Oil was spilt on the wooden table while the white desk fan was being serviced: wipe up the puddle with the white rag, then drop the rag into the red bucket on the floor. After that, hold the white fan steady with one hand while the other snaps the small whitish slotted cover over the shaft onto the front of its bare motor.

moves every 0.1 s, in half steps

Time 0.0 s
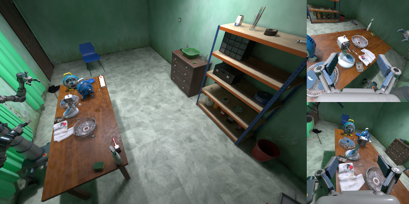C544 R201731435495516599593464510096e153777353 L141715573588530463470475408096e060766562

R498498498 L498496498
R498504498e500498488 L498502498e481496505
R498516498e499498468 L500516498e453498510
R497526496e500506460 L499528496e443504513
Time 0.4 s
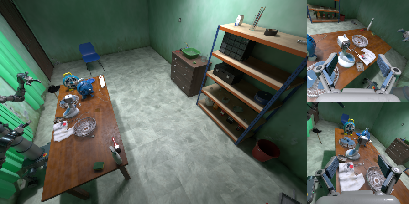C544 R200734435495516599593464510096e152777350 L141718573588530463470475408096e055766563

R499528496e502510465 L497528496e451506512
R500520498e501502471 L498518498e463500508
Re501492480 Le475492506
L497498496
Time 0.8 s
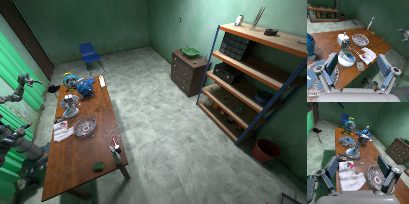C544 R201738435495516599593464510096e153777343 L141722573588530463470475408096e047765565

hold
hold
hold
R504524512495506505497
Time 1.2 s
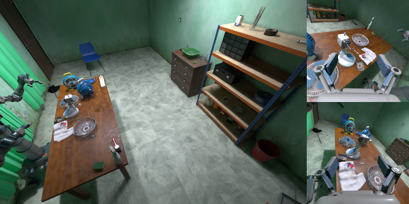C544 R201737435495516599593464510096e152777343 L141722573588530463470475408096e046765565

R510552527491514510493
R514572536488520514500
R517584542484522517496
R517590544483524517500
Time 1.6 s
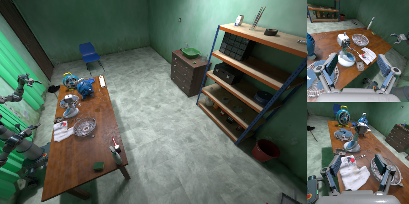C544 R204755444507527596597476499085e150779344 L141722573588530463470475408096e046765565

R517590544483524517496
R517590544483524519500e497524531
R517590544483526519496e495532543
R517590544483526517500
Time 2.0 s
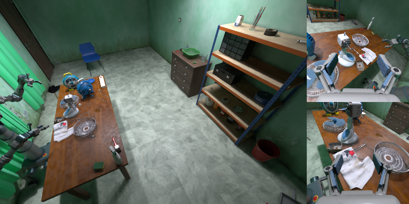C544 R208773453518539590598487486076e149784350 L141722573588530463470475408096e046765565

R517590544483524517496
R517590544483524519500
R517586542484524517500
R514570534488520514500
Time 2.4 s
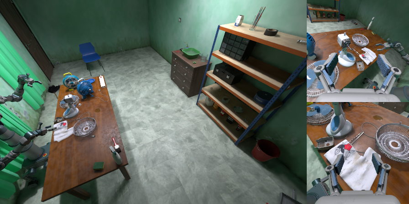C544 R212793463527552581595497470072e148791362 L141722573588530463470475408096e046765565

R510550525489514510500
R504526512493508505500
R500506500498504502497
hold
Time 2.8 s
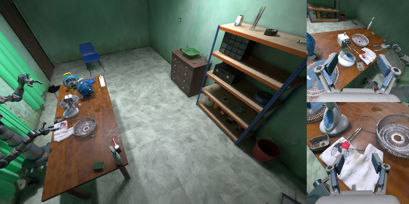C544 R213800467530557576593500464069e147793367 L141722573588530463470475408096e046765565

hold
hold
hold
hold
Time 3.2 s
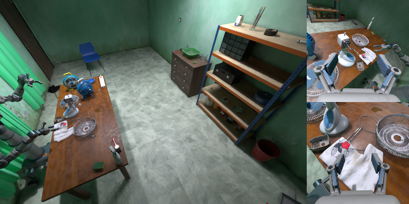C544 R213800467530557576593500464069e147793367 L141722573588530463470475408096e046765565

hold
R499496496
hold
R499496496
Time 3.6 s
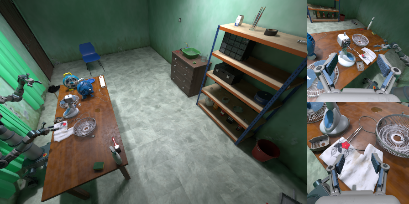C544 R213800467530557576593500464069e147793367 L141722573588530463470475408096e046765565

hold
hold
R501522504
R504548510e486510514
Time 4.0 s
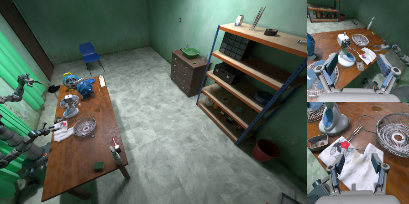C544 R213802467530557576593500464069e147793368 L140722573588530463470475408096e046765565

R504566512e483512519
R504572513
R505574515
R504570513
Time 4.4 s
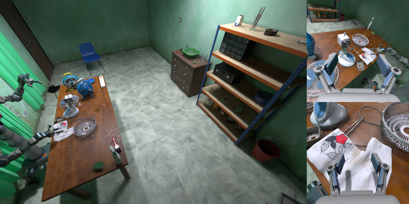C544 R214820471529557577593500464069e143795371 L141722573588530463470475408096e046765565

R504560510
R501548506
R500536502
R500524498500500498477
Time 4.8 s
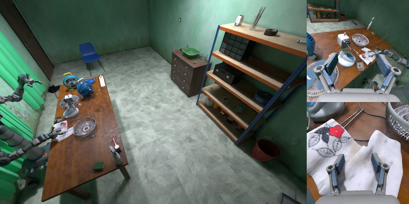C544 R215829473530557576593500464069e143796374 L141722573588530463470475408096e046765565

hold
R499498496500500500490
R499500496498500502490
R500500498498500502490
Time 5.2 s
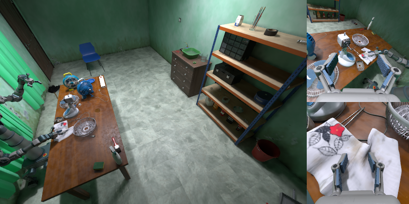C544 R215830473530557577593500464054e143796374 L140722573588530463470475408096e046765565

R500498498498500500490
R499500496500500500490
R498500498500500500490
R498500498498500500490
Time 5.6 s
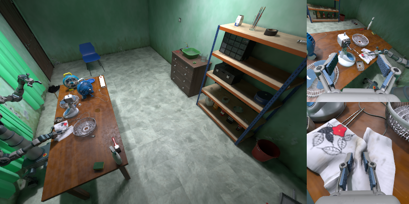C544 R215830473530557577593499464026e143796374 L140722573588530463470475408096e046765565

R498502498498500500490
R499500496500500500490
R499500496500498500491
R499500496500498502492
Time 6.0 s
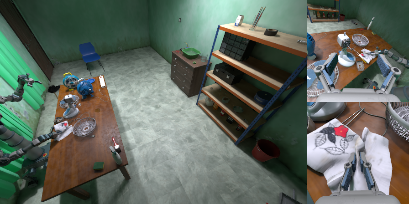C544 R215830473530557577593499464010e143796374 L140722573588530463470475408096e046765565

R499500496498500502495
hold
R498500498
R498500498500500500500
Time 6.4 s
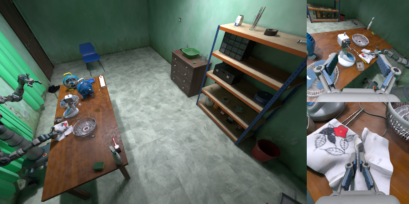C544 R215830473529557576593500464005e143796374 L140722573588530463470475408096e046765565

hold
R497500496500500500490
hold
hold
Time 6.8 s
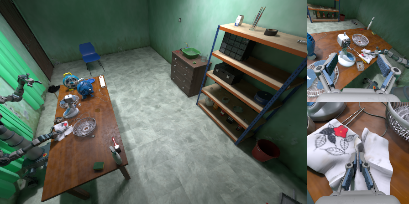C544 R215830473530557577593499464005e143796374 L140722573588530463470475408096e046765565

hold
R500468498
R500432498
R500404498
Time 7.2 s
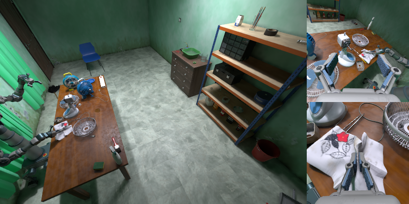C544 R215820473530557576593500464005e144796373 L141722573588530463470475408096e046765565

R497392496e519494503
R499386496
R501386494
R502388488502496500500
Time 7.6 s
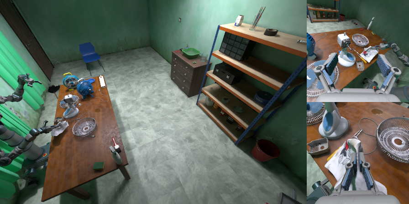C544 R215796472530557576593499464005e149794373 L141722573588530463470475408096e046765565

R503388481
R506388473502494500500
R507390466502492500500e554470493
R508392460504490499500e551468490
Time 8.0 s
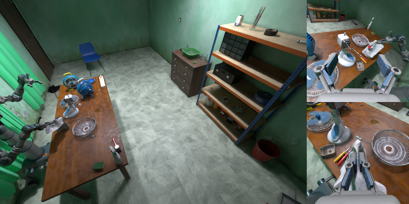C544 R217773466526556578595500468005e160788371 L141722573588530463470475408096e046766565

R509396454506490499500e550462482
R511400445504488499500e549458476
R511406442504488499500e545458477
R510422450504490499500
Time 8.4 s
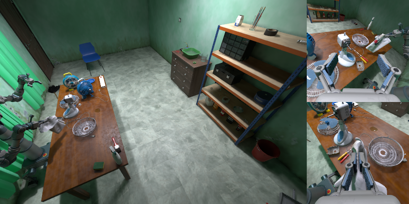C544 R219755456521554581597500475005e170779366 L141722573588530463470475408096e046766565

R508444464504492499500
R505468479
hold
hold
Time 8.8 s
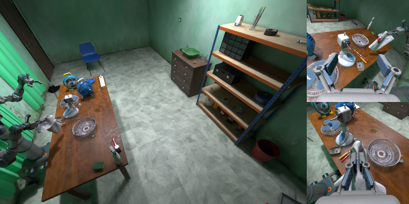C544 R220747451518553583598500478005e174775364 L141722573588530463470475408096e046766565

hold
hold
hold
hold
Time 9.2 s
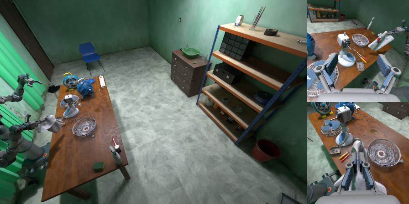C544 R220747451518553583598500478005e174775364 L141722573588530463470475408096e046766565

hold
hold
hold
hold
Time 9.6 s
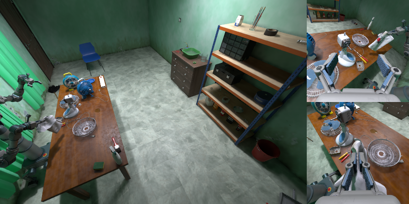C544 R220747451518553583598500478005e174775364 L141722573588530463470475408096e046766565

hold
hold
hold
hold
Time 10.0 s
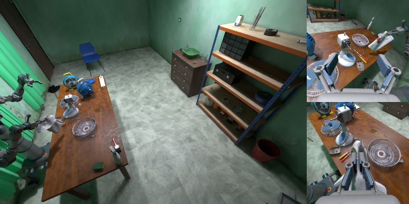C544 R220747451518553583598500478005e174775364 L141722573588530463470475408096e046766565

hold
hold
hold
hold
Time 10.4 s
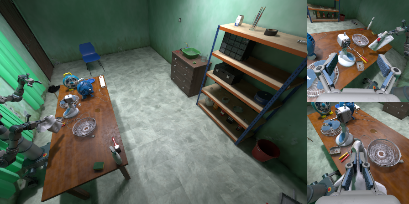C544 R220747451518553583598500478005e174775364 L141722573588530463470475408096e046766565

hold
B503500504
B513499514
B526497528
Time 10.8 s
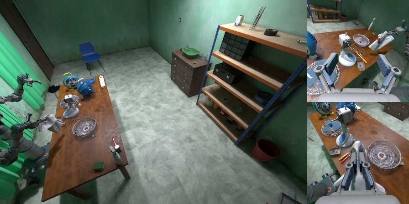C544 R222747456516553583598499481005e177776366 L139722575589529466473475407096e046766565

R507500503500498500500 B538496543
R509502503 B548496554
B556496562
B561496567
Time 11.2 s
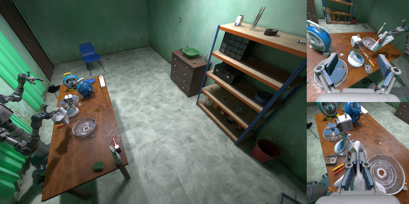C544 R237747482503553585600500496005e207775389 L138722588593530479487475404096e047766564

B561497568
B558497565
B552497558
B543497548
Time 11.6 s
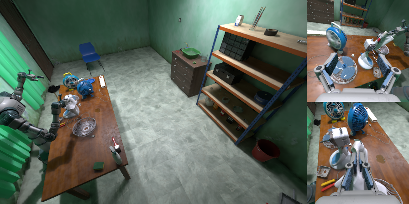C544 R251748525485553583598500518005e238775423 L132722608595530499507475404096e047766564

B531498535
B518498521
hold
hold
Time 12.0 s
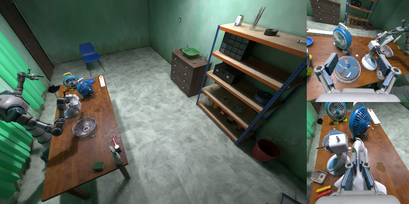C544 R252747536481553583597500523005e248775437 L128722612595530504512474404096e047766564

hold
hold
hold
hold
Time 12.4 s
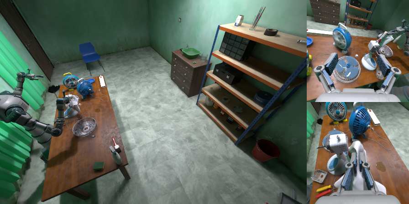C544 R252747536481553583597500523005e247776437 L128722612595530504512474404096e046766564

hold
hold
hold
hold
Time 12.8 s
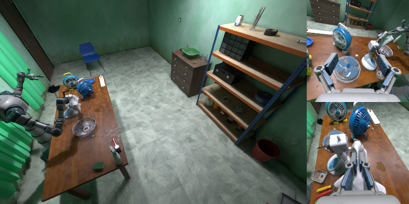C544 R252747536481553583597500523005e247775437 L128722612595530504512475404096e047766564

hold
hold
hold
hold
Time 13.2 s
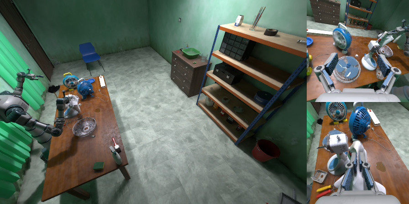C544 R252747536481553583597500523005e247775437 L128722612595530504512475404096e047766564

hold
hold
hold
hold
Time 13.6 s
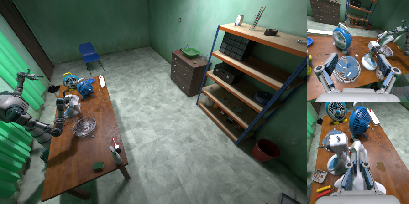C544 R252747536481553583597500523005e247775437 L128722612595530504512475404096e047766564

hold
R528510522498510500500
R554522546494520501500
R569530562494526501500
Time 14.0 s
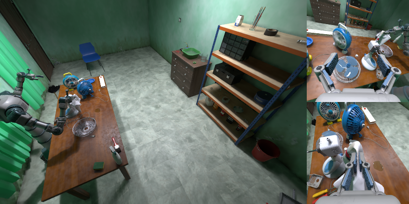C544 R259751543488555583599501513005e248775440 L128722612595530504512475404096e047766564

R578532566494530499500e501496555
R580532566492532499500e500494561
R580532566492532501500e500488563
R578534566494532499500e498486563
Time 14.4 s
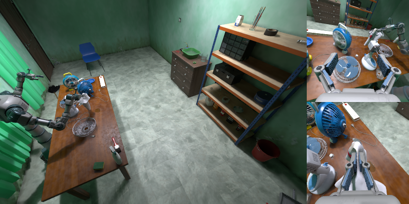C544 R277759558506560580600502491005e249773453 L128722612595530504512475404096e046766564

R578538566494532499500e496484565
R573546561494530499500e494486562
R566556554494526499500e489488557
R554572544496522499500
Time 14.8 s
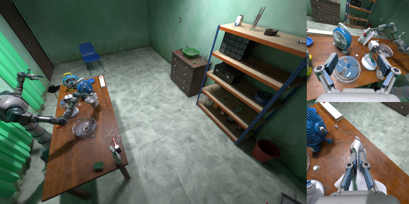C544 R292770572521564574596501472005e248769466 L128722612595530504512475404096e047766564

R542582534496518501500
R528592520498514500500
R516594510500508498500
R506598501500504498500
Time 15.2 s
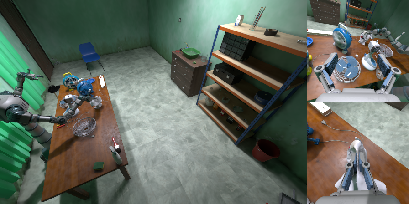C544 R297791577527566571593500464005e244771470 L128722612595530504512475404096e047766564

R499598496
R499598496
R499598496e475518510
R499598496
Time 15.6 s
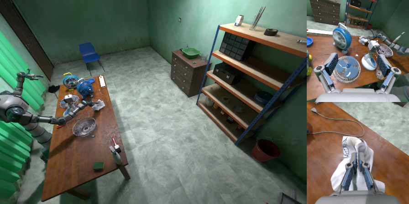C544 R297810576527565571593500464005e239776470 L128722612595530504512475404096e046766564

R497594496
R497572496
R499552494
R504538487
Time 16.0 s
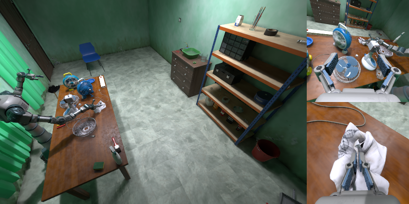C544 R297827576528565571593500464005e237777473 L128722612595530504512475404096e046766564

R508528476
R518526450
R529524428
R534518420
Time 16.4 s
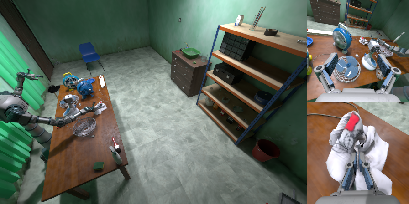C544 R301829566528565571593500464005e238778467 L128722612595530504512474404096e047766564

R534508424
R526506425
R511506433
R480506467e485520468
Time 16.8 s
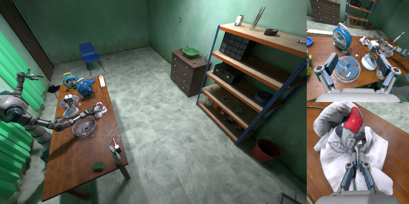C544 R305829553528565571593500464005e240781454 L128722611595530504512475404096e047766564

R452506504
R446506539
R455506562
R463506573
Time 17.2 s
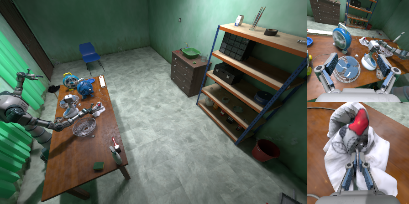C544 R297829560528565571593499464005e236784457 L128722611595530504512475404096e047766564

R465506573
R461506569
R455506560
R450506530
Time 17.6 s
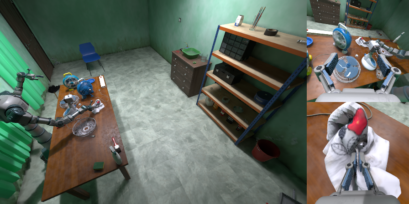C544 R288829575528565571593499464005e232782469 L128722612595530504512475404096e047766564

R452506494
R481506457
R511506433
R530506422
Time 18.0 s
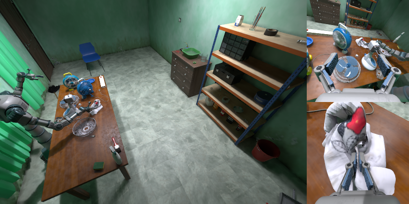C544 R286829567528565571593500464005e230786461 L128722612595530504512474404096e046766564

R534504422
R524504425e503508447
R508504436e494510452
R479504469
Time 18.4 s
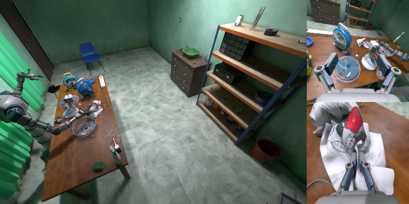C544 R289829554527565571593500464005e231788448 L128722611595530504512475404096e047765564

R455506507
R448506543
R456504564
R463504573
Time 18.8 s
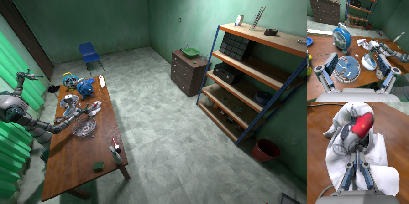C544 R280829563528565571593499464005e227790453 L128722611595530504512475404096e047766564

R467506572
R476506567
R485506557
R494506535
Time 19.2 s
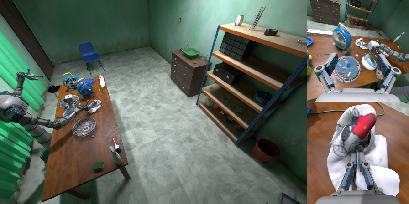C544 R276829576528565571593499464005e225788466 L128722611595530504512475404096e047766564

hold
hold
R498506500
hold
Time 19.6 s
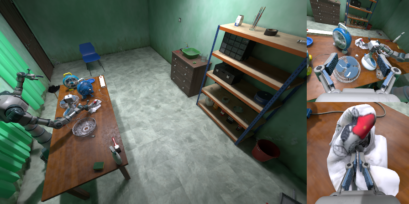C544 R276829577528565571593499464005e225787468 L128722611595530504512475404096e047766564

R500506498
R513506480
R529506453
R537504431
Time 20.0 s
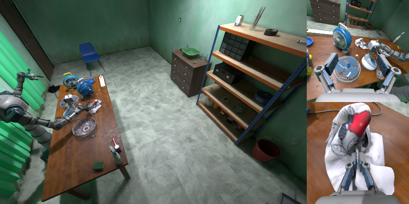C544 R278829573527565571593500464005e226788464 L128722612595530504512474404096e047766564

R538504423
R536504421
R536504423
R546504436
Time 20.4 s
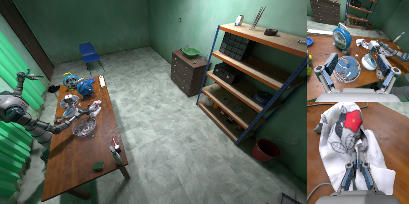C544 R287830556527565571593500464005e230788450 L128722612595530504512475404096e047765564

R556504456
R542504495
R514504534498502500500
R489504558
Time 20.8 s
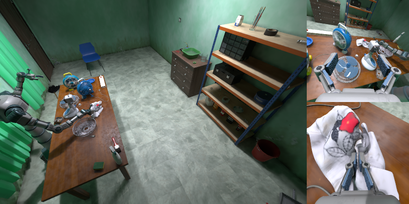C544 R294830556527565571593500464005e235785452 L128722611595530504512475404096e047765564

R473504571
R466506575
R465506573
R491506556
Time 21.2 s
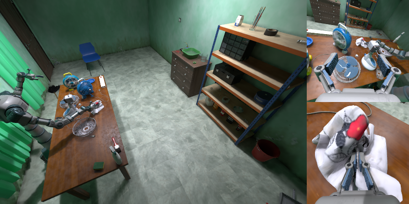C544 R288829573528565571593499463005e232784465 L128722611595530504512475404096e047766564

R526506532
R543504493
R545504454
R541504428e513510455
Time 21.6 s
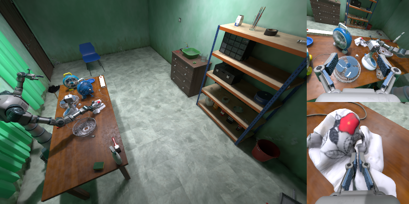C544 R296829570528565571593500464005e235780468 L128722612595530504512474404096e046766564

R537504419
R535504419
R532504424
R510504450
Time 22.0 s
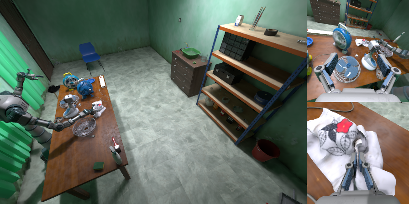C544 R302830555528565571593500464005e238782456 L128722612595530504512475404096e047765564

R481504485
R465504522
R462504553
R463504571
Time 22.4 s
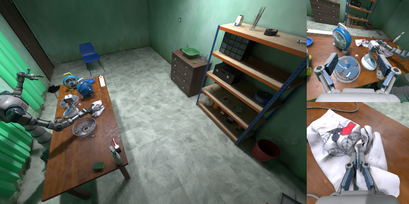C544 R297830560528565571593499463005e236784457 L128722611595530504512475404096e047766564

R464504575
R459504570
R455504560
R452504530
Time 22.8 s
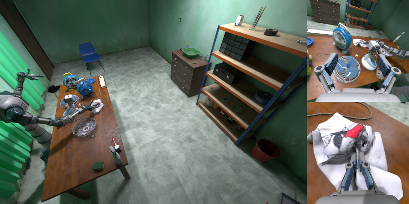C544 R288829575528565571593499463005e232782469 L128722612595530504512475404096e047766564

R456504493
R481504458
R510504436
R526504425
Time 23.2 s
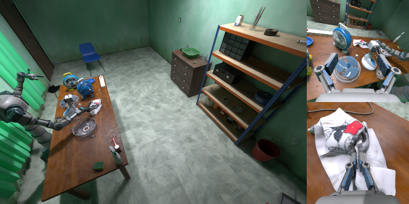C544 R286829567528565571593500464005e230786461 L128722612595530504512474404096e046766564

R532504422e511508443
R522504425
R506504436
R483504468
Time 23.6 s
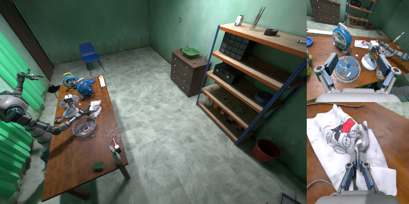C544 R289830555528565571593500464005e231788448 L128722612595530504512475404096e046766564

R459504507
R450504541
R455504562
R461504571
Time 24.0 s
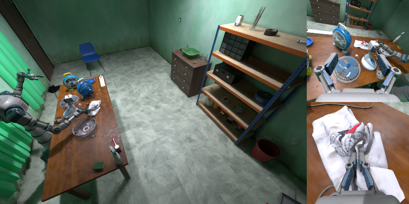C544 R281829561528565571593499464005e227790453 L128722611595530504512475404096e047766564

R465504573
R475504549
R487504518
hold
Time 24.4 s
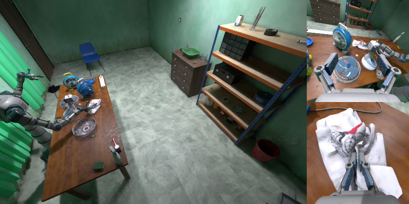C544 R276829571528565571593499463005e225789462 L128722612595530504512475404096e047766564

R498504500
hold
hold
R496502503
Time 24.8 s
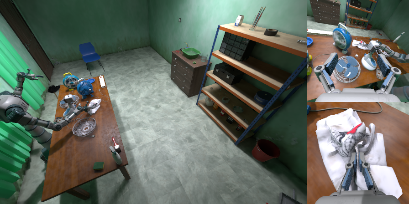C544 R276829571528565571593499464005e225789462 L128722611595530504512475404096e047766564

R487494522
R480476540
R485436531
R496400511
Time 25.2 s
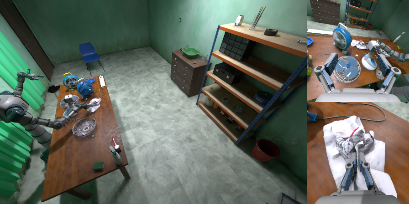C544 R273821578528565570593500464005e224788466 L128722612595530504512474404096e047766564

R502384498
R501382496e518484513
R501384496e519480519
R502384498e524476524
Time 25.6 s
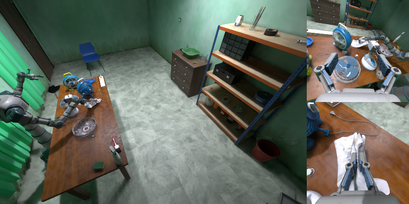C544 R273796578528565571593500464005e228785468 L128722612595530504512475404096e046766564

R502384498e540466520
R501384496e551456516
R501384494e548452519
R498386490500496500500e553448514
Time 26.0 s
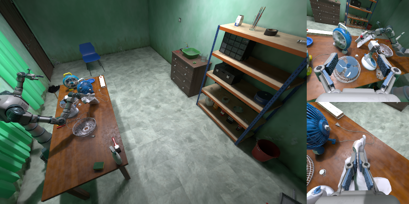C544 R273772577528565570593500464005e237777471 L128722612595530504512475404096e047766564

R488392476502490500500e550456496
R478404455506482501500
R467426432508472501500
R458450416508466501500
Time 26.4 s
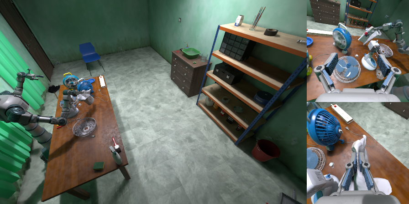C544 R269755569519563575597500476005e246771466 L128722612595530504512475404096e047766564

R455468408510464500500
R455478408510462500500e504518422
R455482408510460498500e498518423
R455482410510462498500
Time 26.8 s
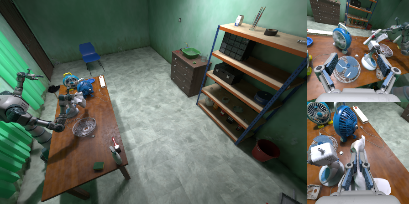C544 R259750549498557582600500502005e248774449 L128722612595530504512475404096e047766564

R459484420508466501500
R465486435506470501500
R479492461504482501500
hold
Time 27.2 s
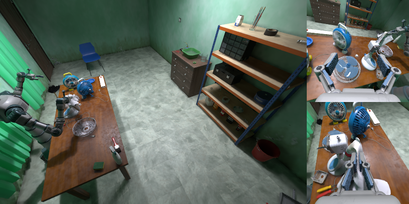C544 R251747536481553583598500522005e247776437 L128722611595530504512475404096e047766564

R500498498
hold
hold
hold
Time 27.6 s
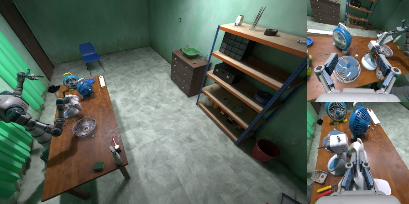C544 R252747536481553583598500522005e247776437 L128722612595530504512475404096e047766564

hold
hold
hold
hold
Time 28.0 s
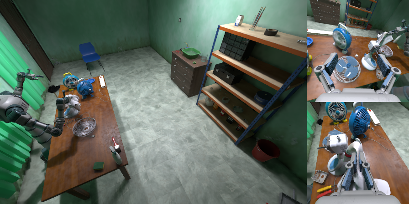C544 R252747536481553583598500522005e247776437 L128722612595530504512475404096e047766564

hold
hold
hold
hold
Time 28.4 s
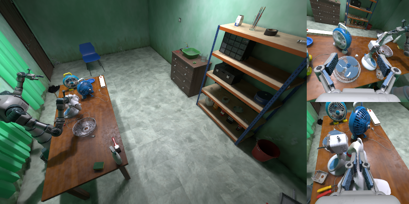C544 R252747536481553583598500522005e247776437 L128722612595530504512475404096e047766564

hold
hold
hold
hold
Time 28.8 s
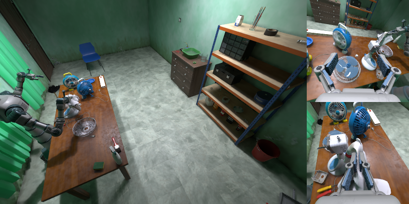C544 R252747536481553583598500522005e247776437 L128722612595530504512475404096e047766564

hold
hold
hold
hold
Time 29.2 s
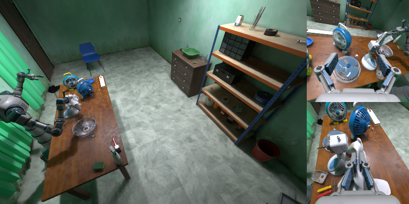C544 R252747536481553583598500522005e247776437 L128722612595530504512475404096e047766564

hold
hold
hold
hold
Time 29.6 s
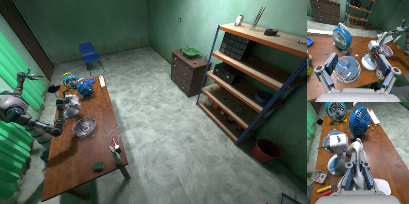C544 R252747536481553583598500522005e247776437 L128722612595530504512475404096e047766564

hold
hold
hold
B499499499
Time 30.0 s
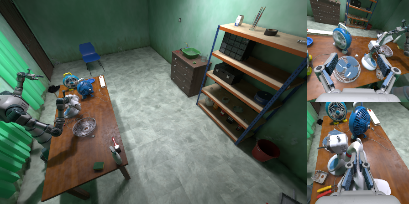C544 R252747536481553583598500522005e247776437 L128722612595530504512475404096e047766564

B495495494
B489487485
B481478474
R508496485502498500500 B473469464
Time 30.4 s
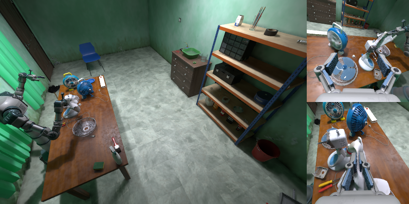C544 R254747526485554583598500518005e246776425 L134723607596529500508474404096e052765561

R509498482 B467463456
B462458450
B458455446
B456454443
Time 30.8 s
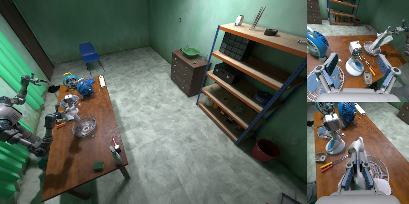C544 R266747475499553585600500502005e241776384 L162722575594530484492475404096e069765549

B455454441
B456455442
B458457446
B463461451
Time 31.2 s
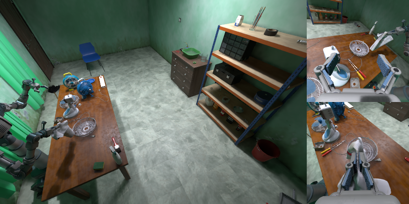C544 R267747426513553584599500485005e227775341 L181722542590530468475475406096e086766532

B468466458
B475472466
B482479475
B490488486
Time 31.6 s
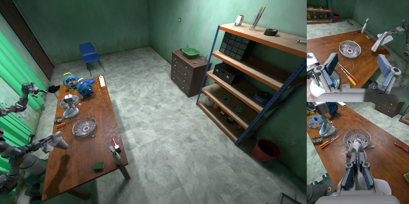C544 R264747398521552583597500476005e215775316 L190721522587530460467475409096e095766520

B497495495
R496496511498502500500 B500496500
B501490501
B500483500
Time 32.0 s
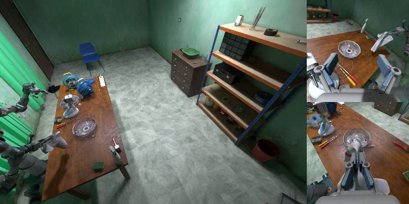C544 R264747398522554582597500475005e215775312 L190723523587529459466474410096e096766517

B500476500
R505500479 B500469500
B500464500
B500460500
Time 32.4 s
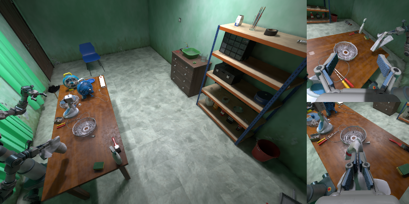C544 R270747383522553582597500474005e219775299 L196722508586530460466475409096e101765506

B500456500
B500451500
B500447500
B500443500
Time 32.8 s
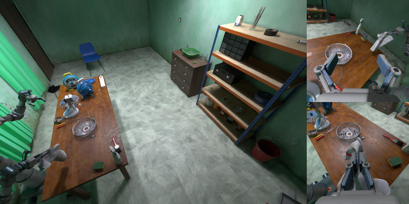C544 R279747363522553582597500474005e228775280 L205722487586530459466475409096e109765486

B500439500
B500435500
B500432500
B500430500
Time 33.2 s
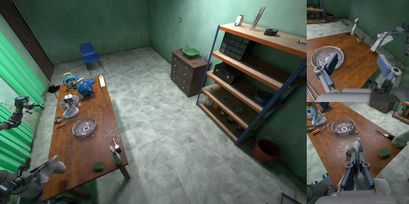C544 R290747336522553582597500474005e239775254 L216722461586530459466475409096e121765460

B500429500
B500428500
B500427500
B500427500
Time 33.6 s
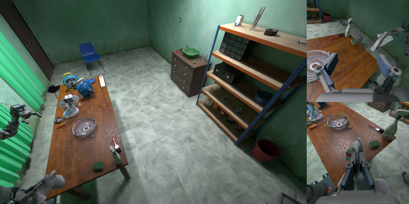C544 R303747307522553582597500474005e252775225 L229722431586530460466475409096e133765431

B500428500
B500430500
B500431499
B500433499
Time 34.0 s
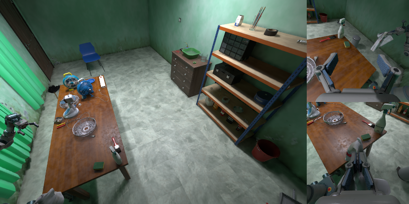C544 R314747282522553582597500474005e264775196 L240722406586530459466475409096e145766402

B500436500
B500439500
B500442500
B500446500
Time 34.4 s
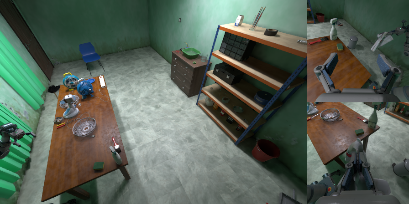C544 R326747254522553582597500474005e275775171 L252722378586530460466475409096e156766377

B500451500
B500456500
B500461500
B500466500
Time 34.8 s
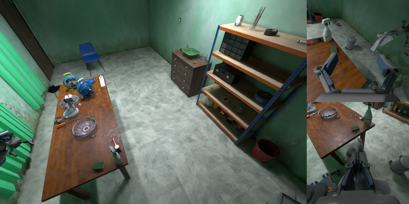C544 R333747236522553582597500474005e282775153 L260722360586530460466475409096e164766359

B500472500
B500478500
B500484500
B500490500
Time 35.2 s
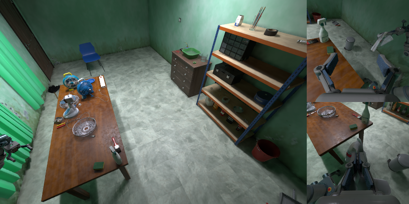C544 R337747228522553582597500474005e287775144 L263722352586530460466475409096e168766350

hold
hold
hold
hold
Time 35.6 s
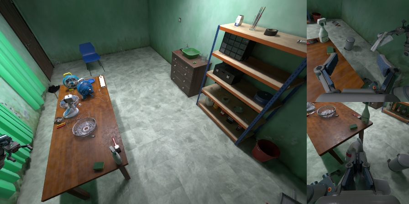C544 R336747228522553582597500474005e287775143 L263722353586530459466474409096e168766349

hold
hold
hold
hold
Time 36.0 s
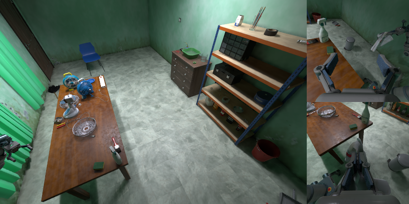C544 R337747228522553582597500474005e287775143 L263722353586530459466475409096e168766349

hold
hold
hold
hold
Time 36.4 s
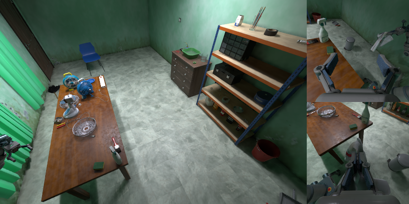C544 R337747228522553582597500474005e287775143 L263722353586530459466475409096e168766349

hold
hold
hold
hold
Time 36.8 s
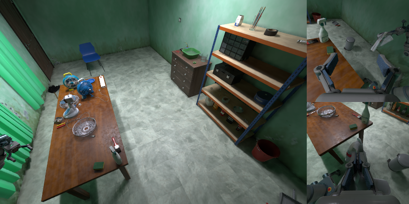C544 R337747228522553582597500474005e287775143 L263722353586530459466475409096e168766349

hold
hold
hold
hold
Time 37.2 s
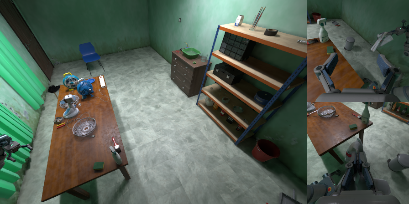C544 R337747228522553582597500474005e287775143 L263722353586530459466475409096e168766349

hold
hold
hold
hold
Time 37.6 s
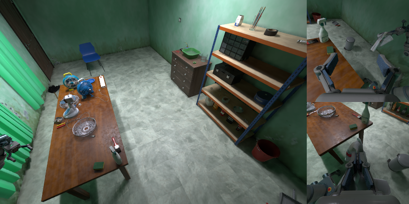C544 R337747228522553582597500474005e287775143 L263722353586530459466475409096e168766349

hold
hold
hold
hold
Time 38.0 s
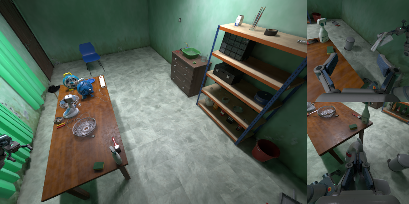C544 R337747228522553582597500474005e287775143 L263722353586530459466475409096e168766349

hold
B504499500
B510499500
B517500500
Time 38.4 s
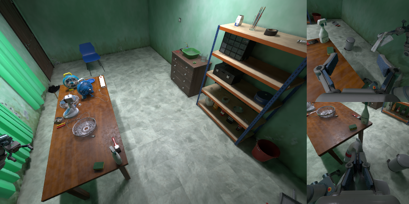C544 R339747229522553582597500474005e289775143 L265722353587530460466475409096e170766349

B523500501
B530500501
B536500501
B541501501
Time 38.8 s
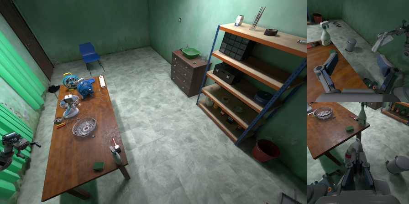C544 R352747235522553582597500475005e300775149 L278722359587530460467475409096e181766354

B545500501
B550500501
B555500501
B560500501
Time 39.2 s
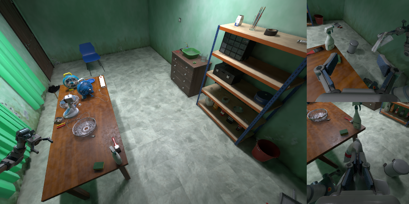C544 R373747244521553582597500475005e321775157 L298722368587530460467475409096e201766363

B563500501
B566500501
B568501501
B570501501
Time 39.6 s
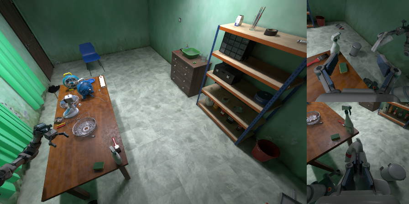C544 R396747255521553582597500475005e347775169 L321722379587530460467475409096e227766374

B571500501
B572500502
B573500502
B572500501
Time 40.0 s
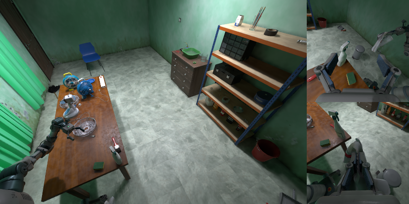C544 R425747269521553582597500476005e377775182 L350722392587530461467475409096e255766387

B571500501
B570500502
B568500502
B565500501
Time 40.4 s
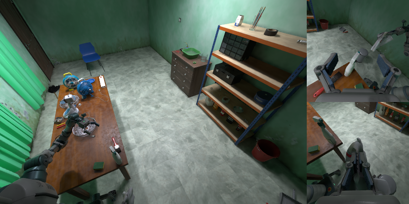C544 R457747283520553582597500476005e405775195 L381722406587530461468475409096e283766399

B561501501
B558501501
B554500501
B550500501
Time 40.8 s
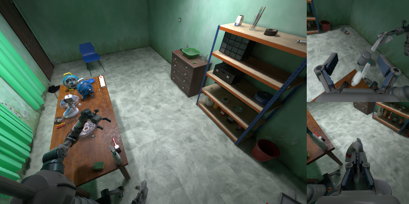C544 R477747293520553582597500476005e429775206 L400722416587530461468475409096e306766410

B544500501
B539500501
B534500501
B528500500
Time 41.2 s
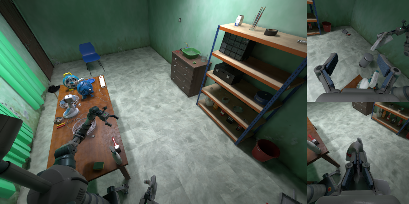C544 R493747301520553582597500477005e445775214 L416722423587530461468475409096e322766417

B521500500
B515500500
B509500500
B504500500
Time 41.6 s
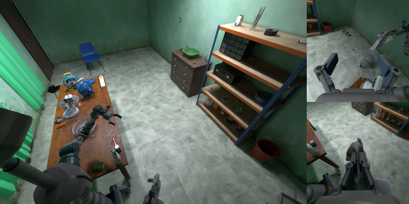C544 R500747304520553582597500477005e452775217 L423722426587530461468474409096e328766420

B504500500
B509500500
B515500500
B522500501
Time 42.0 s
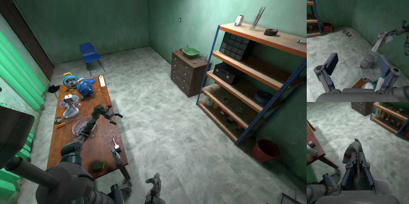C544 R503747305520553582597500477005e455775218 L427722428587530462468475409096e332766422

B528500501
B533500500
B538500500
B544500501
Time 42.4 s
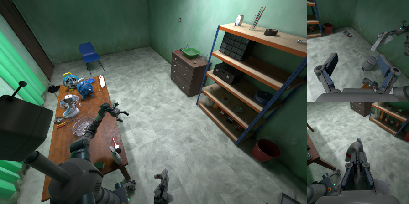C544 R515747311520553582597500477005e468775224 L438722434587530462469475409096e344766427

B549500501
B553500500
B556500500
B560500501
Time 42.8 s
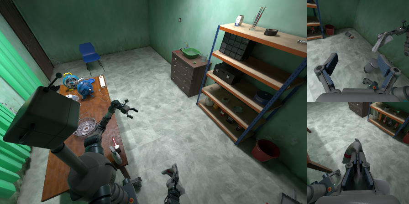C544 R539747322519553582597500477005e489775234 L462722445588530462469475408096e365766437

B564500501
B567500501
B569500501
B570500500
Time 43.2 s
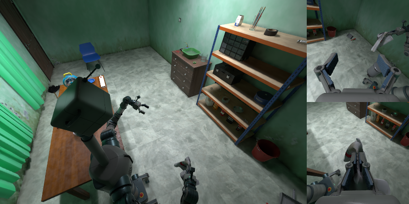C544 R563747333519553582597500477005e516775246 L485722456588530462469475408096e391766449

B571500500
B572500501
B573500501
B573500501
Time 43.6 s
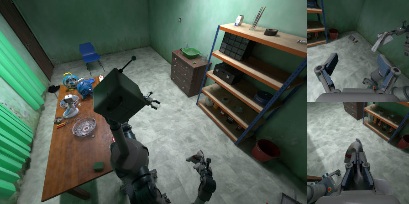C544 R591747347519553583597500477005e545775260 L514722469588530462469475408096e420766462

B572500501
B571500501
B570500500
B567500500
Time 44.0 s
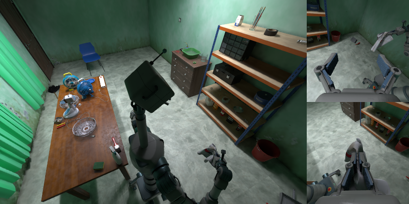C544 R624747362519553583597500478005e573775273 L546722484588530462469475408096e448766475

B564500501
B561500501
B558500501
B554500501
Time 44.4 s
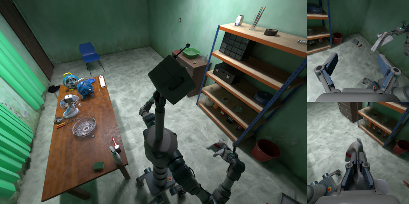C544 R647747374519553583598500478005e598775285 L569722495588530463470475408096e472766487

B549500500
B544500500
B540500500
B535500501
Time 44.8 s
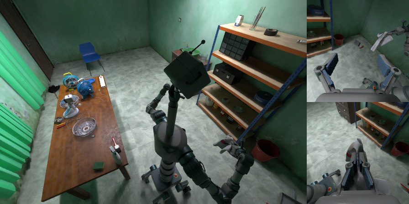C544 R665747382519553583598500478005e616775294 L586722504588530463470475408096e490766495

B529500501
B523500500
B517500500
B511500500
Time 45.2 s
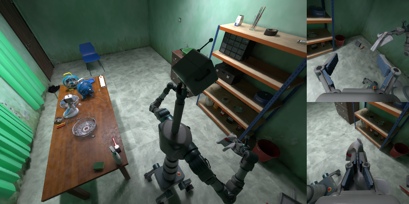C544 R673747386518553583598500478005e626775298 L595722508588530463470474408096e500766500

B505500500
B503500500
B505498501
B509496502
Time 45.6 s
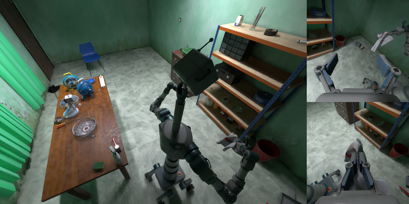C544 R674747387519553583598500478005e628775299 L596722508588529463470475408096e502766500

B514494503
B519492504
B523490505
B528488506
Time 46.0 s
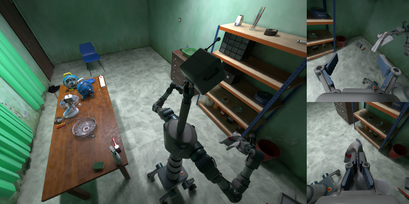C544 R683747389518553583598500479005e638775300 L603722509588530464471475408096e509765500

B532487507
B536485508
B539484509
B543482510
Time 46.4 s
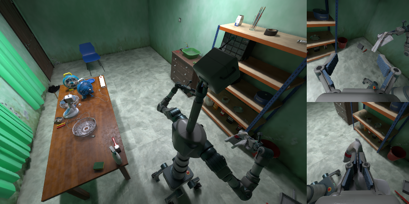C544 R702747393515553583598500482005e656775304 L618722512589530466474475407096e523765500

B547481510
B550480511
B553478512
B556477512
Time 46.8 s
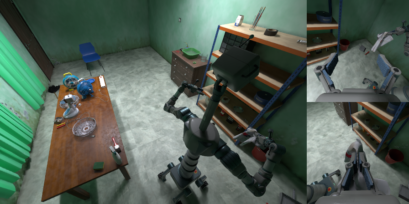C544 R725747400512553584599500485005e682775309 L638722516591530470477475406096e542766501

B559476512
B561475513
B563474514
B564474514
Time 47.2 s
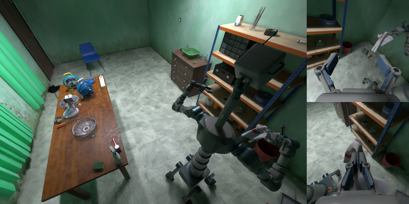C544 R754747410509553584599500489005e713775316 L662722521592530473481475405096e566766503

B566473515
B567473515
B568472515
B569472515
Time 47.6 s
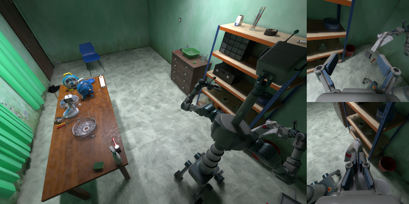C544 R784747421505553585600500494005e748775326 L687722529593530477485475404096e592766505

B569472515
B569472515
B568472515
B567472515
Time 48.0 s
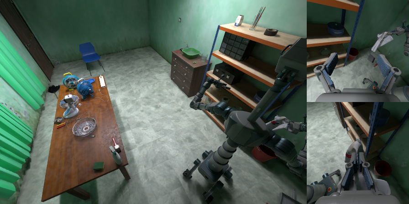C544 R815747434501553585600500499005e783775338 L713722537594530482489475404096e619766510

B566473514
B566474514
B564474514
B562474514
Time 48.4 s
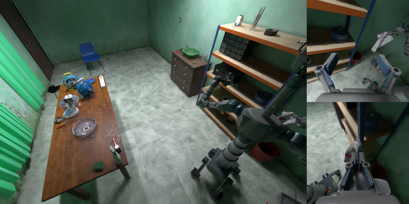C544 R843747448498553585600500503005e815775351 L736722547594530486494475404096e644766515

B559475513
B557477512
B554478512
B552479511
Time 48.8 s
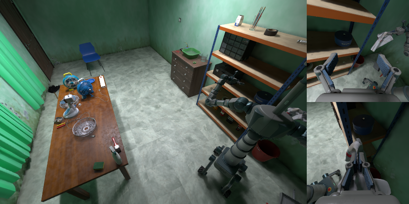C544 R867747461494553585600500507005e844775363 L757722555595530489497475403096e666766520

B548480510
B545482510
B541483509
B538484508
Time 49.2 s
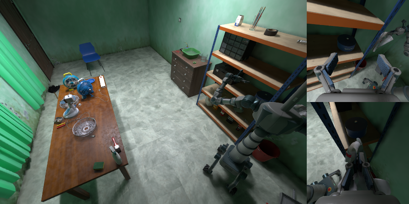C544 R885747472492553584600500509005e866775373 L772722563595530492500475403096e683766525

B533486508
B529488507
B525490505
B521491504
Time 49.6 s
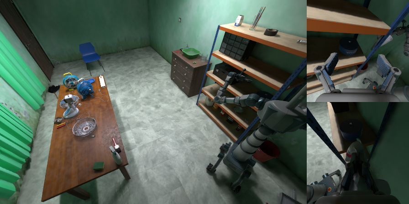C544 R896747478490553584599500511005e880775380 L781722567595530494502475403096e694766529

B516493504
B512495503
B508497502
hold
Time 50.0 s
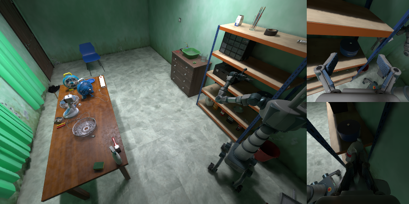C544 R901747482490553584599500512005e886775384 L786722569595530495503475403096e699766530

hold
hold
hold
hold
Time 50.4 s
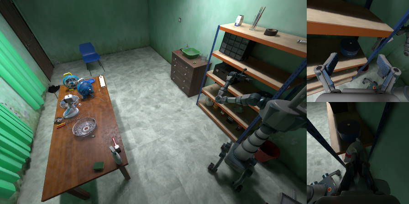C544 R900747482490553584599500512005e886775384 L785722570595530495503475403096e699766531

hold
hold
hold
hold
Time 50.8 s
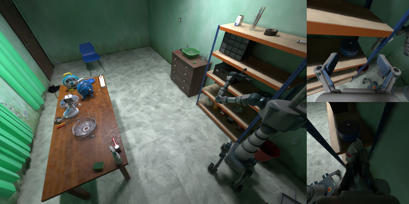C544 R900747482490553584599500512005e886775384 L785722570595530495503475403096e699766531

hold
R500502498 L499500496
R499510496e510500486 L499510496e496508501
R499520496e517506477 L501520496e494518501
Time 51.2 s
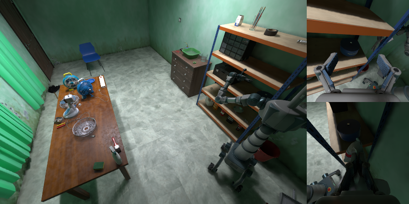C544 R900749482490553584599500512005e887775382 L785724570595530495503474403096e699766530

R501530496e515516479 L502530498e496528503
R502538498e511524482 L500538498e498536500
R500548498e507530483 L500546498e498544498
R499548496e508532485 L499546496500500500500e498544498
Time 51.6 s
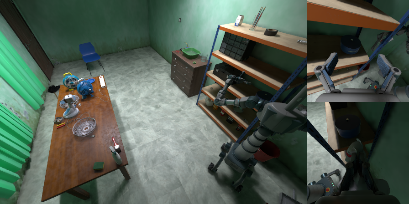C544 R900759482490553584599500512005e889781378 L785734570595530495503475403096e698775530

R499544496e508534489 L499544496e498542500
R500544498e507534491 L501544496e500542500
R500538498e507534495 L502538498e500538502
R499536496e508532497 L500536498e501538504
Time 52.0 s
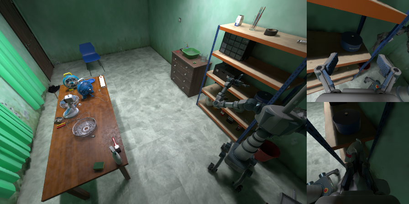C544 R900769482490553584599500512005e890788375 L786744570595530495503474403096e697784529

R499538496e507534495 L500538498e500540502
R500538498e508534497 L500538498e500540502
R500540498e508534497 L500538498e500540502
R500538498e510534496 L499536496e501538504
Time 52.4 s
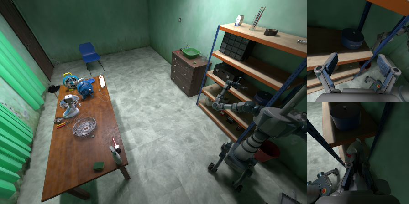C544 R901779482490553584599500512005e892796373 L786753570595530495503474403096e697793530

R500538498e510536498 L499538496e501540504
R499542496e508538497 L500542498e503542504
R499542496e508538497 L500540498e503542504
R500540498500500502500e510536498 L499540496e503542504
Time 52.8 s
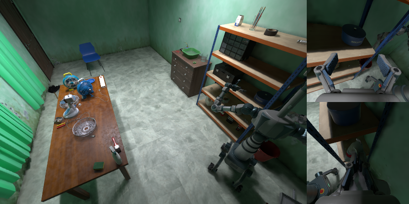C544 R901788482490553584599500512005e894804372 L786763570595530495503474403096e697803530

R500538498e510536498 L499540496e503542504
R500540498500498500500e510536496 L500540498e503544504
R499538496e510534496 L500538498500500500500e503542504
R499538496e510534496 L499536496e503542504
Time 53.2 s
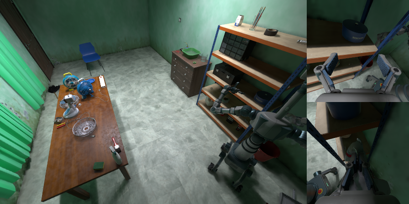C544 R901798482489554584599501512005e896812371 L786772570595530495503474403096e698813530

R498532498e512532496 L497532496e503540506
R498524498e514528500 L497524496e504536510
R500514498502500500500e512518498 L499514496e502524510
Re508504497 L499504496e501512506
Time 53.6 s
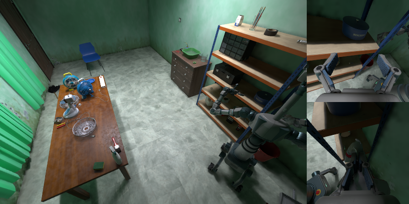C544 R901803482489553584599500512005e898817370 L786778570595530495503474403096e698821531

R497496496
L497496496
R499500496
hold
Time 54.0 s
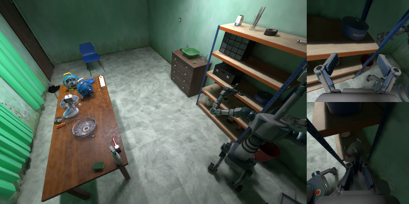C544 R900802482489553584599500512005e899817369 L785777569595530495503474403096e698821532

R500500498
R498498498500500498500
hold
R500498498
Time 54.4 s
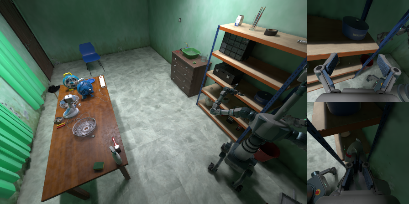C544 R900802482490553584599500512005e899817369 L785777569595530495503474403096e698821532

hold
hold
hold
hold
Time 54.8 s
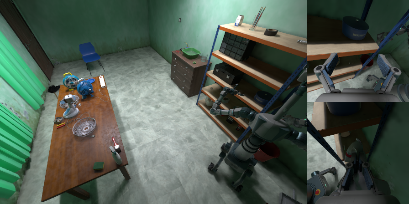C544 R900802482490553584599500512005e899817369 L785777569595530495503474403096e698821532

hold
hold
R505530491496506501500
R510564486494514501500
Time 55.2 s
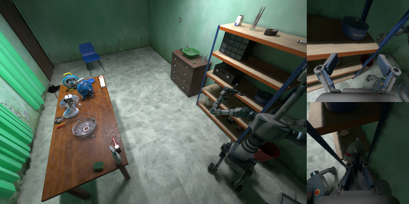C544 R901807481493555583600500509005e898817368 L785777570595530495503474403096e698821532

R513586482492520501500
R515598479490522502500
R517604477488524502500
R517606477488524502500
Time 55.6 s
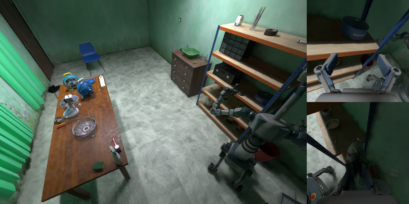C544 R905829477505561579600502492005e889823360 L785777569595530495503474403096e698821532

R517604477488524502500
R517604477488524502500
R515604477486524502500
R515604479488524502500
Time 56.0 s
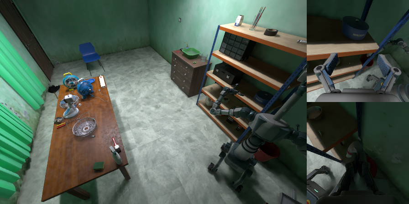C544 R908853472517568572597502475005e879830358 L785777569595530495503474403096e698821532

R515602479490524500500
R513602480490522500500
R512600484490518502500
R510598486492514501500
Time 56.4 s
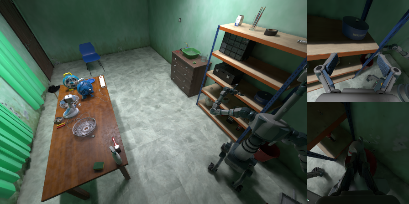C544 R911876469526573563592501461005e869838359 L785777569595530495503474403096e698821532

R508594489494512501500
R505592491496510501500
R503590493
R501588496500504500500
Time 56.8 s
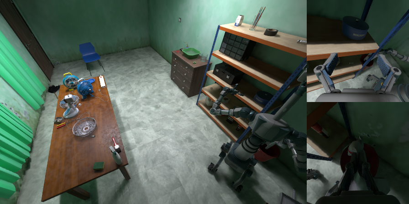C544 R912897468529574560590500456005e861844363 L785777570595530495503474403096e698821532

R501586496
R500584498
R500584498
R500584498
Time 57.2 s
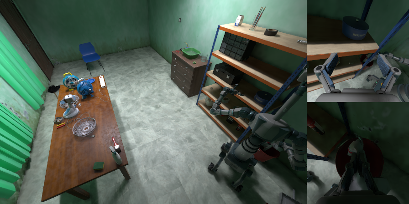C544 R912914468530574560590500455005e859848369 L785777570595530495503474403096e698821532

R498586498
R500582498e508510539
R500570498e512508537
R500554498e511506533
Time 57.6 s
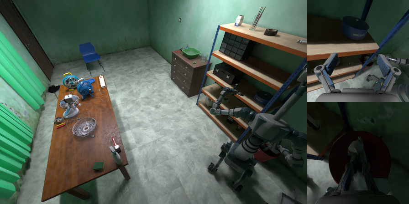C544 R912934468530574560590500455005e860850377 L785777570595530495503474403096e698821532

R498530498e506504521
R500506498e501502508
Re500502502
hold
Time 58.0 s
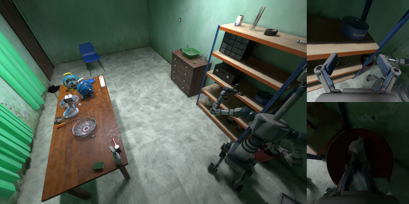C544 R912936467530574560589500455005e861850379 L785777570595530495503474403096e698821532

hold
hold
hold
R500494498500502500519
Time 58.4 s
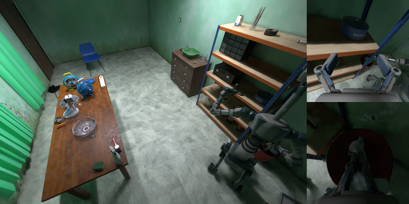C544 R912936467530574560589500455005e861850379 L785777570595530495503474403096e698821532

R500490498500502500540
R500490500500500500540
R500490500500500500540
R500488498500500500533
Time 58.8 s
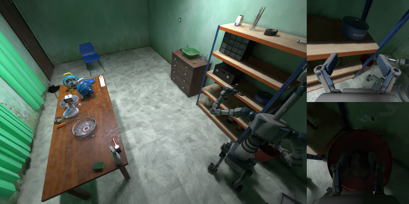C544 R912934467530575559589500455066e860851378 L785777570595530495503474403096e698821532

R500484498500500500514
R499468496
R496448490
R496424488
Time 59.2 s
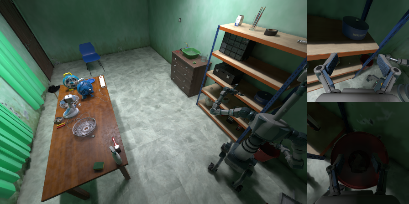C544 R911926466530575559589500455070e858850374 L785777570595530495503474403096e698821532

R494406487e498482452
R493398485
R492396485
R492396487
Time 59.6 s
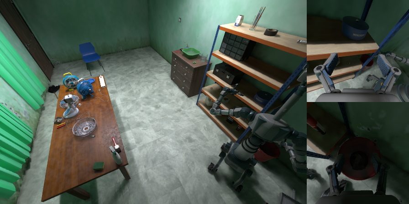C544 R910907464530575559589500455070e857846363 L785777570595530495503474403096e698821532

R492396491502498500496
R489396498504496499500
R485396508504494499492e525476480
R483398519506492497500
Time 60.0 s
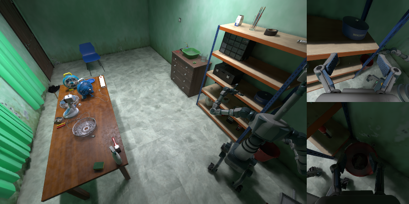C544 R907884463529574561590500457058e860840356 L785777570595530495503474403096e698821532

R482398527508490497492
R479402534508486499500
R478404538510486498491
R476404540510486496500
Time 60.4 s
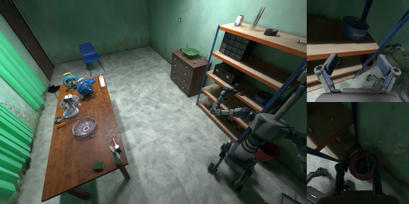C544 R902861471525569568594500466042e867838358 L785777570595530495503474403096e698821531

R476404538510486496491
R478406538510486498500
R479408536510488498496
R482424529508490497500
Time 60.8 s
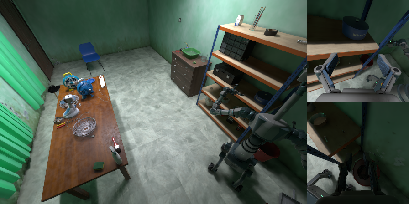C544 R898841480520564575597500475030e875838365 L785777570595530495503474403096e698821531

R487446520506492497500
R491470510
hold
hold
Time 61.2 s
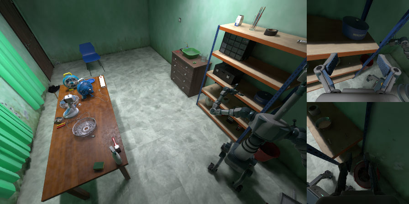C544 R896836482518562576597499477030e879837369 L785777570595530495503474403096e698821531

R502498498
hold
hold
R500494498 L499494496502500500500
R500486498502500500500e504490499 L499486496e500492500
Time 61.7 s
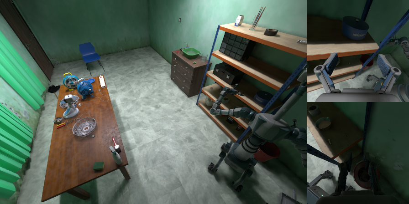C544 R896836482518562576597499477030e879837369 L785777569595530495503475403096e698821531

R500476498e502478500 L499476496e500480500
R500466498e498470502 L497466496e500470500
R500458498e496464503 L497458496e500462498
R500452498e496458503 L499450496500500498500e498454500
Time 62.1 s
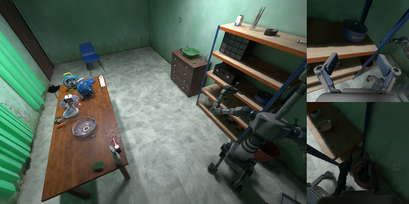C544 R896829482518561577597499477030e879831369 L785770569595530495503475403096e698815532

R500446498e501454504 L499444496e496448503
R499446496e501454504 L499444496e497448505
R501450496e500456502 L502448498e497450505
R502454498e498458502 L502454498e498454502
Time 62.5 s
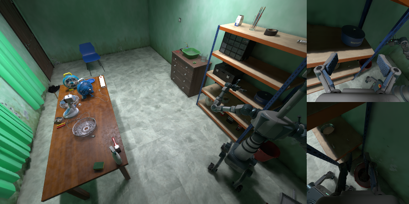C544 R896817482518561577597499477030e879821370 L785759569596529495502475403096e698803532

R500456498e498458502 L500456498e498456500
R500460498e496458501 L500458498e498458498
R500458498e496458499 L499458496e498456498
R500456498e498456500 L499456496e498454500
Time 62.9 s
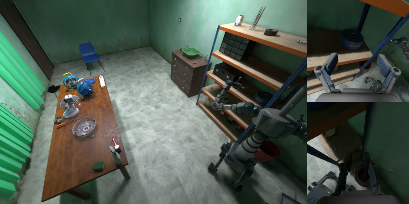C544 R896808482518561577597499477030e878811370 L785750569596529495502475403096e697794532

R500458498e498458500 L500458498e498456500
R501458496e498458500 L502456498e498456500
R501454496e498458500 L501454496e498454502
R500458498e498458500 L499456496e500456500
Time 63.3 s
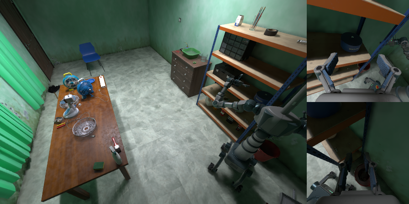C544 R897799482518561577597499477030e878802370 L785741569596529495502475403096e697784531

R500460498e498458500 L500458498e500458500
R500458498e498458500 L500458498e498456500
R500456498e500458500 L500454498e498454500
R499458496e500458500 L499456496e498456500
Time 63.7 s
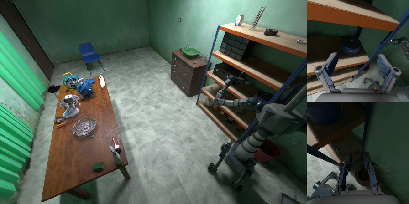C544 R896791482518562577597499477030e877792369 L785733570596529495502475403096e696775531

R499458496e500460500 L501458496500500502500e498458500
R500460498e500460502 L501460496e500458500
R500460498e498460502 L500460498e500458498
R500460498e498458500 L500458498e498458498
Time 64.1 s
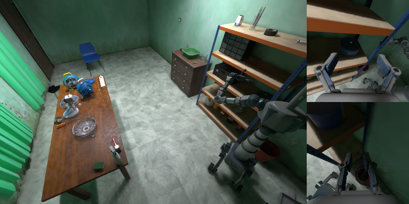C544 R896782482518562577597499477030e877783369 L785724570595530495503475403096e696766531

R499462496e498458498 L499460496e497460496
R501470496e495460497 L501468496e499466494
R501480496e498472498 L502478498e499476496
R500488498e500488502 Le498488498
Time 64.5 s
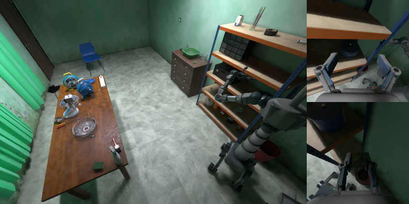C544 R896776482518562577597499477030e876775368 L785717570595530495503475403096e696758530

R500494498e501498504
Re501500504 L499494496
hold
hold
hold
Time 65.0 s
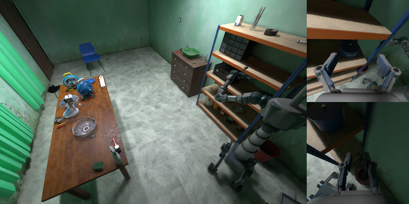C544 R896776482518562577597499477030e876775368 L785717570595530495503475403096e695758530

B498501500
B495502499
B491503497
R497496496500500500500 B486505496
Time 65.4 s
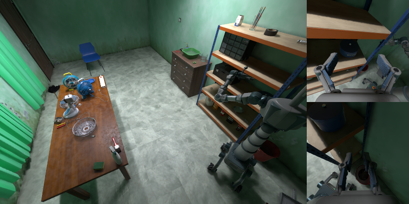C544 R895776481518562577597499477030e874775367 L784717569595530494502475403096e694758529

R497496496 B481507496
B476509495
B472511493
B468512492
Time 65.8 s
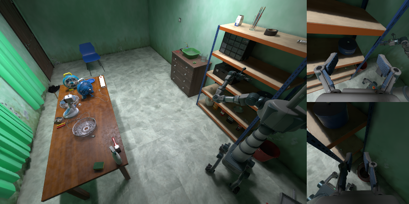C544 R886776474520562576597500475030e863775361 L777717564595530493501475403096e686758526

B464513491
B460515491
B456516490
B452517489
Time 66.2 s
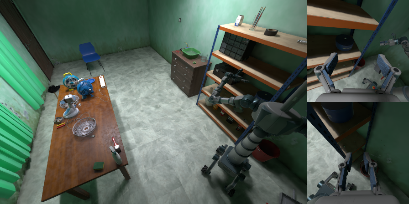C544 R871776464522562576596499473030e844775351 L764717556595530490498475403096e672758521

B449519488
B446521487
B444522486
B441522486
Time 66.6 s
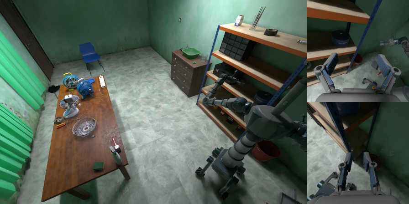C544 R849776450525562575595500469030e818775338 L746717546594530486494475403096e652758515

B439523485
B437524485
B435525484
B433525484
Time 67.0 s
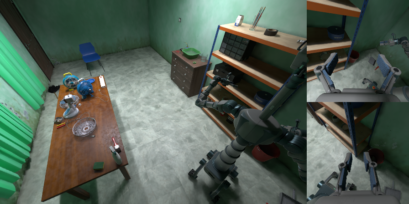C544 R823776435528562573593499465030e787775325 L724717536594530482490475404096e630758509

B432526484
B431526484
B431526483
B431526483
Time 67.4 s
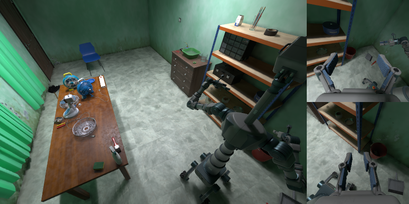C544 R797776421531562572592499460030e752775311 L703717527593530478485475404096e604758503

B431527483
B431526484
B432526484
B433526484
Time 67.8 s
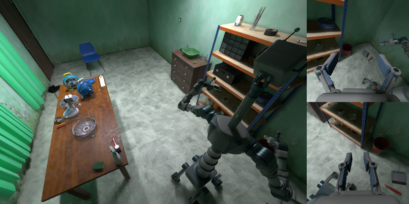C544 R763775406536562570589499455030e717775300 L675717517591530473480475405096e578758499

B434525484
B435524484
B437524485
B440523486
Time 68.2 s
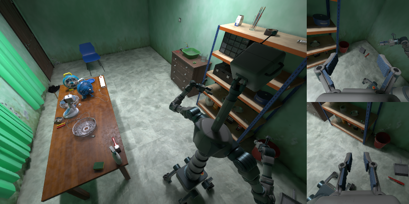C544 R733775394539562568587499451030e682775291 L651717509590530468475475406096e554758497

B443522486
B445521487
B447519488
B451518488
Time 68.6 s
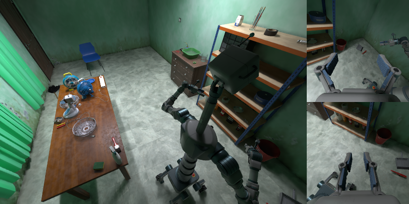C544 R708775386542562567585499448030e653775284 L631717504589530465472475407096e533758495

B454517489
B458516490
B462514491
B466513492
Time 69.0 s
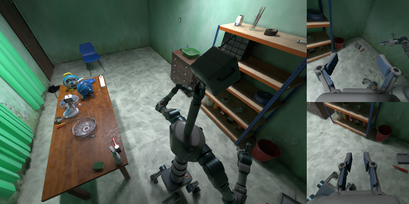C544 R688775380544562565583499445030e630775280 L615717500588530462469475408096e517758495

B470511493
B474510493
B478508494
B483506496
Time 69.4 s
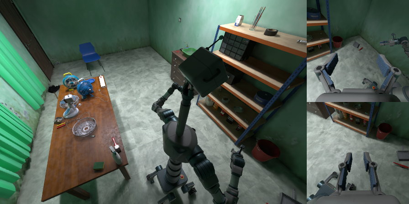C544 R676775376545562564582499443030e615775278 L605717498587530460467475409096e507758495

B488504497
B492503498
hold
hold
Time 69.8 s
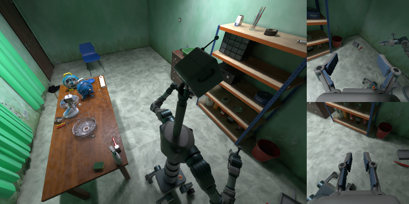C544 R672775375546562564582499443030e611775277 L601717498586530460466475409096e503758495

hold
hold
hold
hold
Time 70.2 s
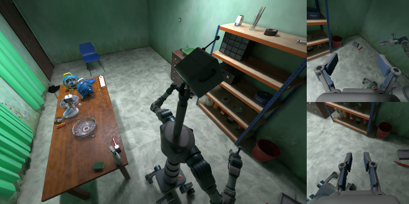C544 R672776375545562564582499443030e611775277 L602717498586530460466475409096e504758494

B499500500
B494500500
B488500500
B481500500
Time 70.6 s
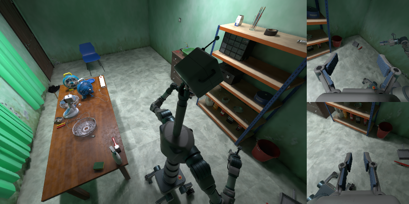C544 R671776375545562564582499443030e609775276 L600717497586530460466475409096e501758493

B474500500
B467500500
B461500500
B456500500
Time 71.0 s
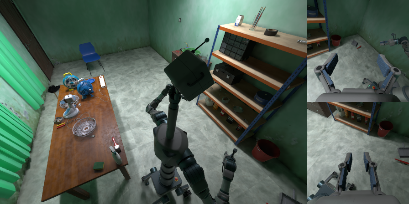C544 R660776370545562564582499443030e596775271 L589717492586530460466475409096e489758488

B451501500
B446501500
B441501500
B437500500
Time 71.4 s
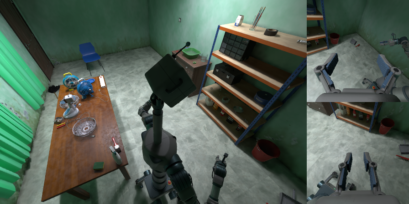C544 R636776360545562564582499443030e574775262 L565717483586530460466475409096e467758479

B435500500
B432500500
B430501500
B429501500
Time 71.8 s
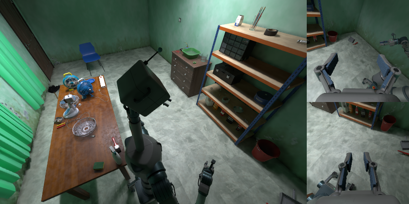C544 R608776348545562564582499443030e547775250 L538717471586530460466475409096e440758468

B428500500
B428500500
B429501500
B431501500
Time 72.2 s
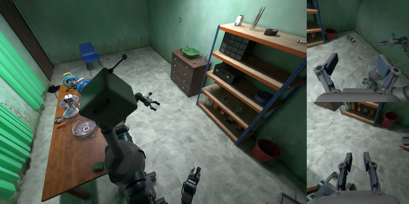C544 R583775338545562564582499443030e518775238 L512717460587530460466475409096e411758455

B432500500
B435500500
B438500500
B442501500
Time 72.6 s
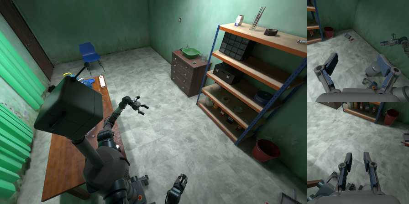C544 R556775326546562564582499443030e492775227 L485717449587530460466475409096e384758444

B447501500
B452500500
B457500500
B462500500
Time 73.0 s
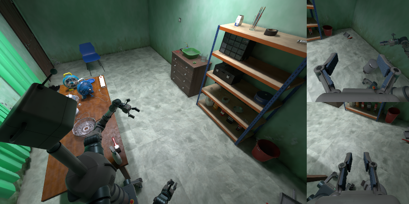C544 R535775317546562564582499443030e472775219 L464717440587530460466475409096e364758436

B468500500
B475500501
B482500501
B489500500
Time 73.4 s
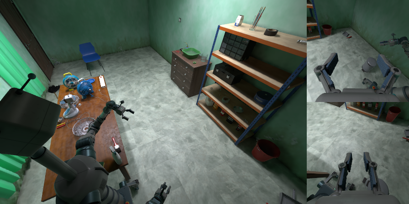C544 R522775312545562564582499443030e461775214 L451717434587530460467475409096e353758431

B495500499
B497500500
B493500500
B487500500
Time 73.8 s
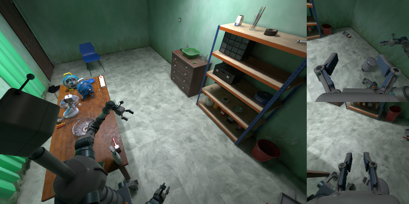C544 R521776312545562564582499443030e459775213 L450717434586530460467475409096e351758430

B481499500
B475498500
B469498499
B464498499
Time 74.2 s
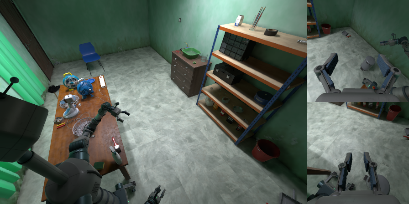C544 R510776306545562564582499443030e449775208 L440717429586530460466475409096e342758425

B459497499
B454497500
B450497500
B446497499
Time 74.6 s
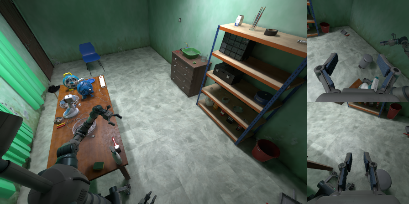C544 R495776298545562564582499443030e431775199 L425717421586530459466475409096e324758417

B442497499
B439496499
B436496499
B433496499
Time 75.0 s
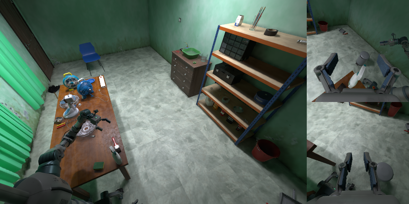C544 R469776285546562564582499442030e407775187 L399717408586530459466475409096e301758405

B431496499
B429495499
B428495499
B427496499
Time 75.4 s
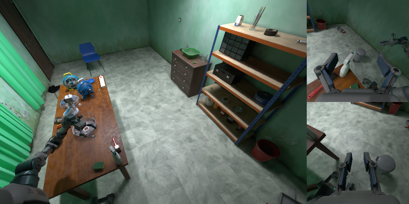C544 R445776272546562564582499442030e379775173 L375717396586530459466475410096e273758391

B427496499
B427496499
B428495499
B429495500
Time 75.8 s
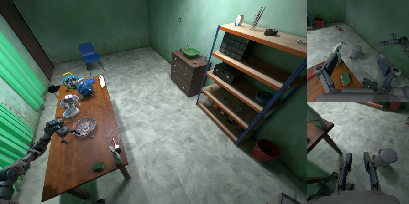C544 R412775256546562564581499442030e350775159 L343717379586530459465475410096e245758377

B430496500
B432496499
B435496499
B438496499
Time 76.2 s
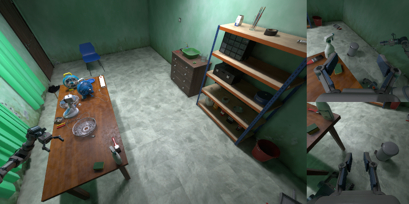C544 R385775242546562564581499442030e323775145 L316717366586530459465475410096e218758364

B441497499
B444497499
R500498498 B449497499
B453497499
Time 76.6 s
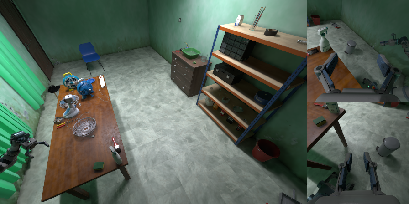C544 R363775231547562563581499441030e300775135 L294717355586530458465475410096e196758353

B458497500
B462497500
B468498500
B473499499
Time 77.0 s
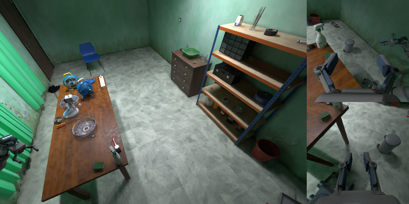C544 R349775224547562563581499441030e285775127 L280717348586530458465475410096e181758346

B479499499
B484499500
B490499500
hold
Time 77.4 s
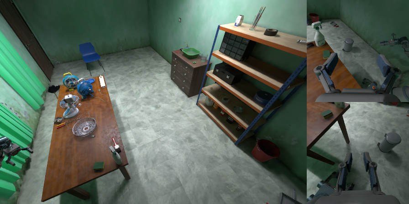C544 R341775220547562563581499441030e278775124 L272717344586530458465475410096e175758343

B500502500
B500506500
B500510500
B500515500
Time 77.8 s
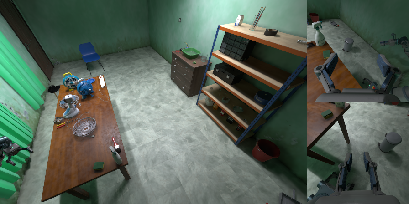C544 R341776222546562564581500441030e277775126 L272717345586530458465475410096e174758345

B500520500
B500524500
B500528500
B500532500
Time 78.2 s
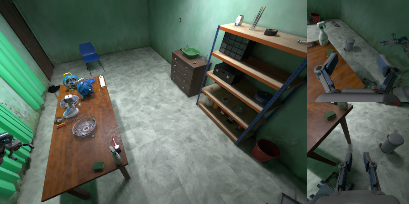C544 R337776231546562564581500441030e273775135 L268717355586530458465475410096e170758354

B500536500
B500539500
B500543500
B500547500
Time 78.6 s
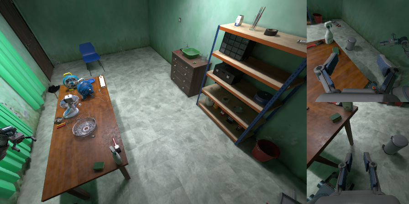C544 R330776247546562564581500441030e267775151 L262717371586530458465475410096e163758370

B500551500
B500554500
B500557500
B500559499
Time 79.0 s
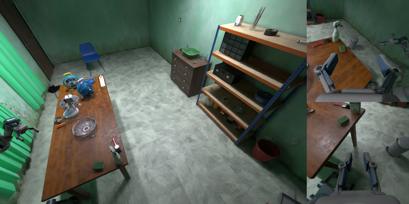C544 R321776269546562564581500441030e258775173 L253717393586530458465475410096e154758392

B500562499
B500564500
B500567500
B500569500
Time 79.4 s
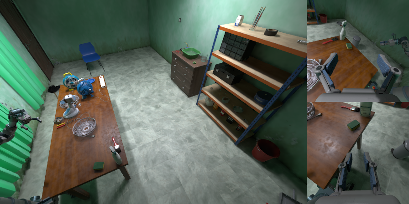C544 R311776295547562563581500441030e247775199 L242717419586530458465475410096e144758418

B500571500
B500572500
B500573500
B500573500
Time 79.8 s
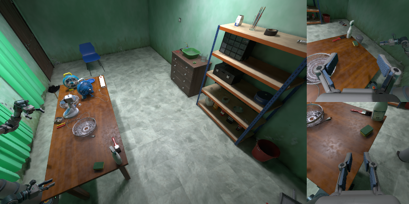C544 R300776321547562563581499441030e235775228 L232717444586530458465475410096e132758447

B500574500
B500575499
B500575499
B500574500
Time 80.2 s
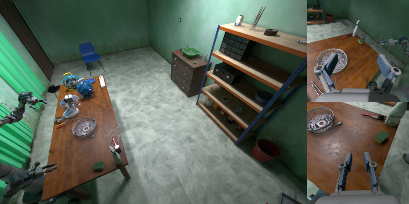C544 R288776351547562563581499441030e223775258 L220717475586530458464475410096e120758478

B500574500
B500574500
B500573500
B500571500
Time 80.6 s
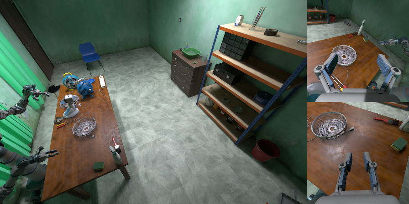C544 R274776385547562563581499441030e211775288 L206717509586530458464475410096e108758508

B500569500
B500568500
B500566499
B500564499
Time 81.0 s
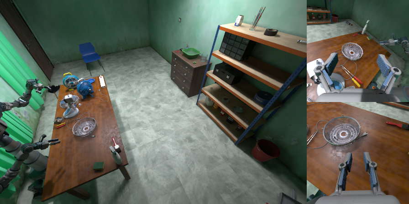C544 R263775413547562563581499441030e199775316 L195717537586530458464475410096e097758536

B500561500
B500559500
B500556500
B500552500
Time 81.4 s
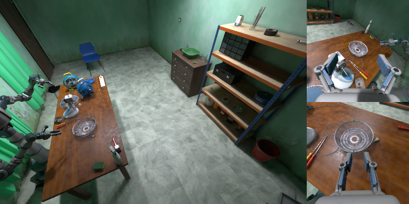C544 R253775437547562563581499441030e189775340 L185717561586530458464475410096e087758560

B500549500
B500546500
B500542500
B500538500
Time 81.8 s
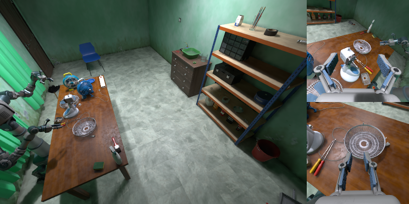C544 R245775456547562563581499441030e182775359 L177717580586530458464475410096e079758579

B500535500
B500531500
B500526500
B500522500
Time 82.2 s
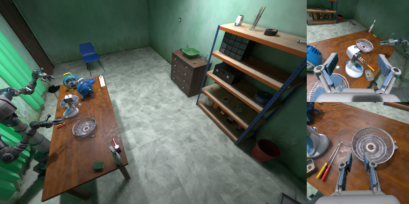C544 R240775469547562563581499441030e177775372 L172717593586530458464475410096e074758592

B500518500
B500513500
B500508500
B500504500
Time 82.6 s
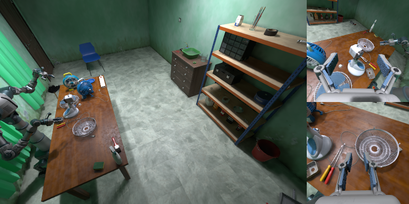C544 R238775475547562563581499441030e174775377 L170717599586530458464475410096e072758598

hold
hold
hold
hold
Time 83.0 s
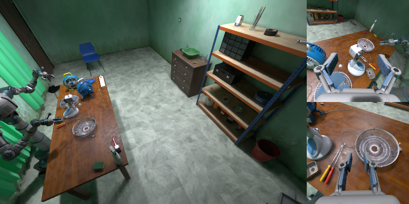C544 R238776474547562563581499441030e174775377 L170717598586530458464475410096e072758598

hold
R479510518500494500500
R457526533502486500500
R441538546502480500500
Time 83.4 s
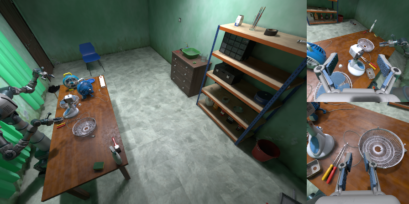C544 R235778477545562565583500444030e173776379 L170717599586530458464475410096e072758598

R432544554502478500500
R426548559502476500500
R426546559504476499500
R428546556504476499500
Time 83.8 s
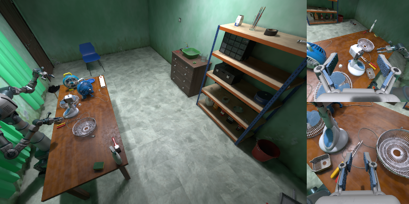C544 R218789491532560573592500460030e167782383 L170717599586530458464475410096e072758598

R428546556502476500500
R428546556502476500500
R428546556502476500500
R428546556504476499500
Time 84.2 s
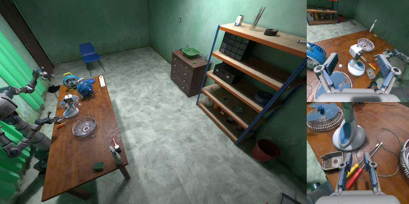C544 R202800504518559579597500477030e163786389 L170717599586530458464475410096e072758598

R432544554504478499500
R442536544502482500500
R458524529500486500500
R478510514
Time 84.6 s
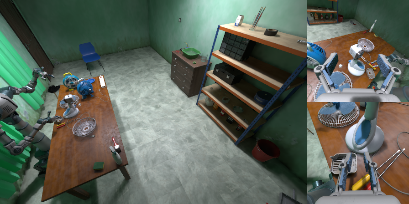C544 R190808515508558581600499491030e161789395 L170717599586530458464475410096e072758598

hold
hold
hold
hold
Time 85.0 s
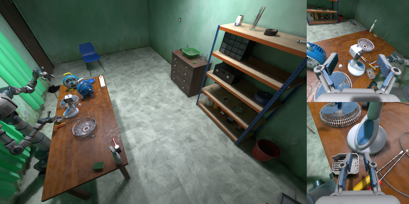C544 R189809515507558581600500492030e161789395 L170717599586530458464475410096e072758598

hold
R501520504502498500500
R500542512
R500548514502498502500
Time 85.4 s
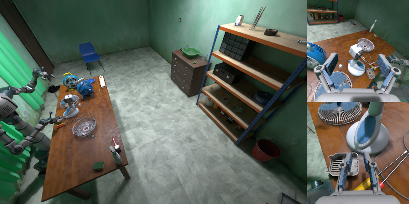C544 R190814517506557582600500493030e161790396 L170717599586530458464475410096e072758598

R500548512
R499540506
R498532500
R498528498
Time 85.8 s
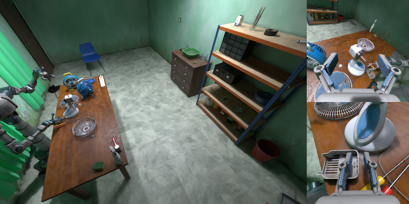C544 R190823519505557582600500493030e160790398 L170717599586530458464475410096e072758598

R500524498
R500512498
hold
R499498496
R499498496500500500470
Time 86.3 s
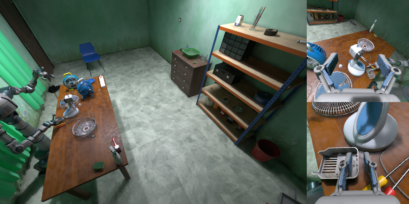C544 R190827519505557582600500493030e160790398 L170717599586530458464475410096e072758598

hold
hold
hold
R500496498
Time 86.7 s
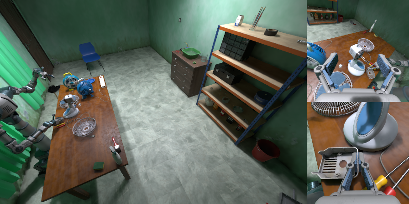C544 R190827519505557582600501493001e160790398 L170717599586530458464475410096e072758598

hold
hold
hold
R500466498
R498432498
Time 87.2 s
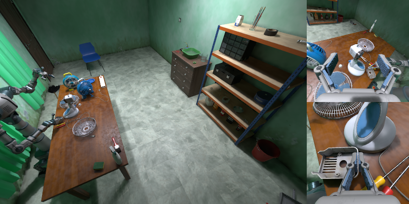C544 R190822519505557582600500493001e160790398 L170717599586530458464475410096e072758598

R498410498500498498500
R498398498501494496500
R499392496505488493500
R497398494508480489500
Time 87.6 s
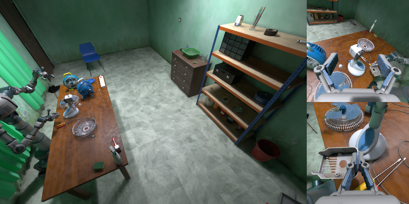C544 R190803518504556583600497497001e165789398 L170717599586530458464475410096e072758598

R497416494512474484500
R495434495511472482500 L499496492500502500500
R495446493511470482500 L505500479501510496500
R495450493513470482500 L510506462503520491500
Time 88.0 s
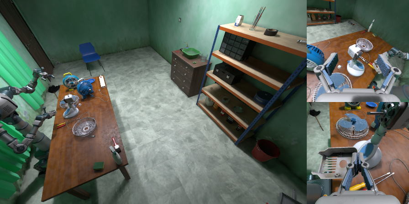C544 R189787517492549587596482520001e176783395 L171718596584528453459476412096e073758598

R497452492513470482500 L516512449502528488500
R497452492511470482500 L519514440500532486500
R497452492511470482500 L518514438500534486500
R497450492513470480500 L516514439502534486500
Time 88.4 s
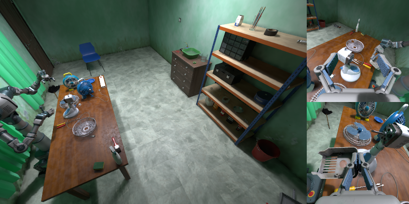C544 R188777516479543588586466538001e185775392 L175722584573521434437482424096e079763596

R496452490513470480500 L516514439502536486500
R494452491511470482500 L516514437502536486500
R497452492511470482500 L518512438502534486500
R497452492511470480500 L518514438502534486500
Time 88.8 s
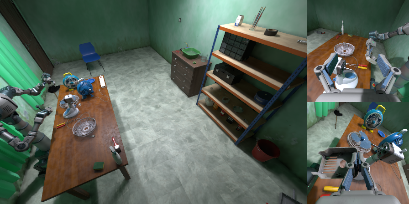C544 R188768515467540585572452550001e193770393 L179725572557515419420490441096e089767594

R494452491513470480500 L517514441502534486500
R494452491513470482500 L517514441502534486500e562520480
R494452491511470482500 L516514439502534486500
R496452490511472482500 L516514439502534486500
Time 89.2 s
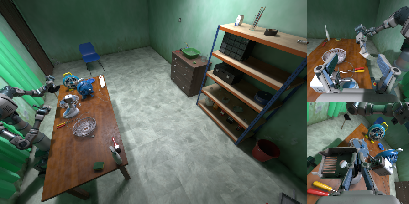C544 R187758513454538580551438560001e198765396 L183729559535511407407500465096e102770590

R496452490511472482500 L517514441502534486500
R494454491511470480500 L517514441502534486500
R494454491511470480500 L516516439502534486500
R496452490511470482500 L516518435502532486500
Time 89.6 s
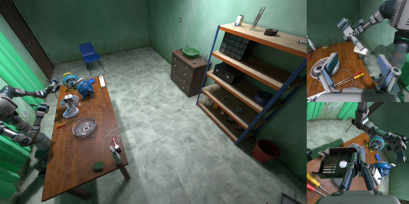C544 R187748512443540572528427563001e204761402 L187733546511509401401511490096e116772585

R496452490511472482500 L512520425502528488500
R494454491513472480500 L507520418502522489500
R494454489511470480500 L501520419501514494500
R494454489511472482500 L498518423501506496500
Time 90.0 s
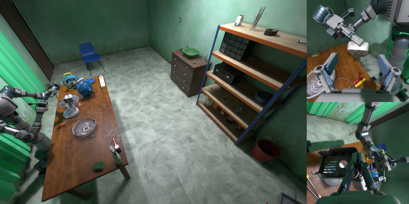C544 R186737510433543560500419558001e209756409 L190739528493510401402519509096e124775577

R497462492510478486500 L494516436
R497472494506484489500 L494512448500500500500
R495484497503490493500 L495506470e503512481
hold
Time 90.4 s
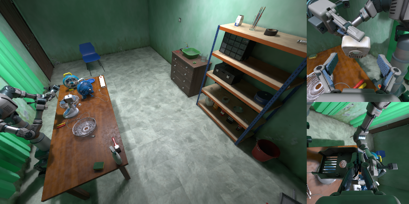C544 R186733509430546555488417554001e212752414 L189742518492510401402519509096e124779572

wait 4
L498496498
hold
L498496498
hold
hold
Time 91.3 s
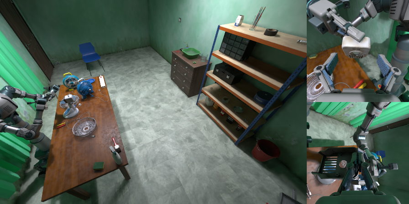C544 R186733509430546555488417554001e212752414 L189741519493510401402519509096e124779572

B500498503
B500494511
R498498498 L497496496 B500487523
B501480535
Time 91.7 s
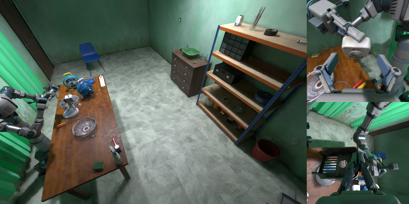C544 R185733511427546551486417554001e215752415 L187741520498510401402519504096e122779570

B502474546
B502469555
B502465563
B503462569
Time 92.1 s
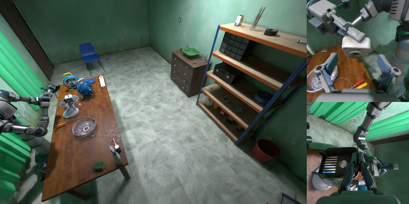C544 R184733509419546538477417550001e229752420 L185741519515510402403519487096e113779558

B503460574
B503459577
B504459577
B504459575
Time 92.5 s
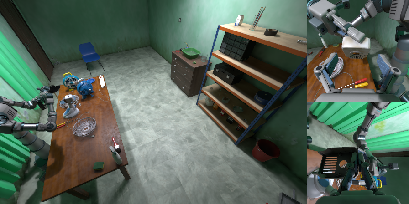C544 R183733510413546518465417544001e246752434 L181741520538510408408519465096e101779541

B503461571
B502464566
B502468558
B502473549
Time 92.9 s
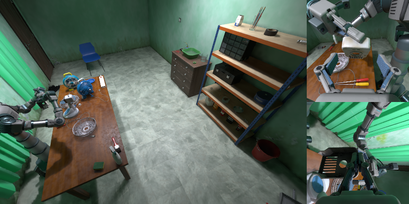C544 R182733509411545501458417536001e259752448 L179741519554511417417519448096e095779524

B501479540
B501485529
B500491516
hold
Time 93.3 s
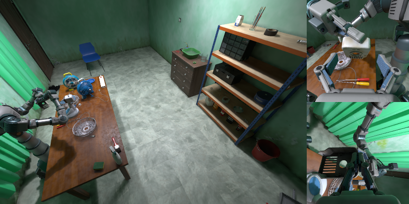C544 R181733510411545494455417533001e263752456 L177741518561511421421519442096e093779516

hold
hold
hold
hold
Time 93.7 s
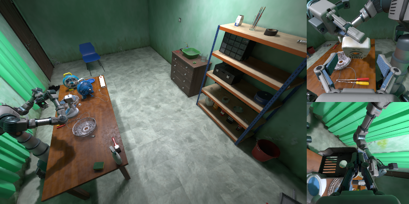C544 R180733510411546494455417533001e263752456 L176741519560510421421519442096e093779516

hold
L516498483
L530500471502498502500
L531502469
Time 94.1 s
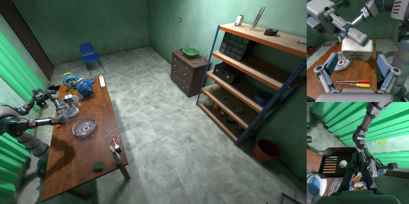C544 R181733510411546494455417533001e264752455 L181742515561512421421519442096e095779515

L526502471
L520500474502498500500
L517500477
L508498485500500500500
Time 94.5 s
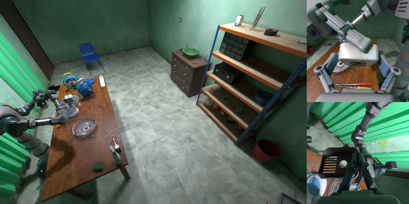C544 R181733510411546494455417533001e264752456 L185742511561512422421519441096e097781513

hold
hold
L498498498500500500464
hold
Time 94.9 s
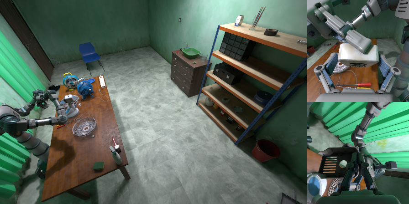C544 R181733510411546494455417533001e264752456 L185743510561512422421519441092e098781513

hold
hold
hold
hold
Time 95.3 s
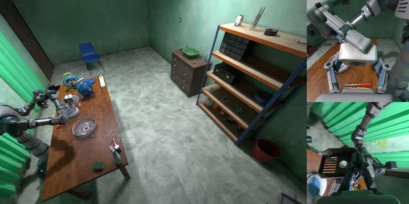C544 R181733510411546494455417533001e264752456 L185743510561512422421519441073e098781513

hold
hold
R498496498500500500522
hold
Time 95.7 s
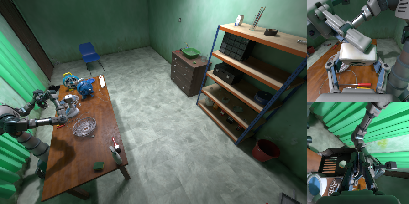C544 R181733510411546494455417533012e264752456 L185743510561512422421519441072e098781513

R498498498
hold
R501496496
R518482485
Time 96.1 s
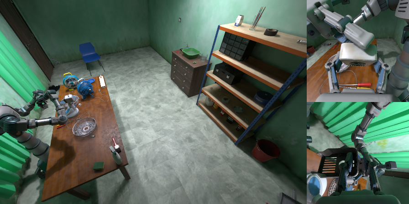C544 R181733509411546494455417533028e264752456 L185743510561512422421519441072e098781513

R536468472
R551460465498504500500
R555460467494510499504
R544476487486522498500
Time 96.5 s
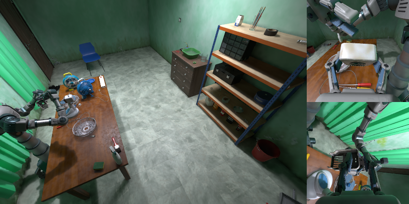C544 R191726504411546497456418537030e270748449 L185743510561512422421519441072e098781513

R530496509477536498506 L500498500
R526506522469546497500 L497502505500494502500
R527510528465552496505 L496506511501488506500
R525510530465556496500 L492510515501482508500
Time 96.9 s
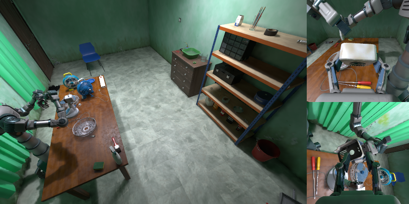C544 R199727509416551518475433569041e276744441 L185744512565514426424517437072e096781513

R525510528465556496504 L491514518500478510500
R527510528465556496500 L491516520500476512500
R529512530465556496504 L491516520500476512500
R529512530465556496500 L491516522500476510500
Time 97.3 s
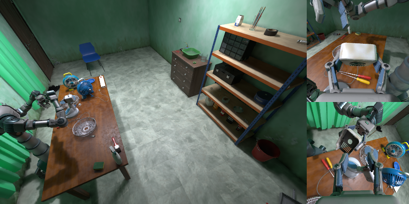C544 R206730515429561537507455589050e280738437 L184748516576520439436511424072e088782511

R527510528465556496504 L491516522500476510500
R529510528465556496500 L491516522500476512500
R529512528465556496505 L491518522500476512500
R527512526465556496500 L491516522500476512500
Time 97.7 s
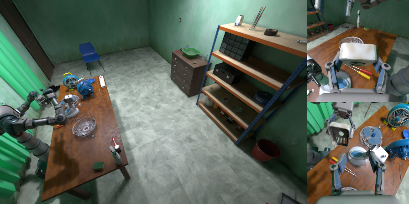C544 R212733522449574544544478587059e281731440 L182752522584527453450506414072e082782509

R527512528467558495505 L491516522500476512500e482502489
R522512533469558497500 L489516522502476510500
R517514540469560499505 L491516520502476510500
R511514545472562501500 L491516520500476512500
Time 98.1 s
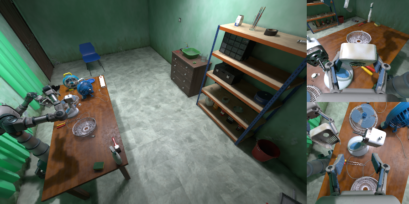C544 R217737530470585543578496562070e278726449 L181756526589535469466502406072e077782506

R508514547476562502506 L491516522500476512500
R506514550476562502500 L491516522500476512500
R506514548476562500506 L491516520500476510500
R506514548476560500500 L489516522500476510500
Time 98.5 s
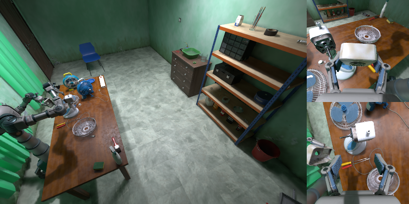C544 R219741541488593536598505520082e271722462 L179761532589542485484500401072e073782505

R506514548476560502505 L489516522500476512500
R508514547476562502500 L491516520500476512500
R507516545476562500506 L493516519500478512500
R505514546476562500500e440472556 L493516519500476512500
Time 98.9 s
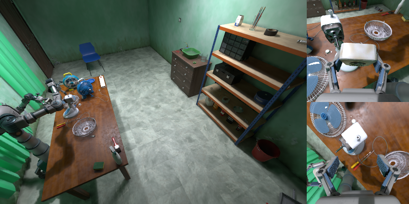C544 R221745552501598520596504473094e260718474 L177765537586550501502499400072e071782504

R503516546478560502500e440462552 L493516521500476512500
R502516540482558503500 L497516521500476510500
R501520532487556504500 L504516522500476510500
R500524526491554506500 L510516523499474508500
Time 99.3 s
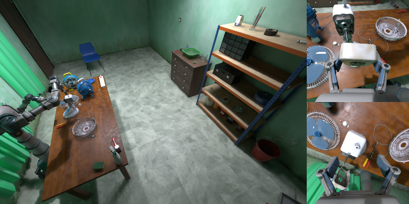C544 R222749561504600505575500434094e248712484 L177769542581557516520499402072e074783503

R498526523495552507500 L516516524499474508500
R497524521495548507500 L518516523499476508500
R497522517497544505500 L518516521499478506500
R498516512499534504500 L513512516499482504500
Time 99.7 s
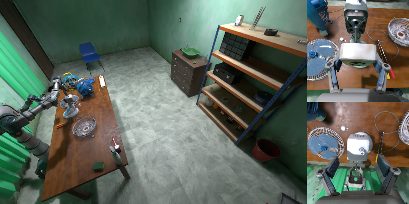C544 R221755566501600500547500412094e240713489 L181773548574561529537499407072e081785502

R499508506498522502500 L510506511498488502500
R498502500500510502500 L505502503500492502500
hold
hold
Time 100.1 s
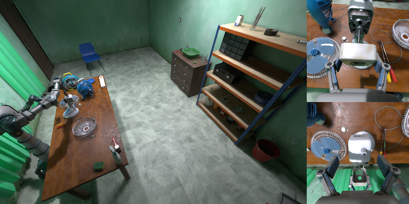C544 R221756567500600500541500409094e238714489 L181774549571562533542500409072e083786502

R501496496500500500500
hold
hold
R505516495 L506500501500502500500
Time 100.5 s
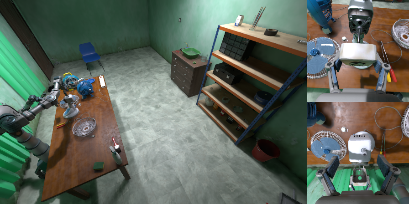C544 R221756567500600500541500409094e238714490 L181774549572562533541500409072e083786502

R511538494502502500500 L513502504500504500500
R513548492 L515502504498504502500
R513546494500504500500 L512502502
R507542495 L508500501500502500500
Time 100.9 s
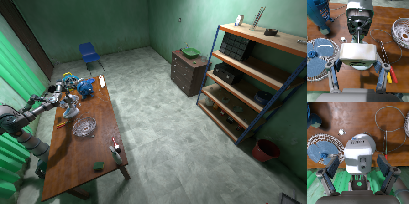C544 R224766567500600500539500408094e240719488 L184776551572563530540499408072e085786503

R501534496
R499530494
R501524496
R501514496
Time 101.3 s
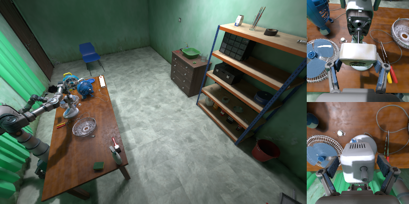C544 R224773567500600500539500408094e240723488 L184776551572562530539499408072e085786503

hold
hold
R501496496502500500472
hold
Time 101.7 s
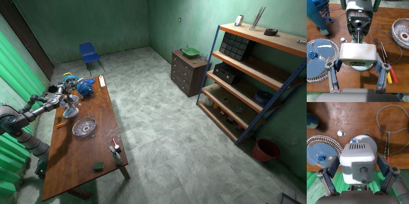C544 R224774567500600501539500408088e240723487 L184776551572562530539499408072e085786503

R501496496500500500500
hold
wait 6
R499494496
hold
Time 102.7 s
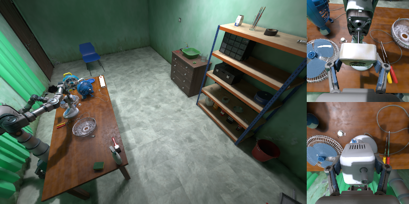C544 R224774567500600501539501408075e240723487 L184776551572562530539499408072e085786503

hold
L512496502
L528496508
L534498511
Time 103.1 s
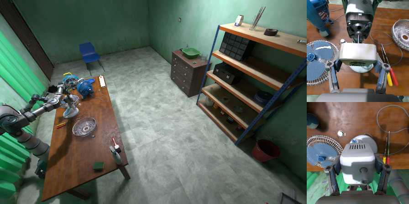C544 R224774567500600501539501408075e240723487 L187776552572563530539499408072e088785505

L534498511
L532496511
L532496509e538498508
L530496509
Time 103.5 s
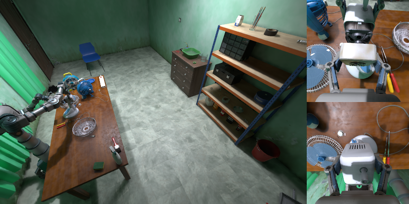C544 R224774567500600501539501408075e240723487 L195776555572563530539499408072e095785507

L528496508
L515496504
L504496499
hold
hold
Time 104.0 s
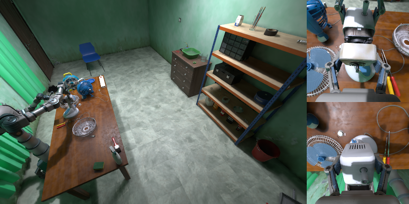C544 R224774567500600501539501408075e240723487 L198776557572562530539500408072e099784508

hold
hold
hold
L498496498
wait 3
L506496499
L512498502500498502500
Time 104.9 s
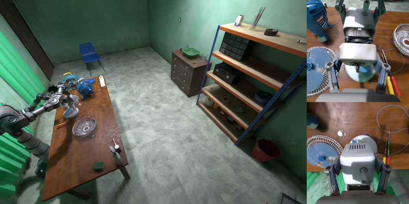C544 R224774567500600501539501408075e240723487 L198776557572563530539500408072e099784508

L514498502
L514498502
L512496502
L512496502
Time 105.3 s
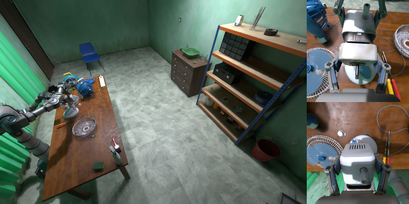C544 R224774567500600501539501408075e240723487 L202776558571563531540500408073e102783509

L513496504
L513496504
hold
hold
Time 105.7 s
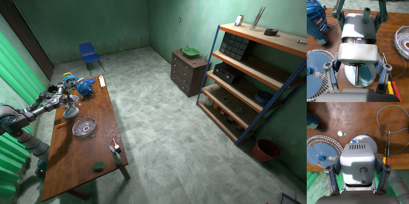C544 R224774567500600501539501408075e240723487 L204776559571563531540500408076e104783510

L499496496
hold
hold
L506498499
L512498502502500498500
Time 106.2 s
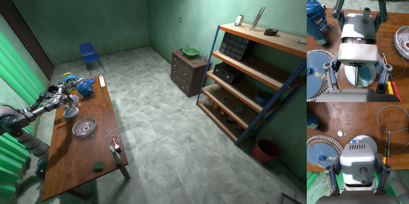C544 R224774567500600501539501408075e240723487 L204776559571563531540500408077e105783510

L515496504
L512496502
L506496499
hold
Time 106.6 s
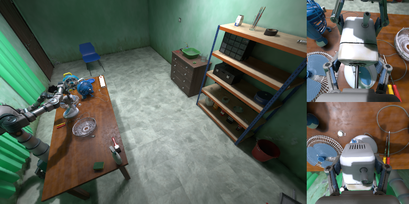C544 R224774567500600501539501408075e240723487 L207776561572562531540500408077e107782510

L499496496
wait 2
R497494492 L504496497
R492494491 L506496499
R490494491 L508496501
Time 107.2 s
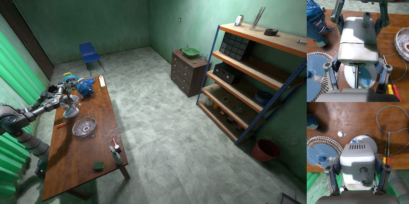C544 R224774566501600501538501408075e241723487 L208776561572563531540500408077e107782511

R487494492 L511496502
R482494491 L513496504
R480494489 L515496504
hold
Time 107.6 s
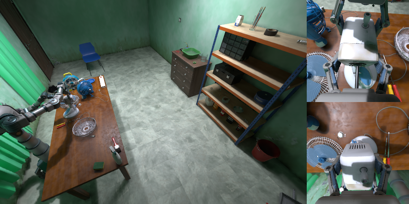C544 R224774566502600502538501408075e241724487 L208776561572563531539500408077e108782511

hold
R482494491 L509494503
R485494492 L504494501
R489494494 L502494500
R493494495 L500496498
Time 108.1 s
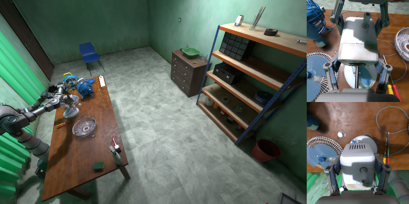C544 R224774566501600501538501408075e241723487 L208776561571563531539500408077e107782511

L498496498
hold
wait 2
R497494496
R500496498 L495496497
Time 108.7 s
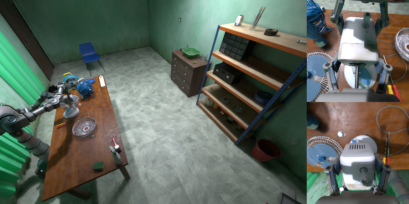C544 R224774567500600501539501408075e241723487 L208776561571563531540500408077e107782511

hold
hold
R499494496 L497494496
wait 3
R497494496500500498521 L497494496502502498519
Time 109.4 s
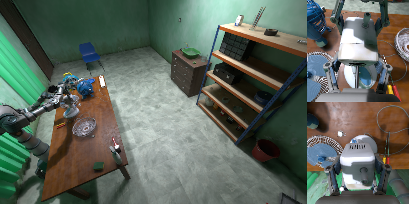C544 R224774567500600501539501408075e240723487 L208776561571563531540500408077e107782511

hold
hold
R499498496498500500500 L498498498500500500500
hold
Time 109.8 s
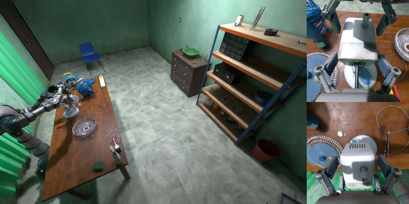C544 R224773567500600500539500408096e240723488 L208776561572562531539500408096e107782511

R499498496
R499492496 L497494496
R499466496 L475478486
R499436496 L449462476
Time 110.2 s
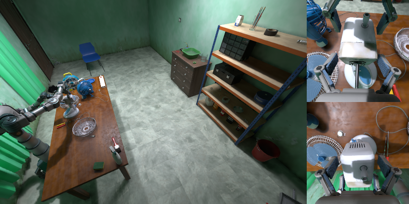C544 R224771567500600500539500408096e240722488 L206774560572562531540500408096e106782511

R499412494 L430448469e462502500
R498402488 L419438465e458500501
R498410464 L415434461
R498428436e557474466 L419436461
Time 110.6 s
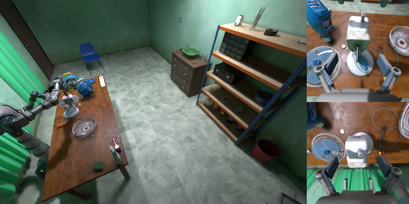C544 R224752564500600500539500408096e243713487 L189762553572562531540500408096e096782511

R500448413e577468451 L436450466
R500462401500500500500e582458442 L453462475
R501470396e573452437 L475478486e489492506
R500472399e559462442
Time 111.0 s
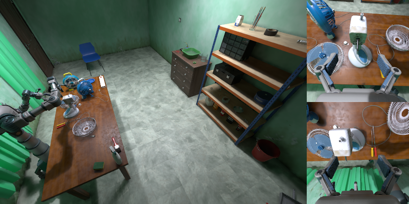C544 R224743544501600502539501408096e261704474 L178754548572562531539500408096e089781512

R498478415
R500482439
R499490468 L500496500
R498496488
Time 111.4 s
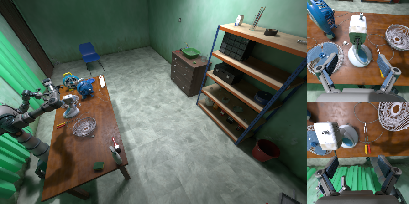C544 R224740531501600501539501408096e268701466 L179754548572562531539500408096e090781513

hold
hold
hold
hold
R498498498
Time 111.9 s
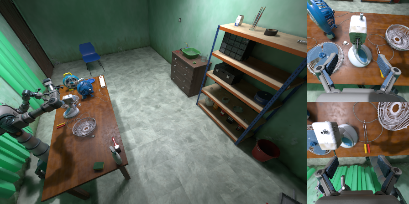C544 R224740531500600500539500408096e268702466 L179754548572562531539500408096e090781513

hold
hold
R498498498
hold
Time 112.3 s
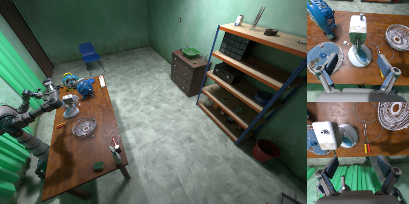C544 R223740531500600500539500408096e268702466 L179754548572562531539500408096e090781513

R500498498
hold
hold
hold
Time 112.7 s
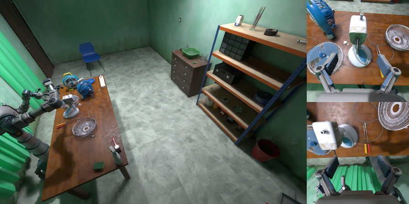C544 R223740531500600500539500408096e268702466 L179754548572562531539500408096e090781513

done
